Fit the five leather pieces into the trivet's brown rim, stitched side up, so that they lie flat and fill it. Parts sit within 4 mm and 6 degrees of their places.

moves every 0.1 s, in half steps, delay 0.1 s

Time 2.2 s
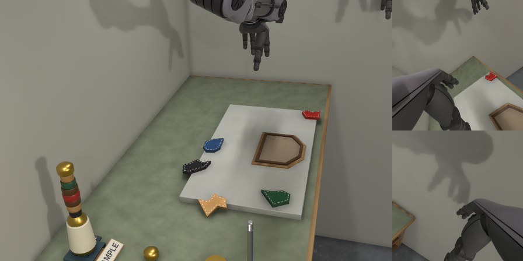C529 R651599616500600500530500595096t515488623i526605624m505606625r484606622l460602603e653542511 L539612553500600500470500404096t515512623i526395624m505394625r484394622l460398603e507541456

hold
Lm500502500
Lm500519499r501511501l500502501
Lm500544485r504542494l505524507
Lm500554462r505563467l511553495
Li500501500m500540457r503549448l512559467
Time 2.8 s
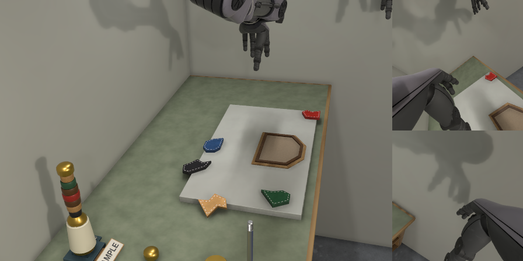C529 R651599616500600500530500595096t515488623i526605624m505606625r484606622l460602603e653542511 L539612553500600500470500404085t515512623i526395624m505429617r487425620l464414609e507541456

Lm500516470r501520458l507536454
Lm500504488r500503480l501509467
Li500499500m500501494r500501493l499499486
Lm500500495r500500495l500499494
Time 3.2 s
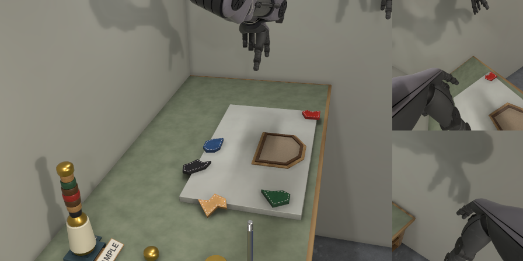C529 R651599616500600500530500595096t515488623i526605624m505606625r484606622l460602603e653542511 L539612553500600500470500404071t515512623i526396624m505456578r489460570l473463564e507541455

Lm500500497 B497497500
B488489500
B476478500
B465469500
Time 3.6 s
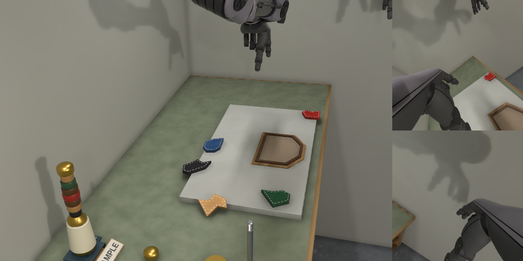C529 R653599613500600500530500596096t515488623i526605624m505606625r484606622l460602603e654542509 L540612549500600500470500405072t515512623i526395625m505456575r489460566l473462560e508541453

B459463500
B457461501
B462465501
B469472500
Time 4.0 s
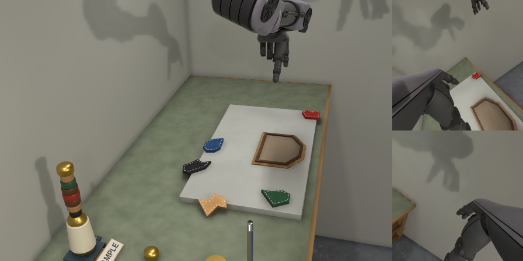C529 R662599592500600500530500596096t515488623i526605624m505606625r484606622l460602603e663542489 L550612528500600500470500404072t515512623i526395625m505456575r489460566l473462560e517541434

B480482500
hold
hold
hold
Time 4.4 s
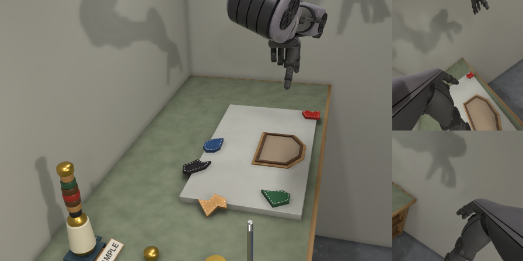C529 R666599583500600500529500596096t515488623i526605624m505606625r484606622l460602603e668542478 L554612519500600500471500404072t515512623i526395625m505456575r489460566l473462560e523541422

hold
hold
hold
R500502500 L500502500
R500510500e500510500 L500510500e500510500
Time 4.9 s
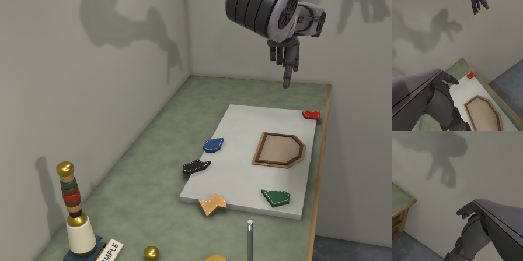C529 R666599584500600500529500596096t515488623i526605624m505606625r484606622l460602603e668542479 L554612520500600500471500404072t515512623i526395625m505456575r489460566l473462560e522541423

R500524500e500526500 L500524500e500526500
R500540500e500540500 L500540500e500540500
R500552500e503544501 L500552500e504548500
R500552500e503544501 L500552500e506548500
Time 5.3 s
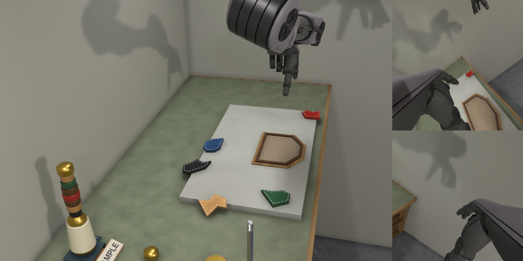C529 R666605583500600500529500596096t515488623i526605624m505606625r484606622l460602603e668547479 L554619520500600500471500404072t515512623i526395625m505456575r489460566l473462560e523546423

R500548500e502544499 L500548500e504546500
R500544500e500542500 L500542500e502544499
R500542500e500544500 L500542500e500542500
R500540500e500544500 L500540500e500542500
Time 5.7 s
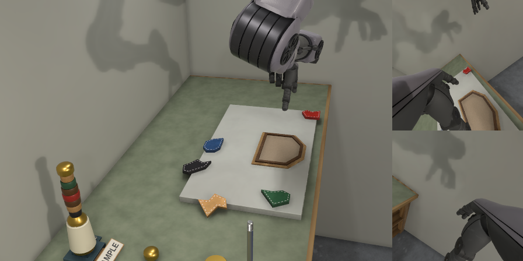C529 R666616583500600500529500596096t515488623i526605624m505606625r484606622l460602603e668556479 L554629520500600500471500404072t515512623i526395625m505456575r489460566l473462560e524556423

R500536500e499544498 L500538500e496540501
R500528500e497540499 L500526500e492534501
Re497524499 L500512500
hold
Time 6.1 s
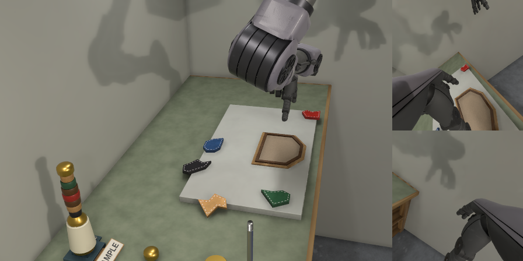C529 R666623583500600500530500596096t515488623i526605624m505606625r484606622l460602603e668565478 L554636520500600500471500404072t515512623i526395625m505456575r489460566l473462560e523564423

L500500500
hold
hold
L477514507500488500500t500498501i500502501
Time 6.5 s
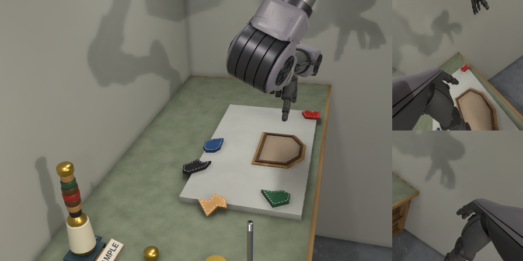C529 R666622583500600500529500596096t515488623i526605624m505606625r484606622l460602603e668565478 L554636520500600500471500404072t515512623i526395625m505456575r489460566l473462560e522564423

L451528517500472500500t500495501i499505501
L424540525500456500500t500492501i499508501
L408550529500446500500t500490501i499510500
L397556533500442500500t500489501i499510500
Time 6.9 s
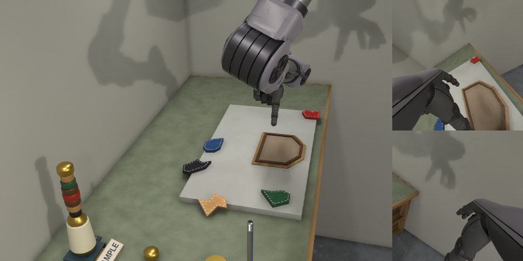C529 R666622583500600500529500596096t515488623i526605624m505606625r484606622l460602603e668565478 L542642524500600500493500400062t515507624i525402626m505456575r489460566l473462560e520564425

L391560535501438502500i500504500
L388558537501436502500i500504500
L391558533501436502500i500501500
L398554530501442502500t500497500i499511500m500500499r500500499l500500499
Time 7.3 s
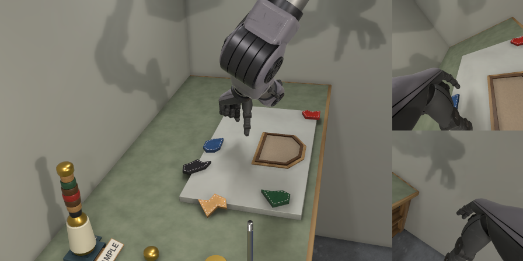C529 R666622583500600500530500596096t515488623i526605624m505606625r484606622l460602603e668566478 L520654531501600500537499407048t515497625i524410626m505456575r489460566l473462560e520568435

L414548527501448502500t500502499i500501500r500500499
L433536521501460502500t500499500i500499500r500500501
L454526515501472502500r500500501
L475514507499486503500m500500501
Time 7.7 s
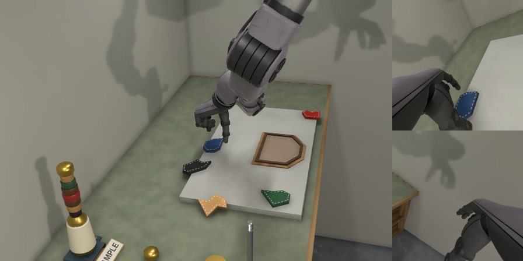C529 R666622583500600500530500596096t515488623i526605624m505606625r484606622l460602603e668566478 L503663537501600500565500424047t515496625i524413626m505456574r489460566l473462559e523572447

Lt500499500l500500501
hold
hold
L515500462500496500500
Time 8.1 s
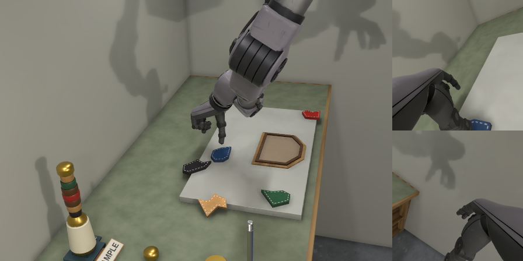C529 R666622583500600500529500596096t515488623i526605624m505606625r484606622l460602603e668565478 L501664537500600500568500427046t515495625i524412626m505456575r489460566l473462560e525574449

L530500427500492500500
L528502421
L517500450502496499500
L508500482
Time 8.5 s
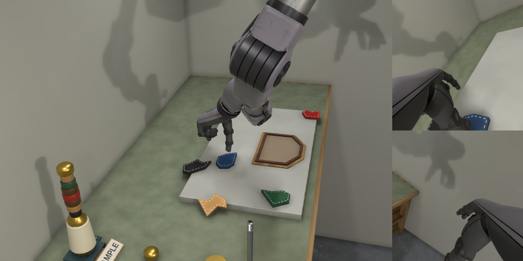C529 R666623583500600500529500596096t515488623i526605624m505606625r484606622l460602603e668565478 L506664525500600500571500429046t515495625i524412626m505456575r489460566l473462560e524572440

hold
L500500500
hold
hold
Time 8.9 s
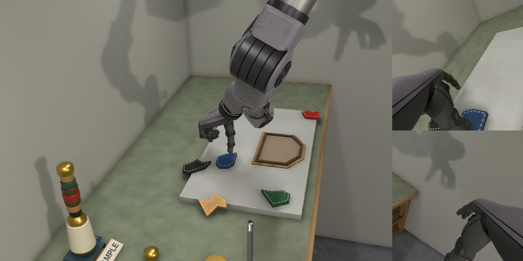C529 R666622583500600500529500596096t515488623i526605624m505606625r484606622l460602603e668565478 L506664524500600500571500430046t515495625i524412626m505456575r489460566l473462560e524571437

hold
L514500465498502501500
L525500437
L520502445500502500500
hold
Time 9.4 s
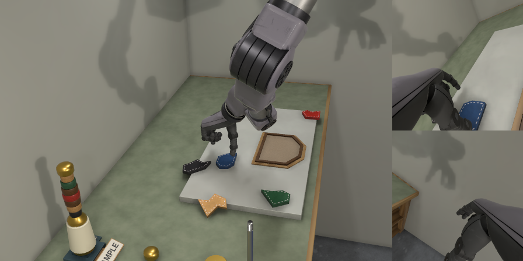C529 R666622583500600500529500596096t515488623i526605624m505606625r484606622l460602603e668565478 L509664517500600499571500429046t515495625i524412626m505456575r489460566l473462560e524570432

hold
hold
L502512499
L503520503
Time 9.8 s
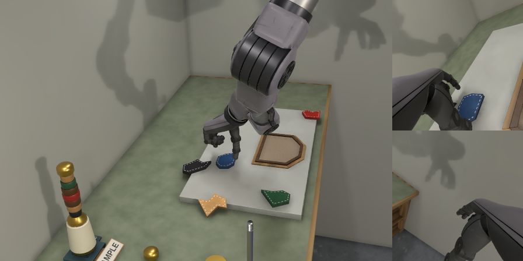C529 R666622583500600500529500596096t515488623i526605624m505606625r484606622l460602603e668565478 L510664515500600500570500429046t515495625i524412626m505456575r489460566l473462560e524569430

L504524505
L501524504
L501526502
L501524502
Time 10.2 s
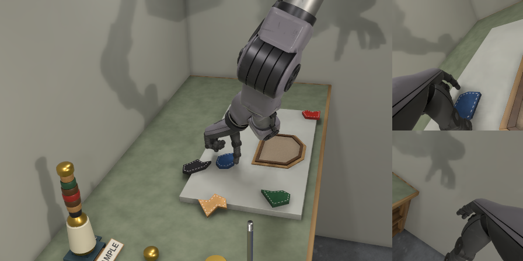C529 R666622583500600500530500596096t515488623i526605624m505606625r484606622l460602603e668565478 L510669515500600500570500429046t515495625i524412626m505456575r489460566l473462560e527572432

L501514502
L500506500
Lt500501500i500501500
Lt500496500i500506500m500500498r500500499l500500499
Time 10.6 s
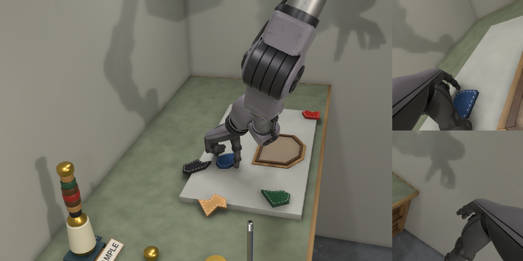C529 R666622583500600500529500596096t515488623i526605624m505606625r484606622l460602603e668565478 L510672516500600500570500429046t515496625i524413626m505456575r489460566l473462560e529573434

Lt500491500i499510500m500500497r500500497l500500497
L501502497t500486500i499515499m500500497
Lt501486500i499515499m500500497r500500497l500500497
Lt501485498i499513498m500500497r500500497l500500498
Lt501484498i499511498m500500497r500500497l500500498
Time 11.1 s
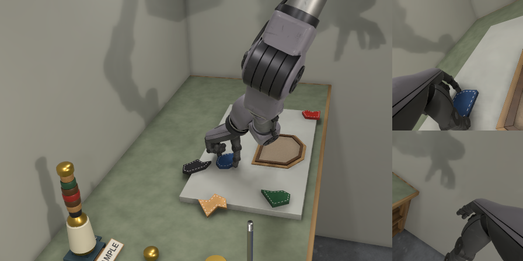C529 R666622583500600500529500596096t515488623i526605624m505606625r484606622l460602603e668565478 L510672516500600500570500429035t515490625i523423625m505456571r489460563l473462556e529573434

Li499512498m500500497r500500497l500500498
Lt501485498i499513498m500500497r500499497l500500498
L497498499m500500497l500499498
L499488498m500500497r500499498l500499498
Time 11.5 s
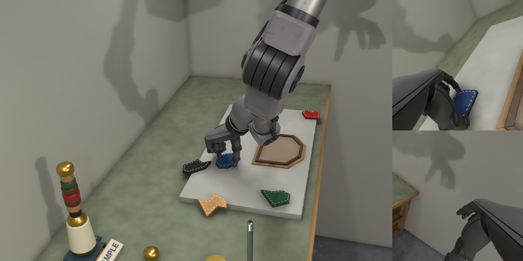C529 R666622583500600500529500596096t515488623i526605624m505606625r484606622l460602603e668565478 L510672516500600500570500429033t514488624i523423625m505456567r488459559l473462554e529573434

L503476501
L521466509500494500500t503486499m500499498r500499498l500499498
L543464518500486500500
L569470525500480500500
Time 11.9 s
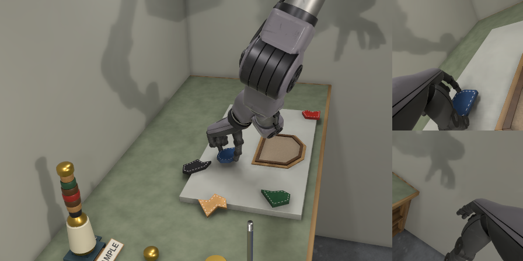C529 R666622583500600500529500596096t515488623i526605624m505606625r484606622l460602603e668565478 L513666517500600500572500431034t514488624i523423625m505456564r488458557l472461551e528572432

L587476531500474500500
L597486536500470500500
L605496539500468500500
L607510540498468501500
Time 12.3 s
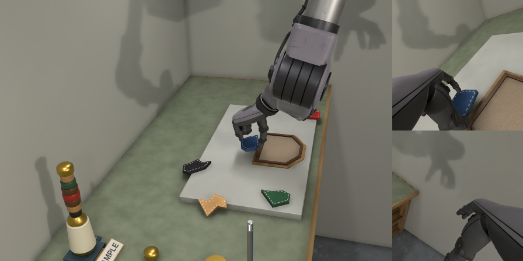C529 R666622583500600500530500596096t515488623i526605624m505606625r484606622l460602603e668565478 L531662523500600501584500446034t514488624i523423625m505455563r488458556l472460551e542579434

L605516539498468501500
L593518535500470500500
L580520529500474500500
L560520522500482500500
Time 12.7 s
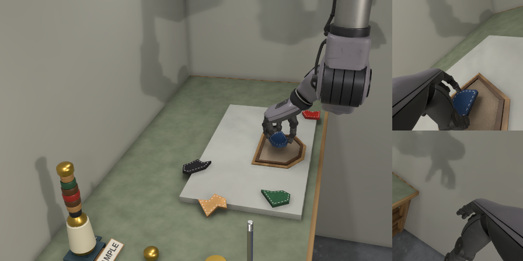C529 R666622583500600500530500596096t515488623i526605624m505606625r484606622l460602603e668566478 L552665530500600500594500467034t514488624i523423625m505455563r488458556l472460551e564586445

L542518516499488498500
L522514507
L507506502500498500500
hold
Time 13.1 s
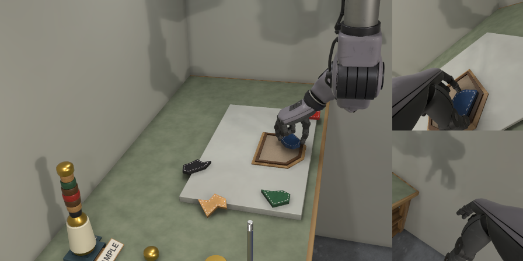C529 R666622583500600500530500596096t515488623i526605624m505606625r484606622l460602603e668565478 L560669533500600500597500474034t514488624i523423625m505455563r488458556l472460551e573587453

hold
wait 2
L497502499
L497504499500498500500
L497504499
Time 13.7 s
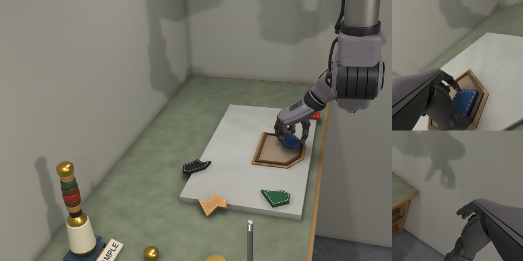C529 R666622583500600500529500596096t515488623i526605624m505606625r484606622l460602603e668565478 L560669533500600500597500474034t514488624i523423625m505455563r488458556l472460551e573587453

Lt502489499i499510498r500499500
L500502500t501496500i500504500r500499500
Lt500501500i500499500r500501500
L500500500r500501500
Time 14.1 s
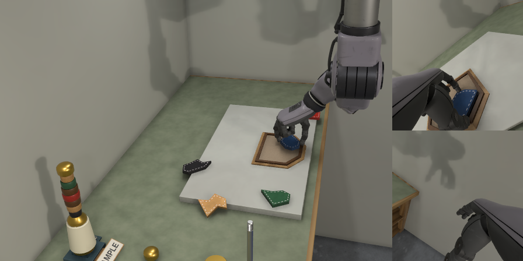C529 R666622583500600500529500596096t515488623i526605624m505606625r484606622l460602603e668565478 L559669533500600500597500475034t515488624i523422625m505455563r488457556l472460551e573587453

Lt500501500
Lt500501500i500499500
L500498500t500502500i500498500
L500490500
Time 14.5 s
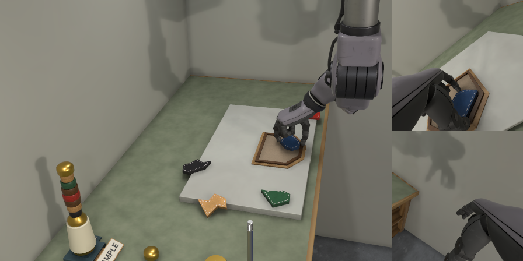C529 R666622583500600500529500596096t515488623i526605624m505606625r484606622l460602603e668565478 L559669533500600500597500475037t514490624i523421625m505455563r488458556l472460551e573587453

L499480498t501500500i500498500m500501504r500501504l500501503
L498466494t500499500m500501507r500501505l500501504
L498458490m500501507r500500506l500501505
L498470490t500499500m500500506r500501506l500501505
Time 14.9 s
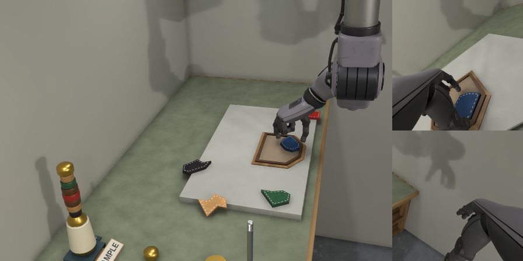C529 R666622583500600500529500596096t515488623i526605624m505606625r484606622l460602603e668565478 L559665532500600500597500475038t515491624i524419625m505456567r488459559l473461553e573586451

Lm500500504l500501504
Lr500501503
L501500502
Lm500500501l500500501
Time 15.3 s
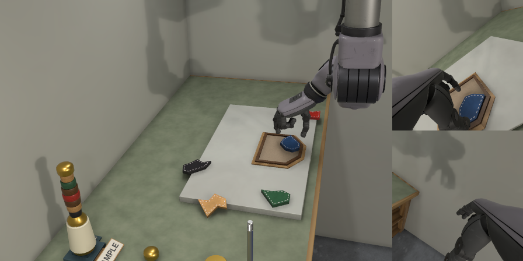C529 R666622583500600500529500596096t515488623i526605624m505606625r484606622l460602603e668565478 L559661531500600500597500475038t515490624i524418625m505457573r489460565l473462559e572586448

hold
hold
L501500502
hold
hold
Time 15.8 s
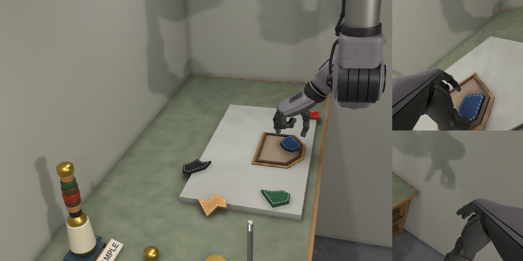C529 R666622583500600500529500596096t515488623i526605624m505606625r484606622l460602603e668565478 L559661532500600500597500475038t515490624i524418625m505457574r489460566l473462560e573586449

hold
L484496480502496499500t500501500i500497500
L466490462506492498500t500505500i500494500
L446490437507486497500t500508500i501491500
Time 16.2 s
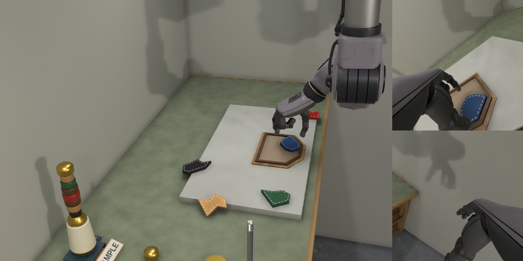C529 R666622584500600500529500596096t515488623i526605624m505606625r484606622l460602603e668565478 L557661529500600501597500477039t515491624i524417625m505457574r489460566l473462560e572586447

L435492426511484496500
L429496416511482496500
L425498411511480496500
L423500412513480495500
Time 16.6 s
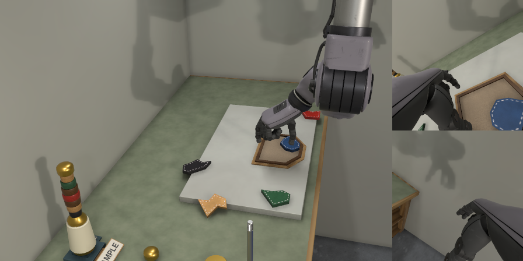C529 R666622583500600500529500596096t515488623i526605624m505606625r484606622l460602603e668565478 L544659514503600508599498488050t515498624i525409625m505457574r489460566l473462560e560583433

L423500412512480493500
L424500413512480493500
L423500412512480493500
L422500408512480493500
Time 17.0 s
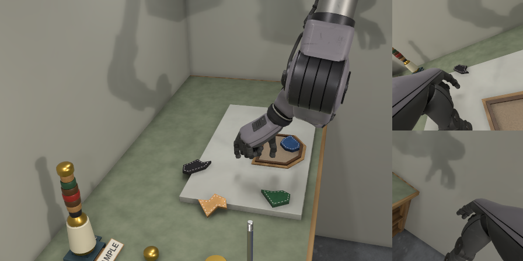C529 R666622584500600500529500596096t515488623i526605624m505606625r484606622l460602603e668565478 L527659496506598519600494503050t515498624i525409625m505457574r489460566l473462560e545574418

L425502411510480492500
L425508411510480492500
L423514412512480491500
L433516421510482492500
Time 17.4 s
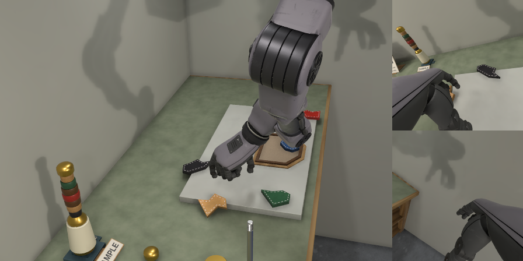C529 R666622583500600500529500596096t515488623i526605624m505606625r484606622l460602603e668565478 L511660477508596527598487516050t515498624i525409625m505457574r489460566l473462560e529560408

L441518430508484493500
L457518448506488493500
L469516463504492494500
L484510480
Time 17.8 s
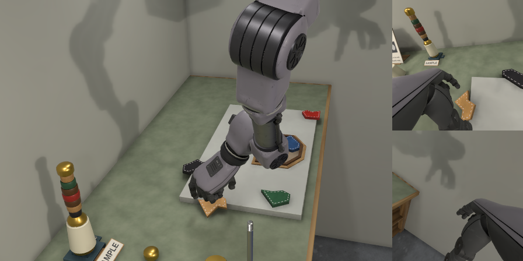C529 R666622583500600500529500596096t515488623i526605624m505606625r484606622l460602603e668565478 L500664465511594534595480526050t515498624i525409625m505457574r489460566l473462560e522552405

hold
L501500502
L500500500
L500502500
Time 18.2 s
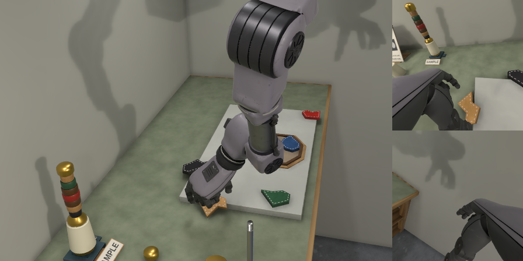C529 R666622583500600500529500596096t515488623i526605624m505606625r484606622l460602603e668565478 L499665463511593534594479526050t515498624i525409625m505457574r489460566l473462560e521551405

L503512503501502502500
L505522509501506502500
L506528510501506502500
L506528510501506502500t501498500i500503500
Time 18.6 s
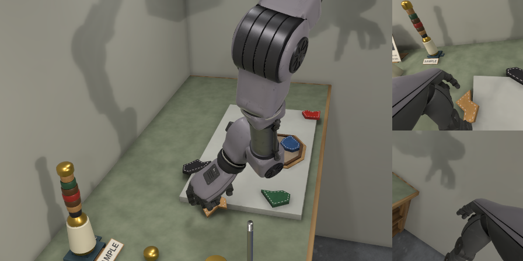C529 R666622583500600500529500596096t515488623i526605624m505606625r484606622l460602603e668565478 L500668464511593534595480524050t515498624i525409625m505457574r489460566l473462560e523553405

L505528509
L503524507t500492501i499508501m500500498r500500499l500500499
L500514506t500499500i500501500m500499500r500499500l500501500
Lt499500500m500500501r500500501l500500501
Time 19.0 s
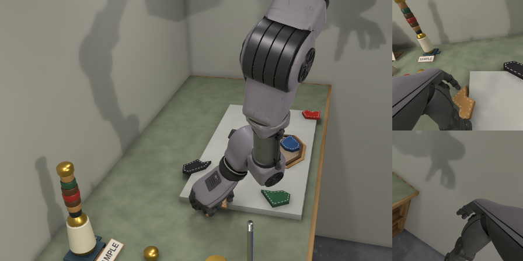C529 R666622583500600500529500596096t515488623i526605624m505606625r484606622l460602603e668565478 L500673466511593534596481522043t515494625i524414626m505456573r489460566l473462559e527558408

Lt500502500m500500501r500500501l500500501
Lt500500499i500502500
Lt500496500i499506500
Lt500492500i499509500
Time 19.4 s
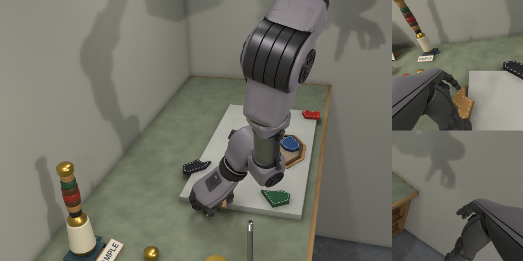C529 R666622583500600500529500596096t515488623i526605624m505606625r484606622l460602603e668565478 L500673466511593534596481522044t515494624i524414626m505456574r489460566l473463560e527559409

Lt500490500i499505500
Lt501500500i500502500l500500499
Lt501495500i499508499m500500498r500500498l500500498
Lt501490500i499514499m500500497r500500497l500500497
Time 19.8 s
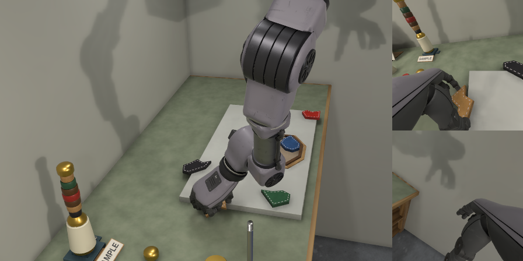C529 R666622583500600500529500596096t515488623i526605624m505606625r484606622l460602603e668565478 L500673466511593534596481522040t515492624i524417626m505456574r489460566l473463560e527559409

Lt501486499i499514498m500500497r500500497
Lt501484499i499514498m500500497r500500497l500500497
Lm500500497r500500497
Lm500500497r500500497l500500498
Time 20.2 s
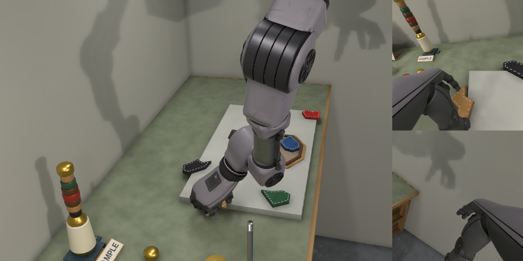C529 R666622583500600500529500596096t515488623i526605624m505606625r484606622l460602603e668565478 L500673466511593534596481522038t514491624i524420625m505456570r489460562l473463556e527559409

Lt503485499m500500497r500500497l500500498
hold
L500496500m500500497r500499497l500499498
L500470500
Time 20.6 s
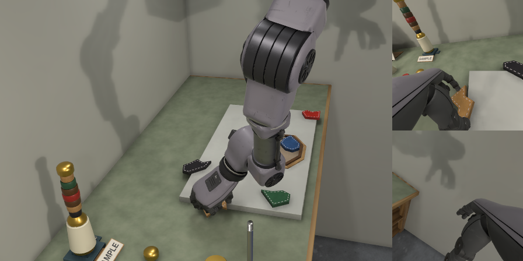C529 R666622583500600500529500596096t515488623i526605624m505606625r484606622l460602603e668565478 L500673466511593534596481522038t514491624i524419625m505456567r489460559l473463554e527559409

L501446502501502502500m500500497l500499498
L510444515499506503500m500499498r500499499
L524458534498510505500
L541470557496514506500m500499499r500499499l500499499
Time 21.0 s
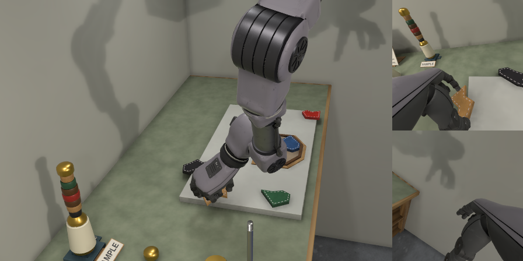C529 R666622583500600500529500596096t515488623i526605624m505606625r484606622l460602603e668565478 L502664468511594533596482519038t514491624i524419625m505456563r488458557l473461552e523553405

L548478569493520509500
L555488577491522510500
L559496580491522510500
L559500582490524508500
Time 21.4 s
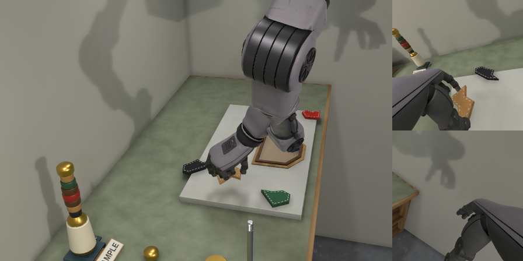C529 R666622583500600500529500596096t515488623i526605624m505606625r484606622l460602603e668565478 L512660482509596527599489506039t514491624i524419625m505455563r488458556l472460551e527558408

L557500583490524508500
L557500581490524508500
L557500581488522509500
L557500583488522509500
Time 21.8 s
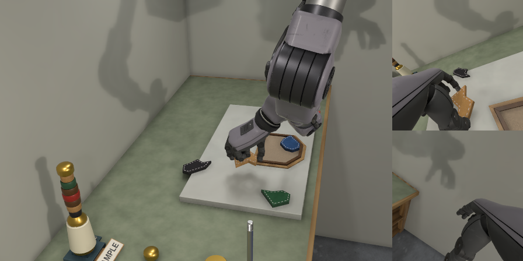C529 R666622583500600500530500596096t515488623i526605624m505606625r484606622l460602603e668566478 L524660499507598518599495490039t514491624i524419625m505455563r488458556l472460551e537570416

L558500585488524507500
L559510580488524507500
L556518579488522507500
L554522574488520507500
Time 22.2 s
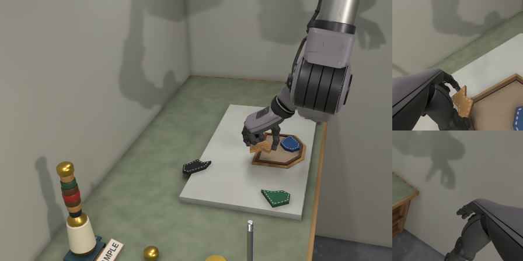C529 R666622583500600500529500596096t515488623i526605624m505606625r484606622l460602603e668566478 L536661516503600508596499473039t514491624i524419625m505455563r488458556l472460551e549580428

L546522564489518504500
L534524549493514503500
L524522534494510502500
L513514517
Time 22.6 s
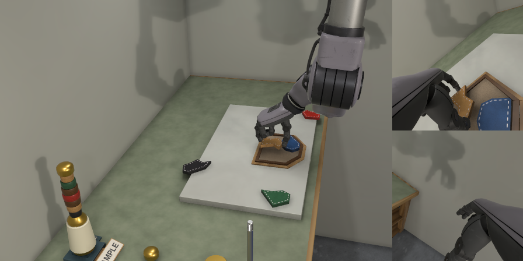C529 R666622584500600500530500596096t515488623i526605624m505606625r484606622l460602603e668566478 L545666528500600501593500462039t514491624i524419625m505455563r488458556l472460551e559585442

hold
hold
L497500499
hold
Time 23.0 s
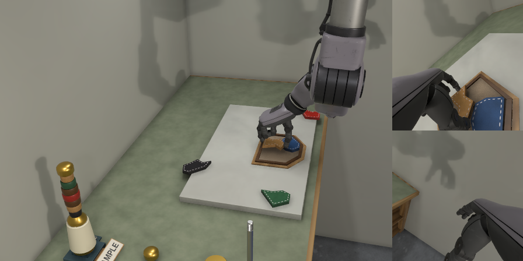C529 R666622583500600500529500596096t515488623i526605624m505606625r484606622l460602603e668565478 L546668529500600500592500461039t514491624i524419625m505455563r488458556l472460551e561586445

hold
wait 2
L500502500
L499506498500502500500
hold
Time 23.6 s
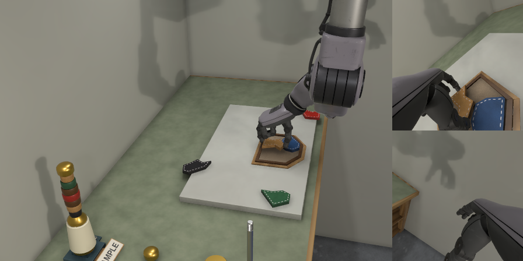C529 R666622583500600500529500596096t515488623i526605624m505606625r484606622l460602603e668565478 L546668529500600500592500461039t514491624i524419625m505455563r488458556l472460551e561586445

Lt502489499i499511499l500499500
Lt501496500i500504500l500499500
Lt500501500i500499500l500501500
Ll500501500
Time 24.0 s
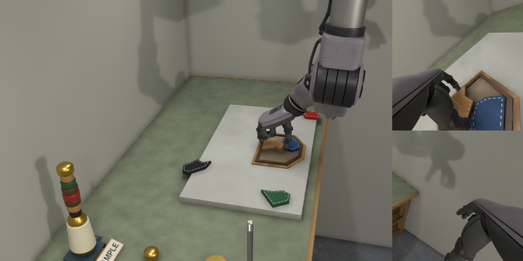C529 R666622583500600500529500596096t515488623i526605624m505606625r484606622l460602603e668565478 L546668529500600500592500460040t515492624i524419626m505455563r488458556l472460551e561586445

Li500499500
Lt500501500
Lt500502500i500498500
hold
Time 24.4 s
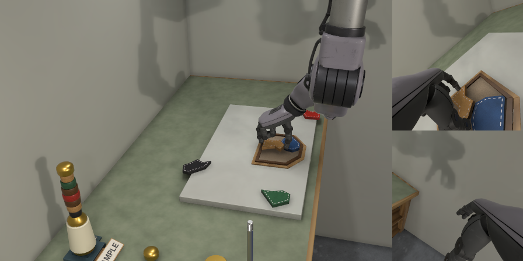C529 R666622583500600500529500596096t515488623i526605624m505606625r484606622l460602603e668565478 L546668529500600500592500460042t514493624i524417626m505455563r488458556l472461551e561586445

Lt500501500i500497500m500501504r500501504l500501503
L500492500t500499500m500501506r500501505l500501504
L500480500t501499500m500500506r500501505l500501506
L498464494m500500506r500501505l500501505
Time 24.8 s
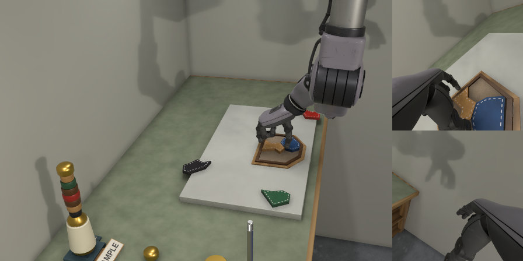C529 R666622583500600500529500596096t515488623i526605624m505606625r484606622l460602603e668565478 L546667529500600500592500460044t514494624i524414626m505456568r488459560l473462554e561585444

L496458489m500501505r500501505l500501504
L496470491m500501504
hold
Lr500500501l500500501
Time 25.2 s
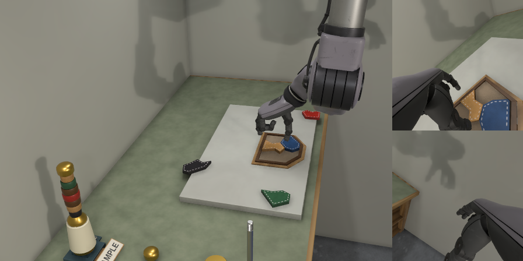C529 R666622583500600500529500596096t515488623i526605624m505606625r484606622l460602603e668565478 L545660527500600500592500460043t515494624i524414626m505457574r489460565l473463559e559585440

hold
L501500504500502500500i500502500
L514498520500514500500t500496500i500505500
L528494541500530500500
L545494562500546500500
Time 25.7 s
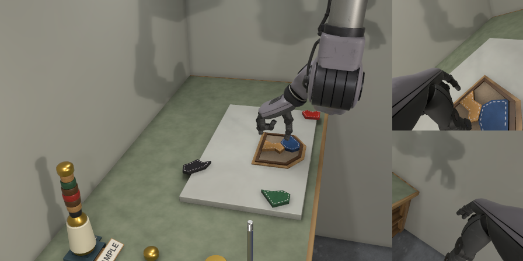C529 R666622583500600500529500596096t515488623i526605624m505606625r484606622l460602603e668565478 L546660529500600500590500457041t515493624i524416626m505457574r489460566l473463560e560585441

L555496575500558500500t500497500
L563496587500566500500t500499500i500503500
L565498591500568500500t500494500i499508499m500500498r500500498l500499498
L565498593502570499500t500499500i500499500m500500501r500501500l500499500
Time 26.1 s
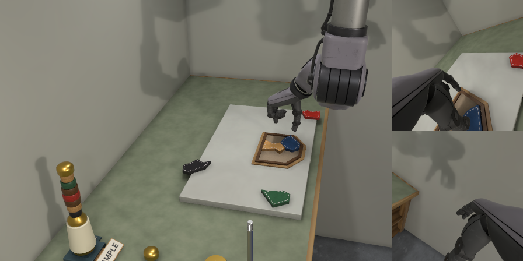C529 R666622583500600500530500596096t515488623i526605624m505606625r484606622l460602603e668566478 L558659544500600500567500425036t515489624i524420626m505457574r489460566l473463560e564586448

L565500593502570499500i500497500m500500501r500500501
L565506593499570498500r500500501l500500501
L568512594499570498500
L561514586502564499500
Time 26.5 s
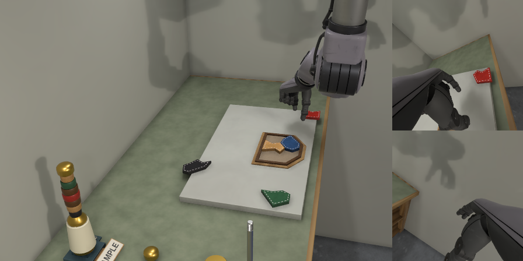C529 R666622583500600500530500596096t515488623i526605624m505606625r484606622l460602603e668566478 L572660563500600499522499402035t515488624i524420625m505457574r489460566l473462559e568586462

L552516574502556499500
L539516556499542498500
L528512539499530498500
L513508518
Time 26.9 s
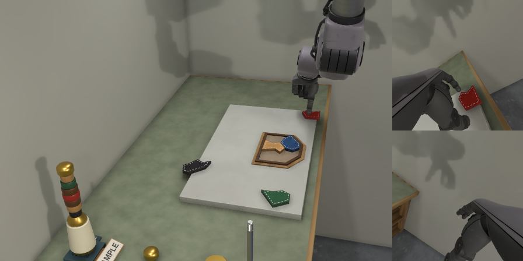C529 R666622583500600500530500596096t515488623i526605624m505606625r484606622l460602603e668566478 L583663578500600500482500402035t515488624i524419625m505457574r489460566l473462560e572583481

L504504505500506500500
hold
hold
hold
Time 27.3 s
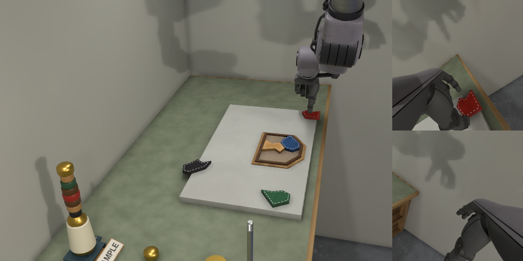C529 R666622583500600500529500596096t515488623i526605624m505606625r484606622l460602603e668565478 L585664581500600500475500403035t515488624i524419625m505457574r489460566l473462560e573581485

hold
L500510500
L502518499500498500500
L503522501
L503524501t500498500i500502500
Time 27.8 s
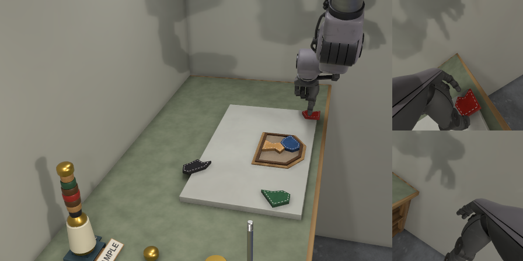C529 R666622583500600500529500596096t515488623i526605624m505606625r484606622l460602603e668565478 L585667580500600500476500403035t515488624i524419625m505457574r489460566l473462560e574581486

L501524502
L500524500t500493500i499506500m500500499r500500499l500500499
L500514500t500498500i500502500m500499500r500499500l500501500
Lt500495500i500505500m500500499r500500499
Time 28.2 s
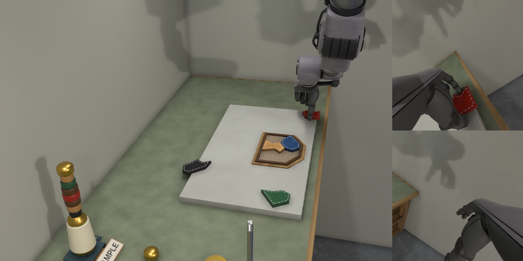C529 R666622583500600500530500596096t515488623i526605624m505606625r484606622l460602603e668565478 L585672581500600500476500403029t515484624i523423625m505457574r489460566l473462559e575579490

Lt500501500i500499500m500500501r500500501
Lt500499500i500501500
Lt500497500i500504500
Lt500493500i499508500
Lt500490500i499511500
Lt500497499i500503499m500500499r500500499
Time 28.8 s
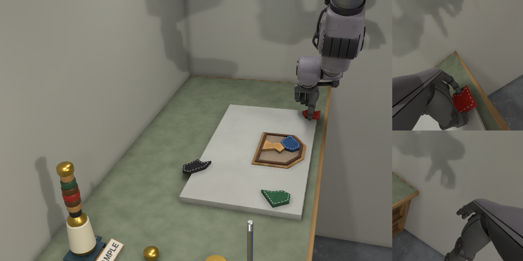C529 R666622584500600500529500596096t515488623i526605624m505606625r484606622l460602603e668565478 L585671581500600500476500403025t515481625i523425626m505456575r489460567l473463560e575579491

Lt501493498i499508498m500500497r500500497l500499498
Lt502488497i499513496l500500497
Lt502488498i499515497m500500497r500500497
Lt502487498i499515497m500500497r500500497l500500498
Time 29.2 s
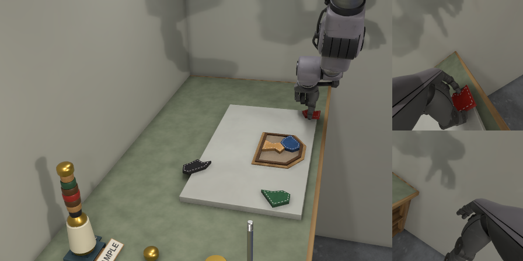C529 R666622584500600500529500596096t515488623i526605624m505606625r484606622l460602603e668565478 L585672581500600500476500403022t515478624i523426625m505456572r489460564l473462558e575579491

Lm500500497r500500497l500500498
Lm500500497r500500497l500500498
Lm500500497r500500497l500500498
hold
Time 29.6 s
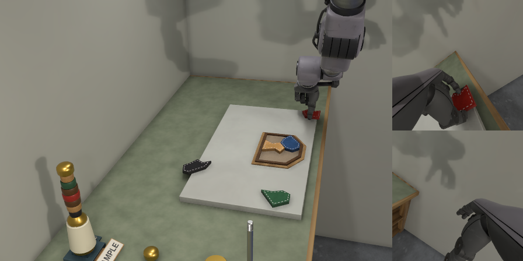C529 R666622584500600500529500596096t515488623i526605624m505606625r484606622l460602603e668565478 L585672581500600500476500403021t515478624i523427625m505456569r489460560l473463555e575579491

L499500498m500500497r500499497l500499498
L499490498
L496478495500502500500m500500497l500499498
L484466480500514500500m500499498r500499499
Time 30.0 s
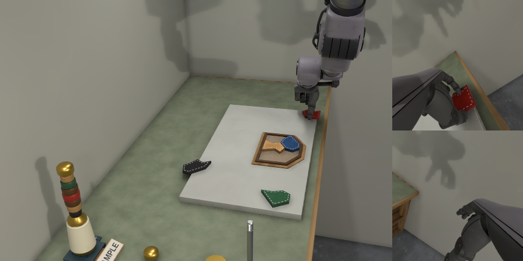C529 R666622583500600500529500596096t515488623i526605624m505606625r484606622l460602603e668566478 L585671581500600500476500403021t515478624i523427625m505456565r488459557l473462553e575579490

L467464459500530500500
L448470432500550500500m500499499r500498499l500499499
L437476415499564498500
L431486402499572498500
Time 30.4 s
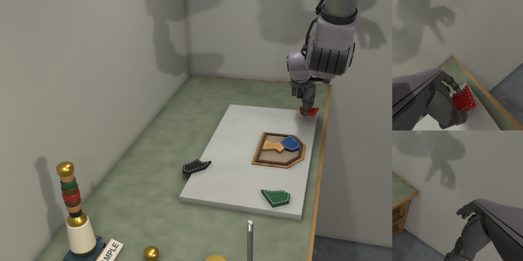C529 R666622583500600500529500596096t515488623i526605624m505606625r484606622l460602603e668565478 L579664572499600500457500410022t515478624i523427625m505455563r488458556l473461551e564583478

L426494396499578498500
L426498396499578498500
L423500394499580498500
L421506395497580499500
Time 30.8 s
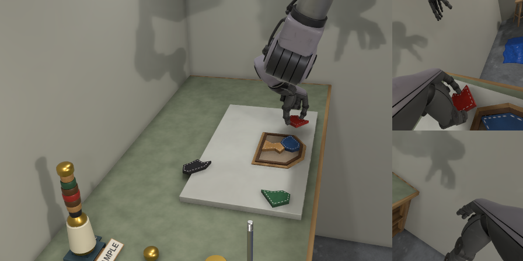C529 R666622583500600500529500596096t515488623i526605624m505606625r484606622l460602603e668565478 L564662552499600501417500445022t515478624i523427625m505455563r488457555l472460551e540581467

L424512396497578499500
L429516403497572499500
L438518417497562499500
L453518439497546499500
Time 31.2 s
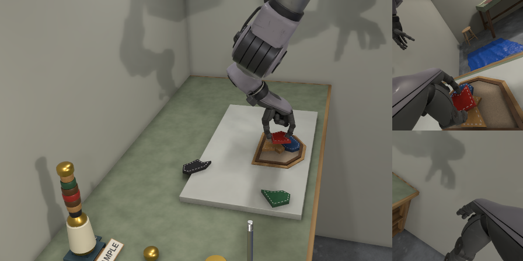C529 R666622583500600500529500596096t515488623i526605624m505606625r484606622l460602603e668565478 L549664530499600501400499496022t515478624i523427625m505455563r488457555l472460551e526574464

L466516457497532499500
L483510477498516501500
L493506494500506500500
hold
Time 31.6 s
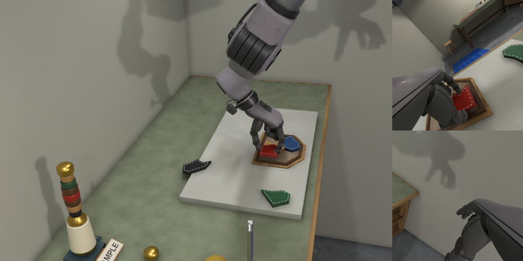C529 R666622583500600500529500596096t515488623i526605624m505606625r484606622l460602603e668565478 L541667521500600500402500521022t515478624i523427625m505455563r488457555l472460551e524573464

hold
L500500500
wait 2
L502502499
L504506499
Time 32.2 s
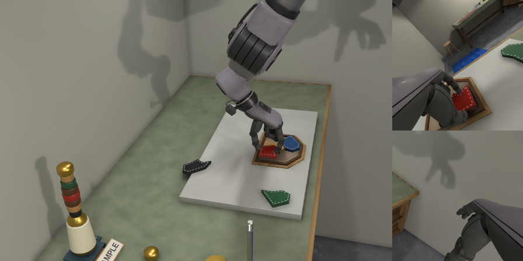C529 R666622583500600500529500596096t515488623i526605624m505606625r484606622l460602603e668565478 L541668521500600500402500522022t515478624i523427625m505455563r488457555l472460551e525573464

L504508499
L502508499t502490498i499511498l500499500
Lt501497499i500504499l500499500
Lt500501500i500499500l500501500
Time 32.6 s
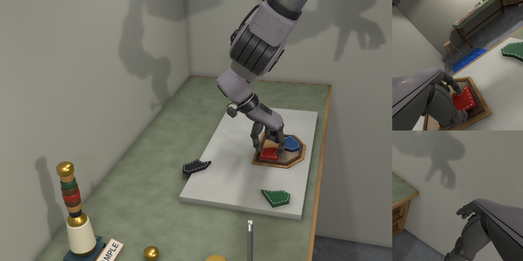C529 R666622583500600500529500596096t515488623i526605624m505606625r484606622l460602603e668565478 L542669520500600500402500522022t515478624i523427625m505455563r488457555l472460551e526574465

Ll500501500
Li500499500
Lt500501500i500499500
Lt500502500i500498500
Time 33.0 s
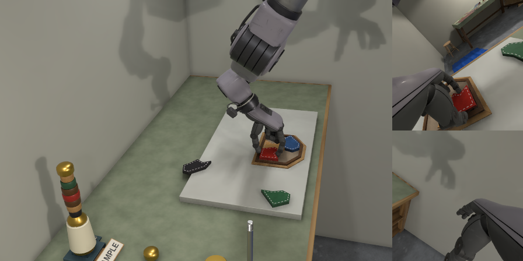C529 R666622583500600500529500596096t515488623i526605624m505606625r484606622l460602603e668565478 L542669520500600500402500522025t514480624i523425626m505455563r488457555l472461551e526574465

hold
Lt500502500m500501504r500502503l500501503
L498492501i500501500m500502507r500503506l500501504
L498480501i500501500m500502508r500502507l500501505
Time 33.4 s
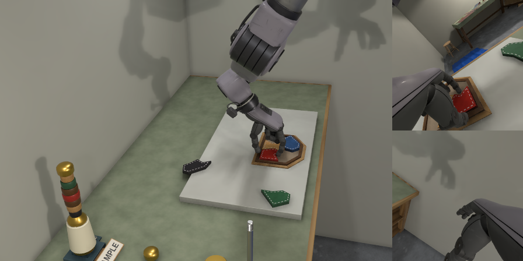C529 R666622583500600500529500596096t515488623i526605624m505606625r484606622l460602603e668565478 L542669520500600500402500522027t514482624i523424626m505456565r488458557l473461553e526574465

L500464506m500500506r500501506l500501505
L504458509m500499504r500500504l500501504
L503470507t501500500m500499503r500500503
Lm500500502
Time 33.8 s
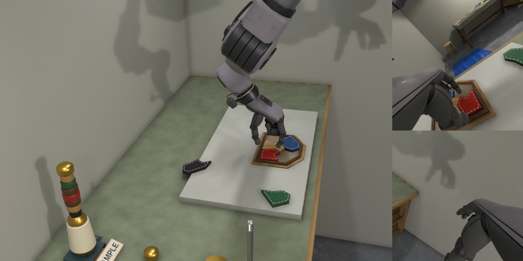C529 R666622583500600500529500596096t515488623i526605624m505606625r484606622l460602603e668565478 L542662522500600500402500522027t514483624i523425626m505456573r489460565l473463558e522572462

Ll500500501
hold
L496498500500498500500t500502500i500498500
L477494496500484500500t500505500i501495500
L451490489500468500500t500509500i501492500
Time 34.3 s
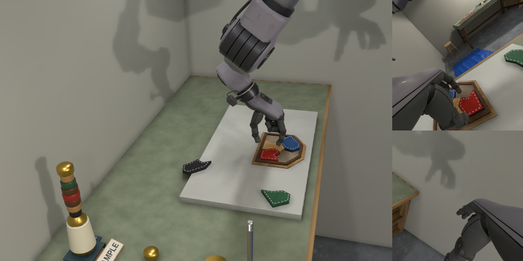C529 R666622583500600500529500596096t515488623i526605624m505606625r484606622l460602603e668565478 L542661522500600500402500521027t515483624i523424626m505457574r489460566l473463560e520571462

L420490481500450500500t500511500i501490500
L403492477500438500500t500511500i501489500
L390494476500428500500t500509500i501491500
L383498474500424500500
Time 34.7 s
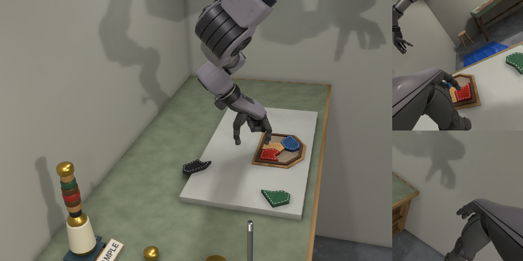C529 R666622583500600500529500596096t515488623i526605624m505606625r484606622l460602603e668565478 L527659519500600500401500489045t515495624i524413626m505457574r489460566l473463560e507560457

L379506474500422500500
L383514474500424500500
L394516476503432501500
L410516479501442502500
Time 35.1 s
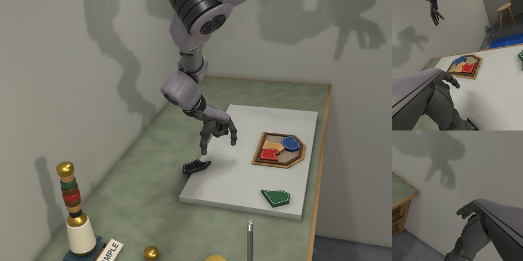C529 R666622583500600500529500596096t515488623i526605624m505606625r484606622l460602603e668565478 L503660514500600499421500438053t515500624i525407626m505457574r489460566l473463560e498548455

L432516483500454500500
L451516489500466500500
L477510496
L493504498500496500500
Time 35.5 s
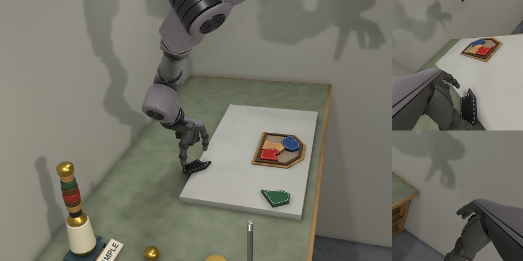C529 R666622583500600500529500596096t515488623i526605624m505606625r484606622l460602603e668565478 L487664510500600500447500415053t515500624i525407626m505457574r489460566l473463560e498549455

hold
hold
L504510499
L506518498
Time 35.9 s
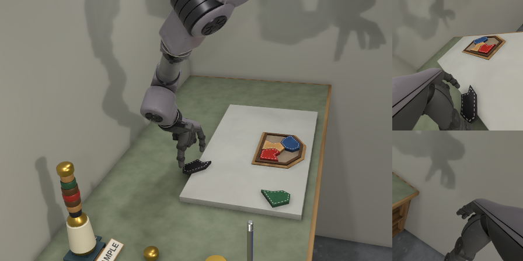C529 R666622583500600500529500596096t515488623i526605624m505606625r484606622l460602603e668565478 L486664510500600500449500414053t515500624i525407626m505457574r489460566l473463560e499549455

L507524497
L504522499501500502500t500498500i500502500
L502524499t500499500
L500524500t500494501i499506501m500500499r500500499l500500499
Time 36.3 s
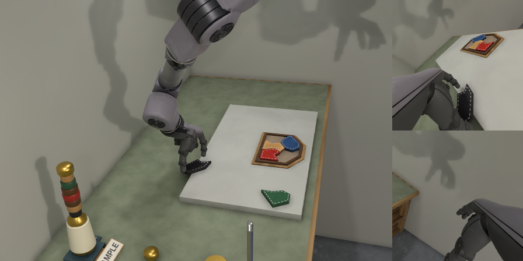C529 R666622583500600500529500596096t515488623i526605624m505606625r484606622l460602603e668565478 L487668510500600500449500414052t515500624i525408626m505457574r489460566l473463560e502554456

L500516500t500499500i500501500m500500501r500501500l500499500
Lt500498500i500502500m500500501
Lt500494500i500506500m500500499r500500499l500500499
Lt500491500i499509500m500500497r500500497l500500497
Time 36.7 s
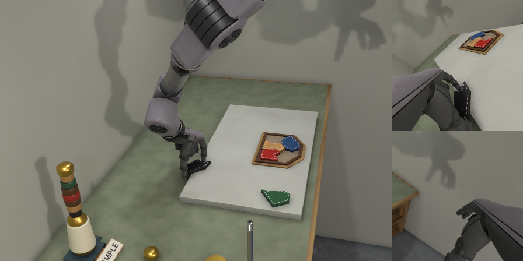C529 R666622583500600500529500596096t515488623i526605624m505606625r484606622l460602603e668565478 L487672510500600500449500414048t515497625i524411626m505457575r489460566l473462559e505557458

Lt500487500i499513500m500500497
Lt501488499i499513499m500500497r500500497l500500498
Lm500500497r500500497l500500498
Lt502488499i499514498m500500497l500500498
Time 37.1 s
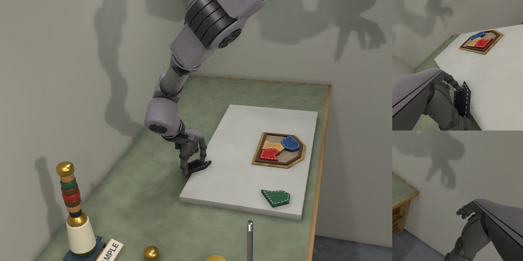C529 R666622583500600500529500596096t515488623i526605624m505606625r484606622l460602603e668565478 L487672510500600500449500414039t514491625i524416626m505457571r489460562l473462556e505557458

Lt502486499i499514498m500500497r500500497l500500498
Lm500500497l500499498
Lm500500497r500499497l500499498
hold
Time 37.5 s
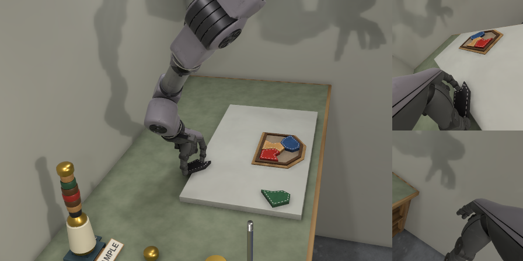C529 R666622583500600500529500596096t515488623i526605624m505606625r484606622l460602603e668565478 L487672509500600500449500414039t515491624i524417626m505456567r489460559l473462554e505557458

L500498500m500500497l500499498
L500488500r500499499
L503474501
L522466502500498500500m500499499r500498499l500499499
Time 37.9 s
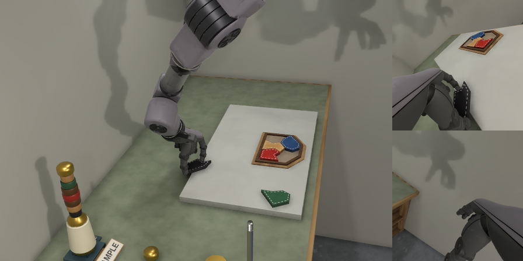C529 R666622583500600500529500596096t515488623i526605624m505606625r484606622l460602603e668565478 L487671509500600500449500414039t515491624i524417625m505456564r488459557l472460551e504556457

L545466506500494500500
L562474506500494500500
L567482507499494498500
L567486507499494498500
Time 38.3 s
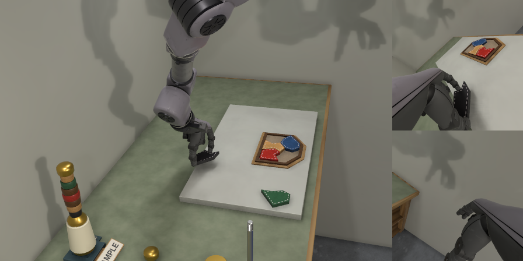C529 R666622583500600500529500596096t515488623i526605624m505606625r484606622l460602603e668565478 L495664510499600500452499412040t515491624i524417625m505455563r488457556l472460551e498548450

L565490507500494500500
L561496509502494499500
L562498511502494499500
L562500511503492501500
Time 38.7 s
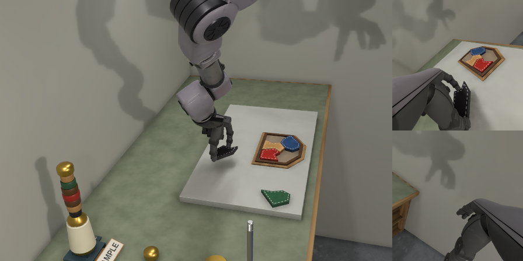C529 R666622583500600500529500596096t515488623i526605624m505606625r484606622l460602603e668565478 L509662511500600499455499411040t515491624i524417625m505455563r488457556l472460551e500549442

L582500512501490502500
L599502511500490500500
L611506515500490500500
L611512515503488501500
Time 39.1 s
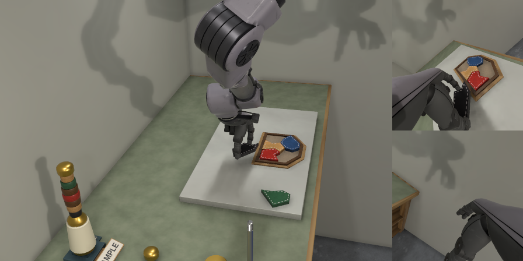C529 R666622583500600500529500596096t515488623i526605624m505606625r484606622l460602603e668565478 L525662514500600499461499408040t515491624i524417625m505455563r488457556l472460551e512560432

L602516515503490501500
L592518512500492500500
L570516510500494500500
L549516505500494500500
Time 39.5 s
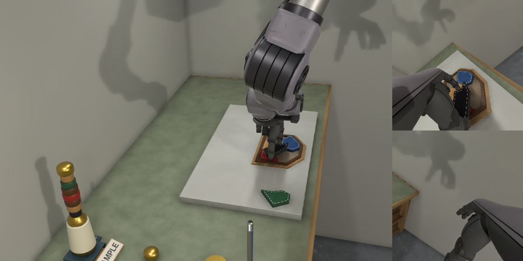C529 R666622583500600500530500596096t515488623i526605624m505606625r484606622l460602603e668565478 L547665516500600500468500405040t515491624i524417625m505455563r488457556l472460551e532572427

L524512501
L507506502
hold
hold
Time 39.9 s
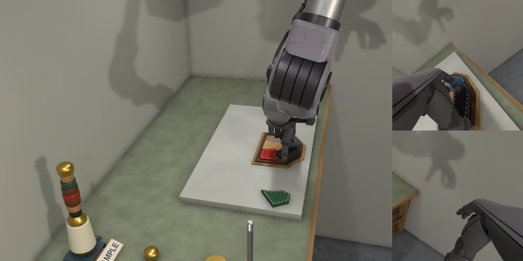C529 R666622583500600500529500596096t515488623i526605624m505606625r484606622l460602603e668565478 L554668517500600500470500405040t515491624i524417625m505455563r488457556l472460551e539576427

hold
L500502500
L498504501t502489499i499510499
L500504500t501496500i500503500
Lt500501500i500499500
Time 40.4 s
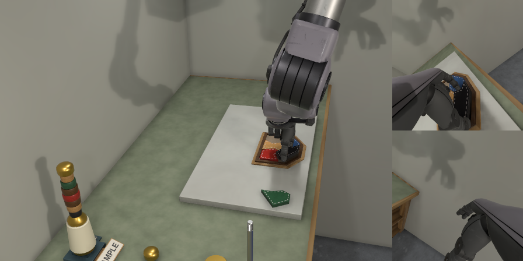C529 R666622583500600500529500596096t515488623i526605624m505606625r484606622l460602603e668565478 L554668517500600500470500405040t515491624i524417625m505455563r488457556l472460551e540576427

hold
Lt500501500
Lt500501500i500499500
Lt500502500i500498500
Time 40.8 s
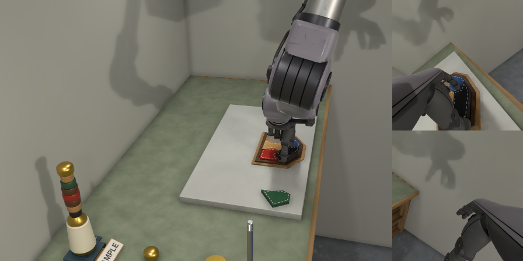C529 R666622583500600500529500596096t515488623i526605624m505606625r484606622l460602603e668565478 L554668517500600500470500405043t515493624i524415625m505455563r488457556l472460551e540576427

hold
Li500498500m500501505r500502504l500502503
L500490500m500500506r500503506l500501504
L498478501m500500506r500503507l500501504
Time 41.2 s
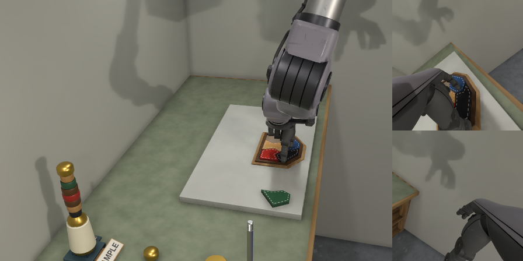C529 R666622583500600500529500596096t515488623i526605624m505606625r484606622l460602603e668565478 L554668517500600500470500405045t515495624i524413625m505456564r488458557l472460551e540576427

L494464500m500500506r500501506l500501505
L490458502m500501505
L492470501l500501504
Lm500500502r500500501
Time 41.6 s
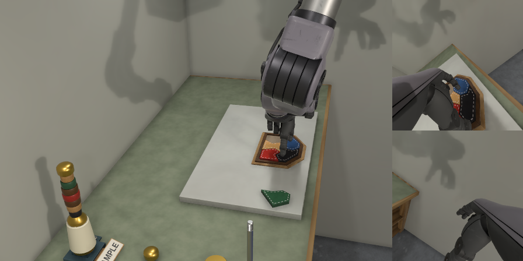C529 R666622583500600500529500596096t515488623i526605624m505606625r484606622l460602603e668565478 L553662517500600500470500405045t515495624i524413626m505456572r489460565l473462557e536573425

hold
hold
L493498475500490500500i500502500
L483496444500478500500
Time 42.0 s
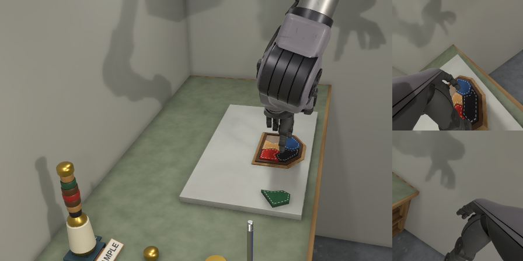C529 R666622583500600500529500596096t515488623i526605624m505606625r484606622l460602603e668565478 L552660517500600500470500405045t515495624i524412626m505457574r489460566l473462560e535573425

L475496411500468500500t501495500i500506500m500500499r500500499l500500499
L470496394500460500500t501500500i500501500m500499500r500500501l500501500
L470502394501460502500i500501500m500500501r500500501l500501500
L474508405500464500500t499500500i500498500m500500501l500500501
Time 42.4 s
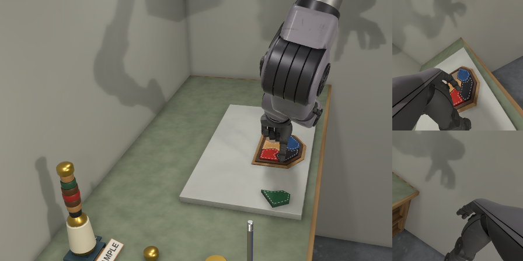C529 R666622583500600500529500596096t515488623i526605624m505606625r484606622l460602603e668565478 L547659502500600499491499400041t515492624i524417626m505456574r489460565l473462559e535566411

L478512410502466499500t500499500i500499500
L477516406502464499500
L475516407501464497500t500499500
L480516426501470497500
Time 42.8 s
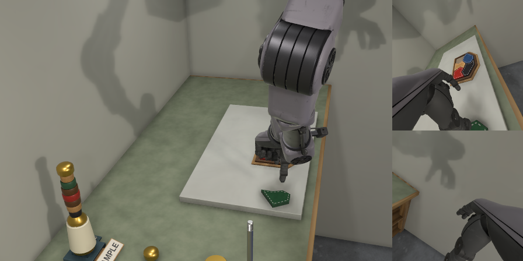C529 R666622583500600500529500596096t515488623i526605624m505606625r484606622l460602603e668565478 L542661482499600500517500401042t515493624i524415626m505456575r489460566l473463560e533557402

L486514446499478498500l500500499
L494510474
L496504491500496500500
hold
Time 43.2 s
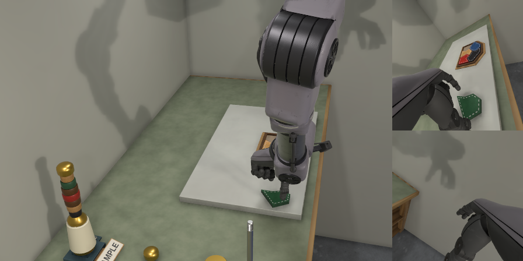C529 R666622583500600500529500596096t515488623i526605624m505606625r484606622l460602603e668565478 L539664470500600500533500405042t515493624i524415626m505456575r489460566l473463559e532553398

hold
L503510503
L505518502
L505522502
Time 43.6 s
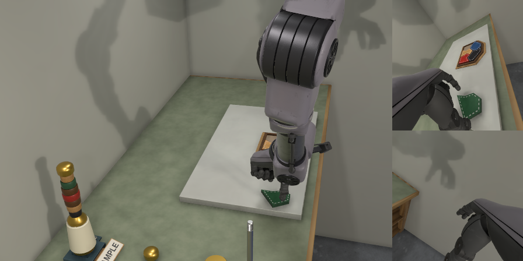C529 R666622583500600500529500596096t515488623i526605624m505606625r484606622l460602603e668565478 L538665470500600500533500406042t515493624i524415626m505456575r489460566l473463559e532554399

L504522500i500502500
L503524501t500497500i500503500
L500524500
L500516500t500497500
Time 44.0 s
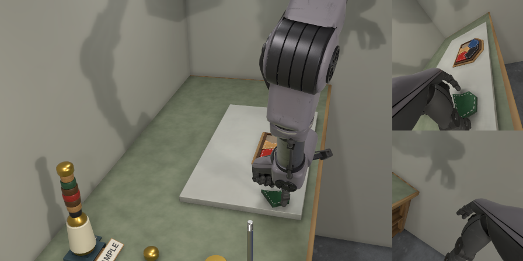C529 R666622583500600500529500596096t515488623i526605624m505606625r484606622l460602603e668565478 L539670470500600500533500406040t515492624i524417626m505456575r489460566l473463559e534557401

Lt500498500i500505500m500500499r500500499
Lt500501500i500501500
Lt500498500i500501500
Lt500495500i500503500
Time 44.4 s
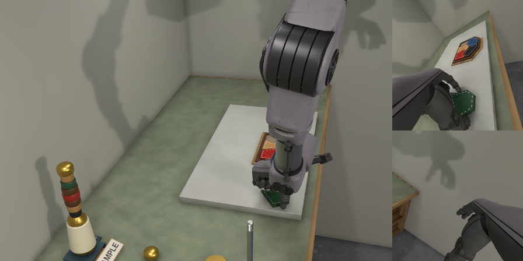C529 R666622583500600500529500596096t515488623i526605624m505606625r484606622l460602603e668565478 L540672470500600500533500406036t515490624i523420626m505456574r489460566l473463559e534558402

Lt500491500i499507500r500500501
Lt500489500i499510500
Lt500499500i500502500
Lt501494499i500507499m500500498r500499498l500500499
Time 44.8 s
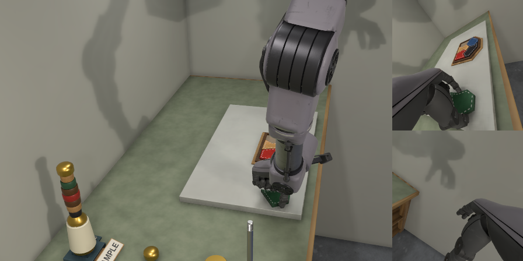C529 R666622583500600500529500596096t515488623i526605624m505606625r484606622l460602603e668565478 L539671470500600500533500406029t514484625i523423626m505456574r489460566l473463559e534558402

Lt502489498i499513497m500500497r500500497l500500497
Lt502487498m500500497r500500497
Lt502485498i499516497m500500497r500500497l500500498
Li499515497m500500497r500500497l500500498
Lm500500497r500500497l500500498
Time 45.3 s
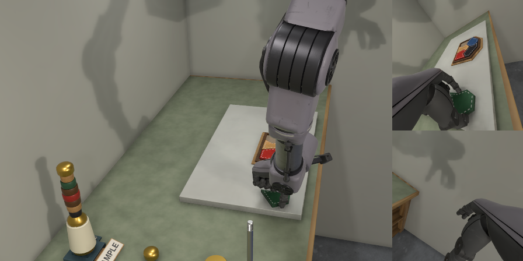C529 R666622583500600500529500596096t515488623i526605624m505606625r484606622l460602603e668565478 L539672470500600500533500406029t515484624i523425625m505456570r489460563l473463556e534558402

Lm500500497r500500497l500500498
hold
L500498500m500500497r500499497l500499498
L500488500
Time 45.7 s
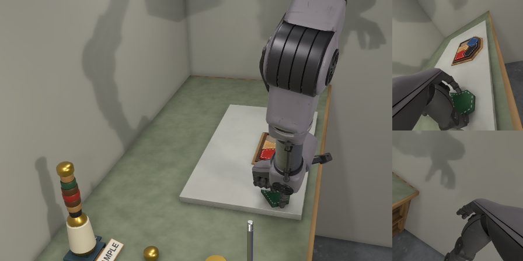C529 R666622583500600500529500596096t515488623i526605624m505606625r484606622l460602603e668565478 L539672470500600500533500406029t515484624i523425625m505456567r489460559l473463554e534558402

L500476504500502500500
L503466529500514500500m500499498r500499499l500499499
L508464555500526500500
L509474563500530500500
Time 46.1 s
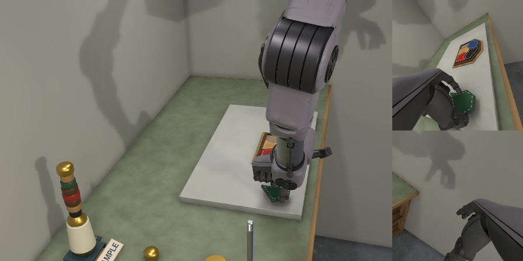C529 R666622583500600500529500596096t515488623i526605624m505606625r484606622l460602603e668565478 L540667472500600500529500404029t514484624i523425625m505456564r488459557l473461552e533556401

L510484558500530500500r500499499l500499499
L507488553500528500500
L506488555500528500500
L506490555501528502500
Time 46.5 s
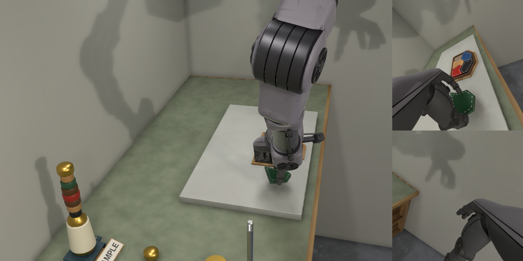C529 R666622583500600500529500596096t515488623i526605624m505606625r484606622l460602603e668566478 L542663484500600500509500400029t514484624i523425625m505455563r488457556l472460551e530558405

L507496553501528502500
L509500550501528502500
L509500550500528500500
L507500551500528500500
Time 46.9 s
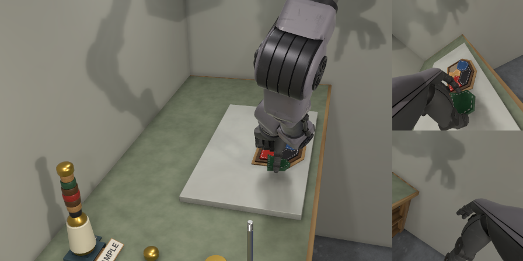C529 R666622583500600500530500596096t515488623i526605624m505606625r484606622l460602603e668566478 L543662496500600500488500401029t514484624i523425625m505455563r488457556l472460551e532563410

L508500561498538501500
L511502579499550503500
L513500591500560500500
L512500594500566500500
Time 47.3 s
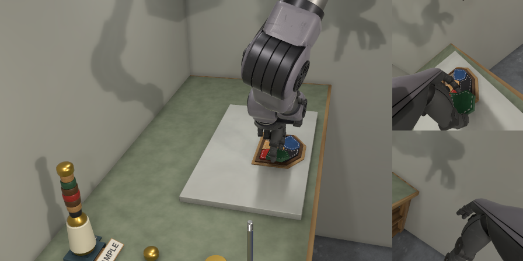C529 R666622583500600500530500596096t515488623i526605624m505606625r484606622l460602603e668566478 L545662509500600500462500407029t514484624i523425625m505455563r488457556l472460551e527567422

L510498588500570500500
L510498577498570501500
L509498569497572499500
L508500559499570498500
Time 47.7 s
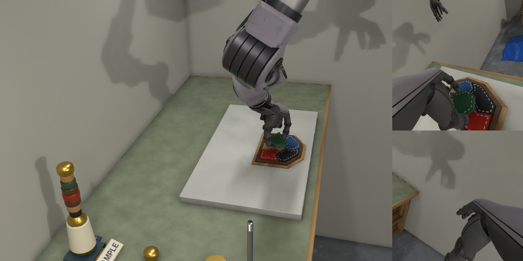C529 R666622583500600500530500596096t515488623i526605624m505606625r484606622l460602603e668566478 L548662527499600500423500436029t514484624i523425625m505455563r488457556l472460551e521571445

L506502549500570500500
L504510539498570501500
L505514535498568501500
L504516528498562501500
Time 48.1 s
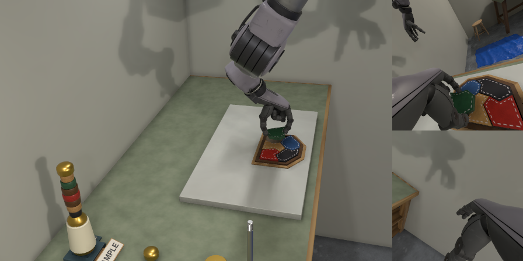C529 R666622583500600500530500596096t515488623i526605624m505606625r484606622l460602603e668566478 L549663538500600501402500482029t514484624i523425625m505455563r488457556l472460551e527574467

L503516520498552501500
L502518512498538501500
L502516506500524500500
L501510502500512500500
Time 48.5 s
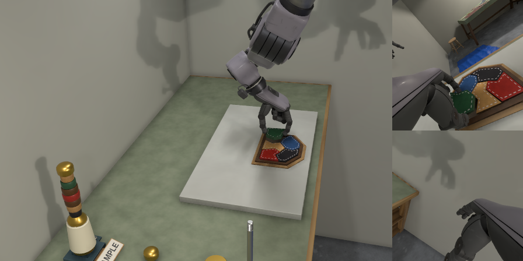C529 R666622583500600500530500596096t515488623i526605624m505606625r484606622l460602603e668566478 L550666543500600500402500520029t514484624i523425625m505455563r488457556l472460551e539575484

hold
L500500500499500503500
hold
hold
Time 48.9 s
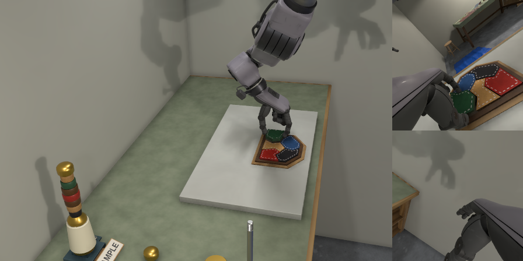C529 R666622583500600500529500596096t515488623i526605624m505606625r484606622l460602603e668565478 L550667543500600500403500525029t514484624i523425625m505455563r488457556l472460551e541575487

hold
L497504499
L499506498
L499504498
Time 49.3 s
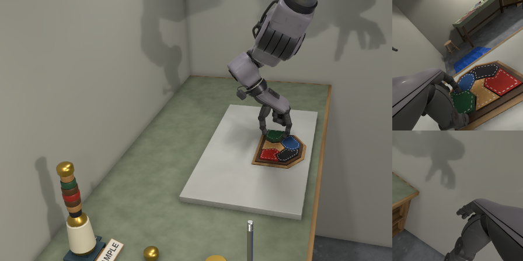C529 R666622583500600500529500596096t515488623i526605624m505606625r484606622l460602603e668565478 L550668543500600500403500525029t514484624i523425625m505455563r488457556l472460551e541575487

L500502500t502488498i499511498
Lt501496500i500504500
Lt500501500i500499500
hold
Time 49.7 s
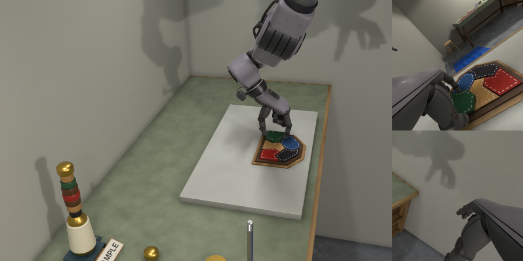C529 R666622583500600500529500596096t515488623i526605624m505606625r484606622l460602603e668565478 L550668543500600500403500525031t514485625i523424626m505455563r488457556l472460551e541575488

Lt500501500i500499500
hold
Lt500502500i500498500
hold
L500498500t500501500
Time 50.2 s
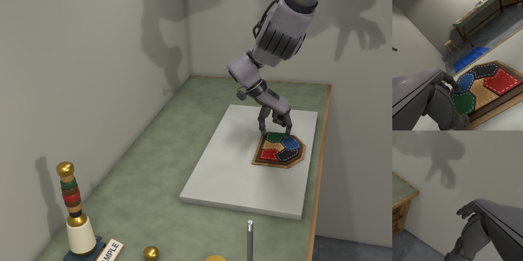C529 R666622583500600500529500596096t515488623i526605624m505606625r484606622l460602603e668565478 L550668543500600500403500525033t514487624i523423626m505455563r488457556l472460551e541575488

L500490500m500501504r500501504l500501503
L500478500t500501500i500498500m500500506r500501505l501502505
L500458504t501504500i501495500m500500506r500501505l501502506
L502438512t501508500i501491500m500500506r500501505l500501505
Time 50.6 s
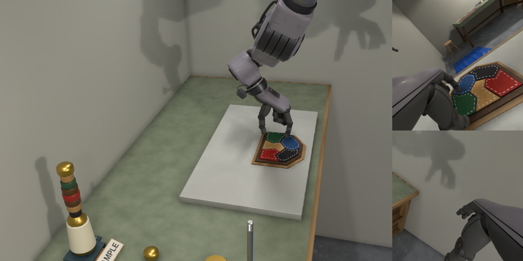C529 R666622583500600500529500596096t515488623i526605624m505606625r484606622l460602603e668565478 L550666543500600500403500525034t514488624i523421626m505456566r488458559l473461554e540575486

L504418522t501510500i501490500m500501505r500501505
L506410528t500511500i501489500m500501504r500501504l500500502
L507408534t500511500i501490500
L508414538t500511500i501490500
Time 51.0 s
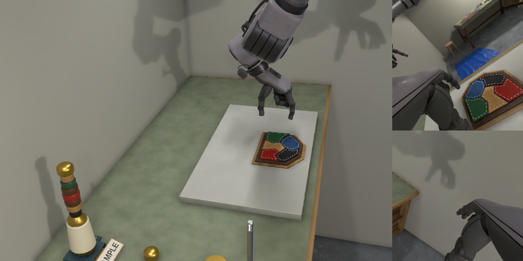C529 R666622583500600500529500596096t515488623i526605624m505606625r484606622l460602603e668565478 L551650547499600500403499525051t515498625i525409626m505457573r489459565l473462559e532573482

L508430533t500510498i501490499
L507452523
L502474512
hold
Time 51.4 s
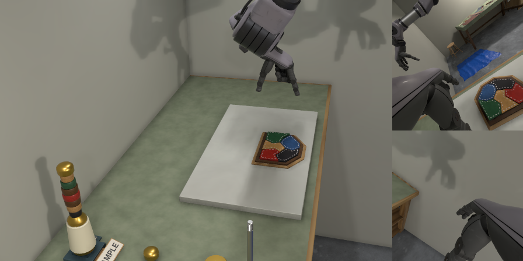C529 R666622583500600500529500596096t515488623i526605624m505606625r484606622l460602603e668565478 L553636553499600500403499525070t515511623i526396625m505457574r489460566l473462559e529570484

hold
hold
hold
hold
L496514495500484500500t500497501i500503501
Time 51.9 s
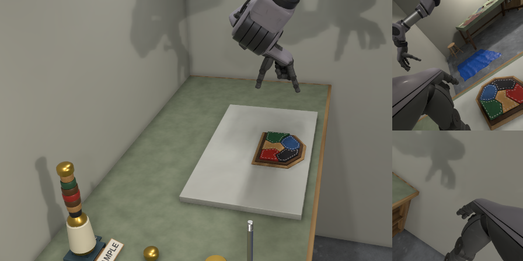C529 R666622583500600500529500596096t515488623i526605624m505606625r484606622l460602603e668565478 L553634554500600500403500525071t515512623i526395625m505457574r489460566l473462559e529570485

L491528488500468500500
L486544480500452500500
L483554477500440500500
L480560471502432499500
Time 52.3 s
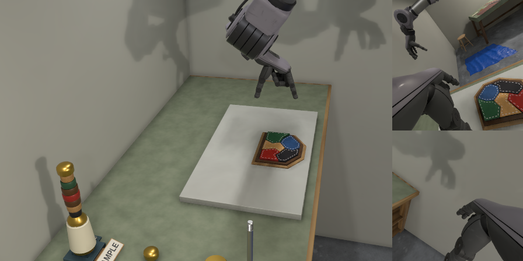C529 R666622583500600500529500596096t515488623i526605624m505606625r484606622l460602603e668565478 L551641551500600499400500499067t515509624i526398625m505457574r489460566l473462559e525570479

L480562471502428499500
L480564469502428499500
L480566471502428499500
L481560473501432502500
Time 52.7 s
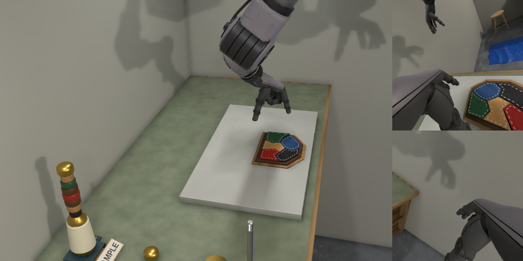C529 R666622583500600500529500596096t515488623i526605624m505606625r484606622l460602603e668565478 L547654545500600499414500450067t515509624i526398626m505457574r489460566l473462559e521571465

L485550478501442502500
L489538483503456501500
L491530488502470499500
L495530493500484500500
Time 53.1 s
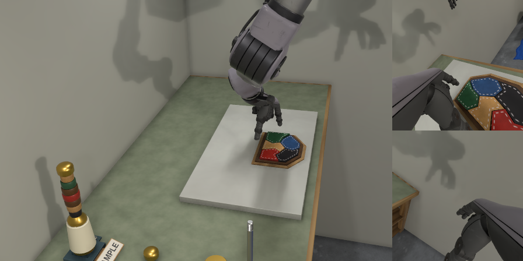C529 R666622583500600500529500596096t515488623i526605624m505606625r484606622l460602603e668565478 L544664541500600500438500421067t515509624i526398626m505457574r489460566l473462559e525574454

L499532498
L499524496
L497510493
L497500493
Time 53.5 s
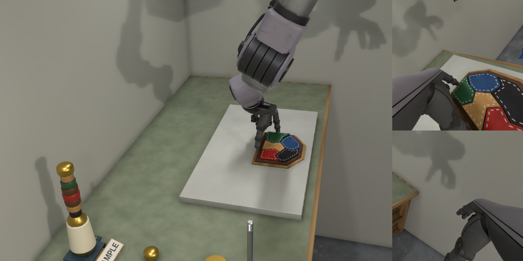C529 R666622583500600500529500596096t515488623i526605624m505606625r484606622l460602603e668565478 L543669540500600500442500419067t515509624i526398626m505457574r489460566l473462559e529576454

hold
L499500496
hold
L499500496
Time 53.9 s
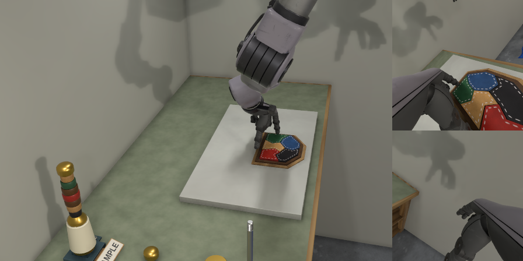C529 R666622583500600500529500596096t515488623i526605624m505606625r484606622l460602603e668565478 L543669539500600500442500419067t515509624i526398626m505457574r489460566l473462559e528576454

hold
L501494502
L500486504t500501500i500499500
L497474510t500503499i500497499
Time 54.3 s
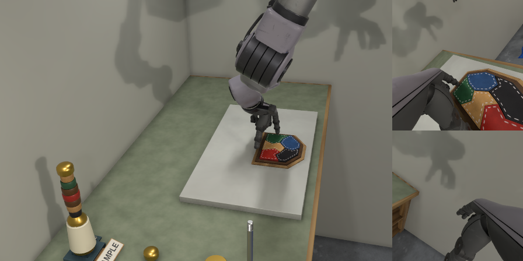C529 R666622583500600500529500596096t515488623i526605624m505606625r484606622l460602603e668565478 L543668539500600500442500419067t515509624i526398626m505457574r489460566l473462559e528576453

L491466516
L484456530
L479450540
L474448549
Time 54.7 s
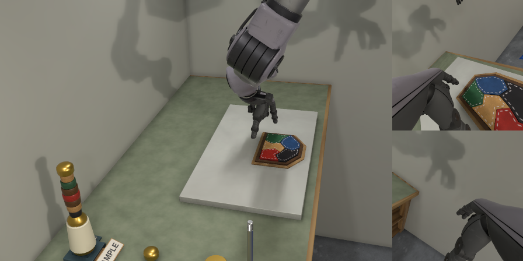C529 R666622583500600500529500596096t515488623i526605624m505606625r484606622l460602603e668565478 L540661543500600500442500419071t515512623i526395625m505457574r489460566l473462559e524573454

L472452551
L476462543
L482472532
L489486517
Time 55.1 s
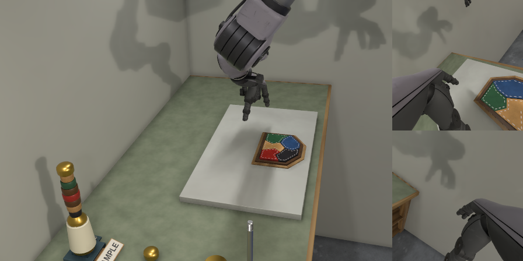C529 R666622584500600500529500596096t515488623i526605624m505606625r484606622l460602603e668566478 L535652553500600500442500419071t515512623i526395625m505457574r489460566l473462559e518569461

L496496506
hold
hold
hold
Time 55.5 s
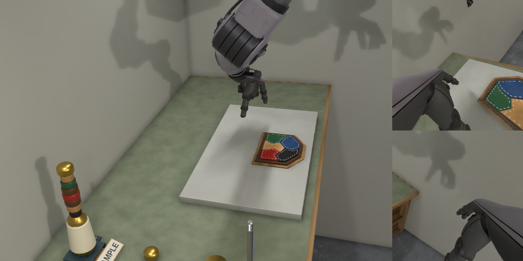C529 R666622583500600500529500596096t515488623i526605624m505606625r484606622l460602603e668565478 L535650554500600499442500419071t515512623i526395625m505457574r489460566l473462559e517568462

hold
hold
hold
hold
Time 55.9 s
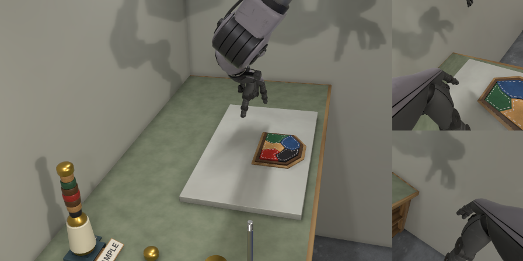C529 R666622583500600500529500596096t515488623i526605624m505606625r484606622l460602603e668565478 L535650554500600500442500419071t515512623i526395625m505457574r489460566l473462559e517568462

hold
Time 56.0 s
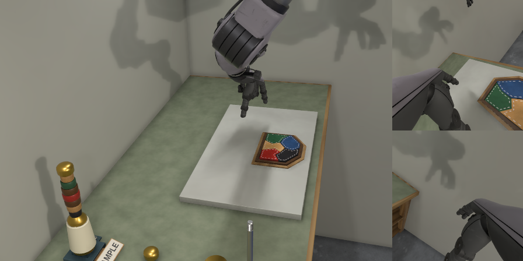C529 R666622583500600500529500596096t515488623i526605624m505606625r484606622l460602603e668565478 L535650554500600500442500419071t515512623i526395625m505457574r489460566l473462559e517568462

hold
hold
hold
hold
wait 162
done
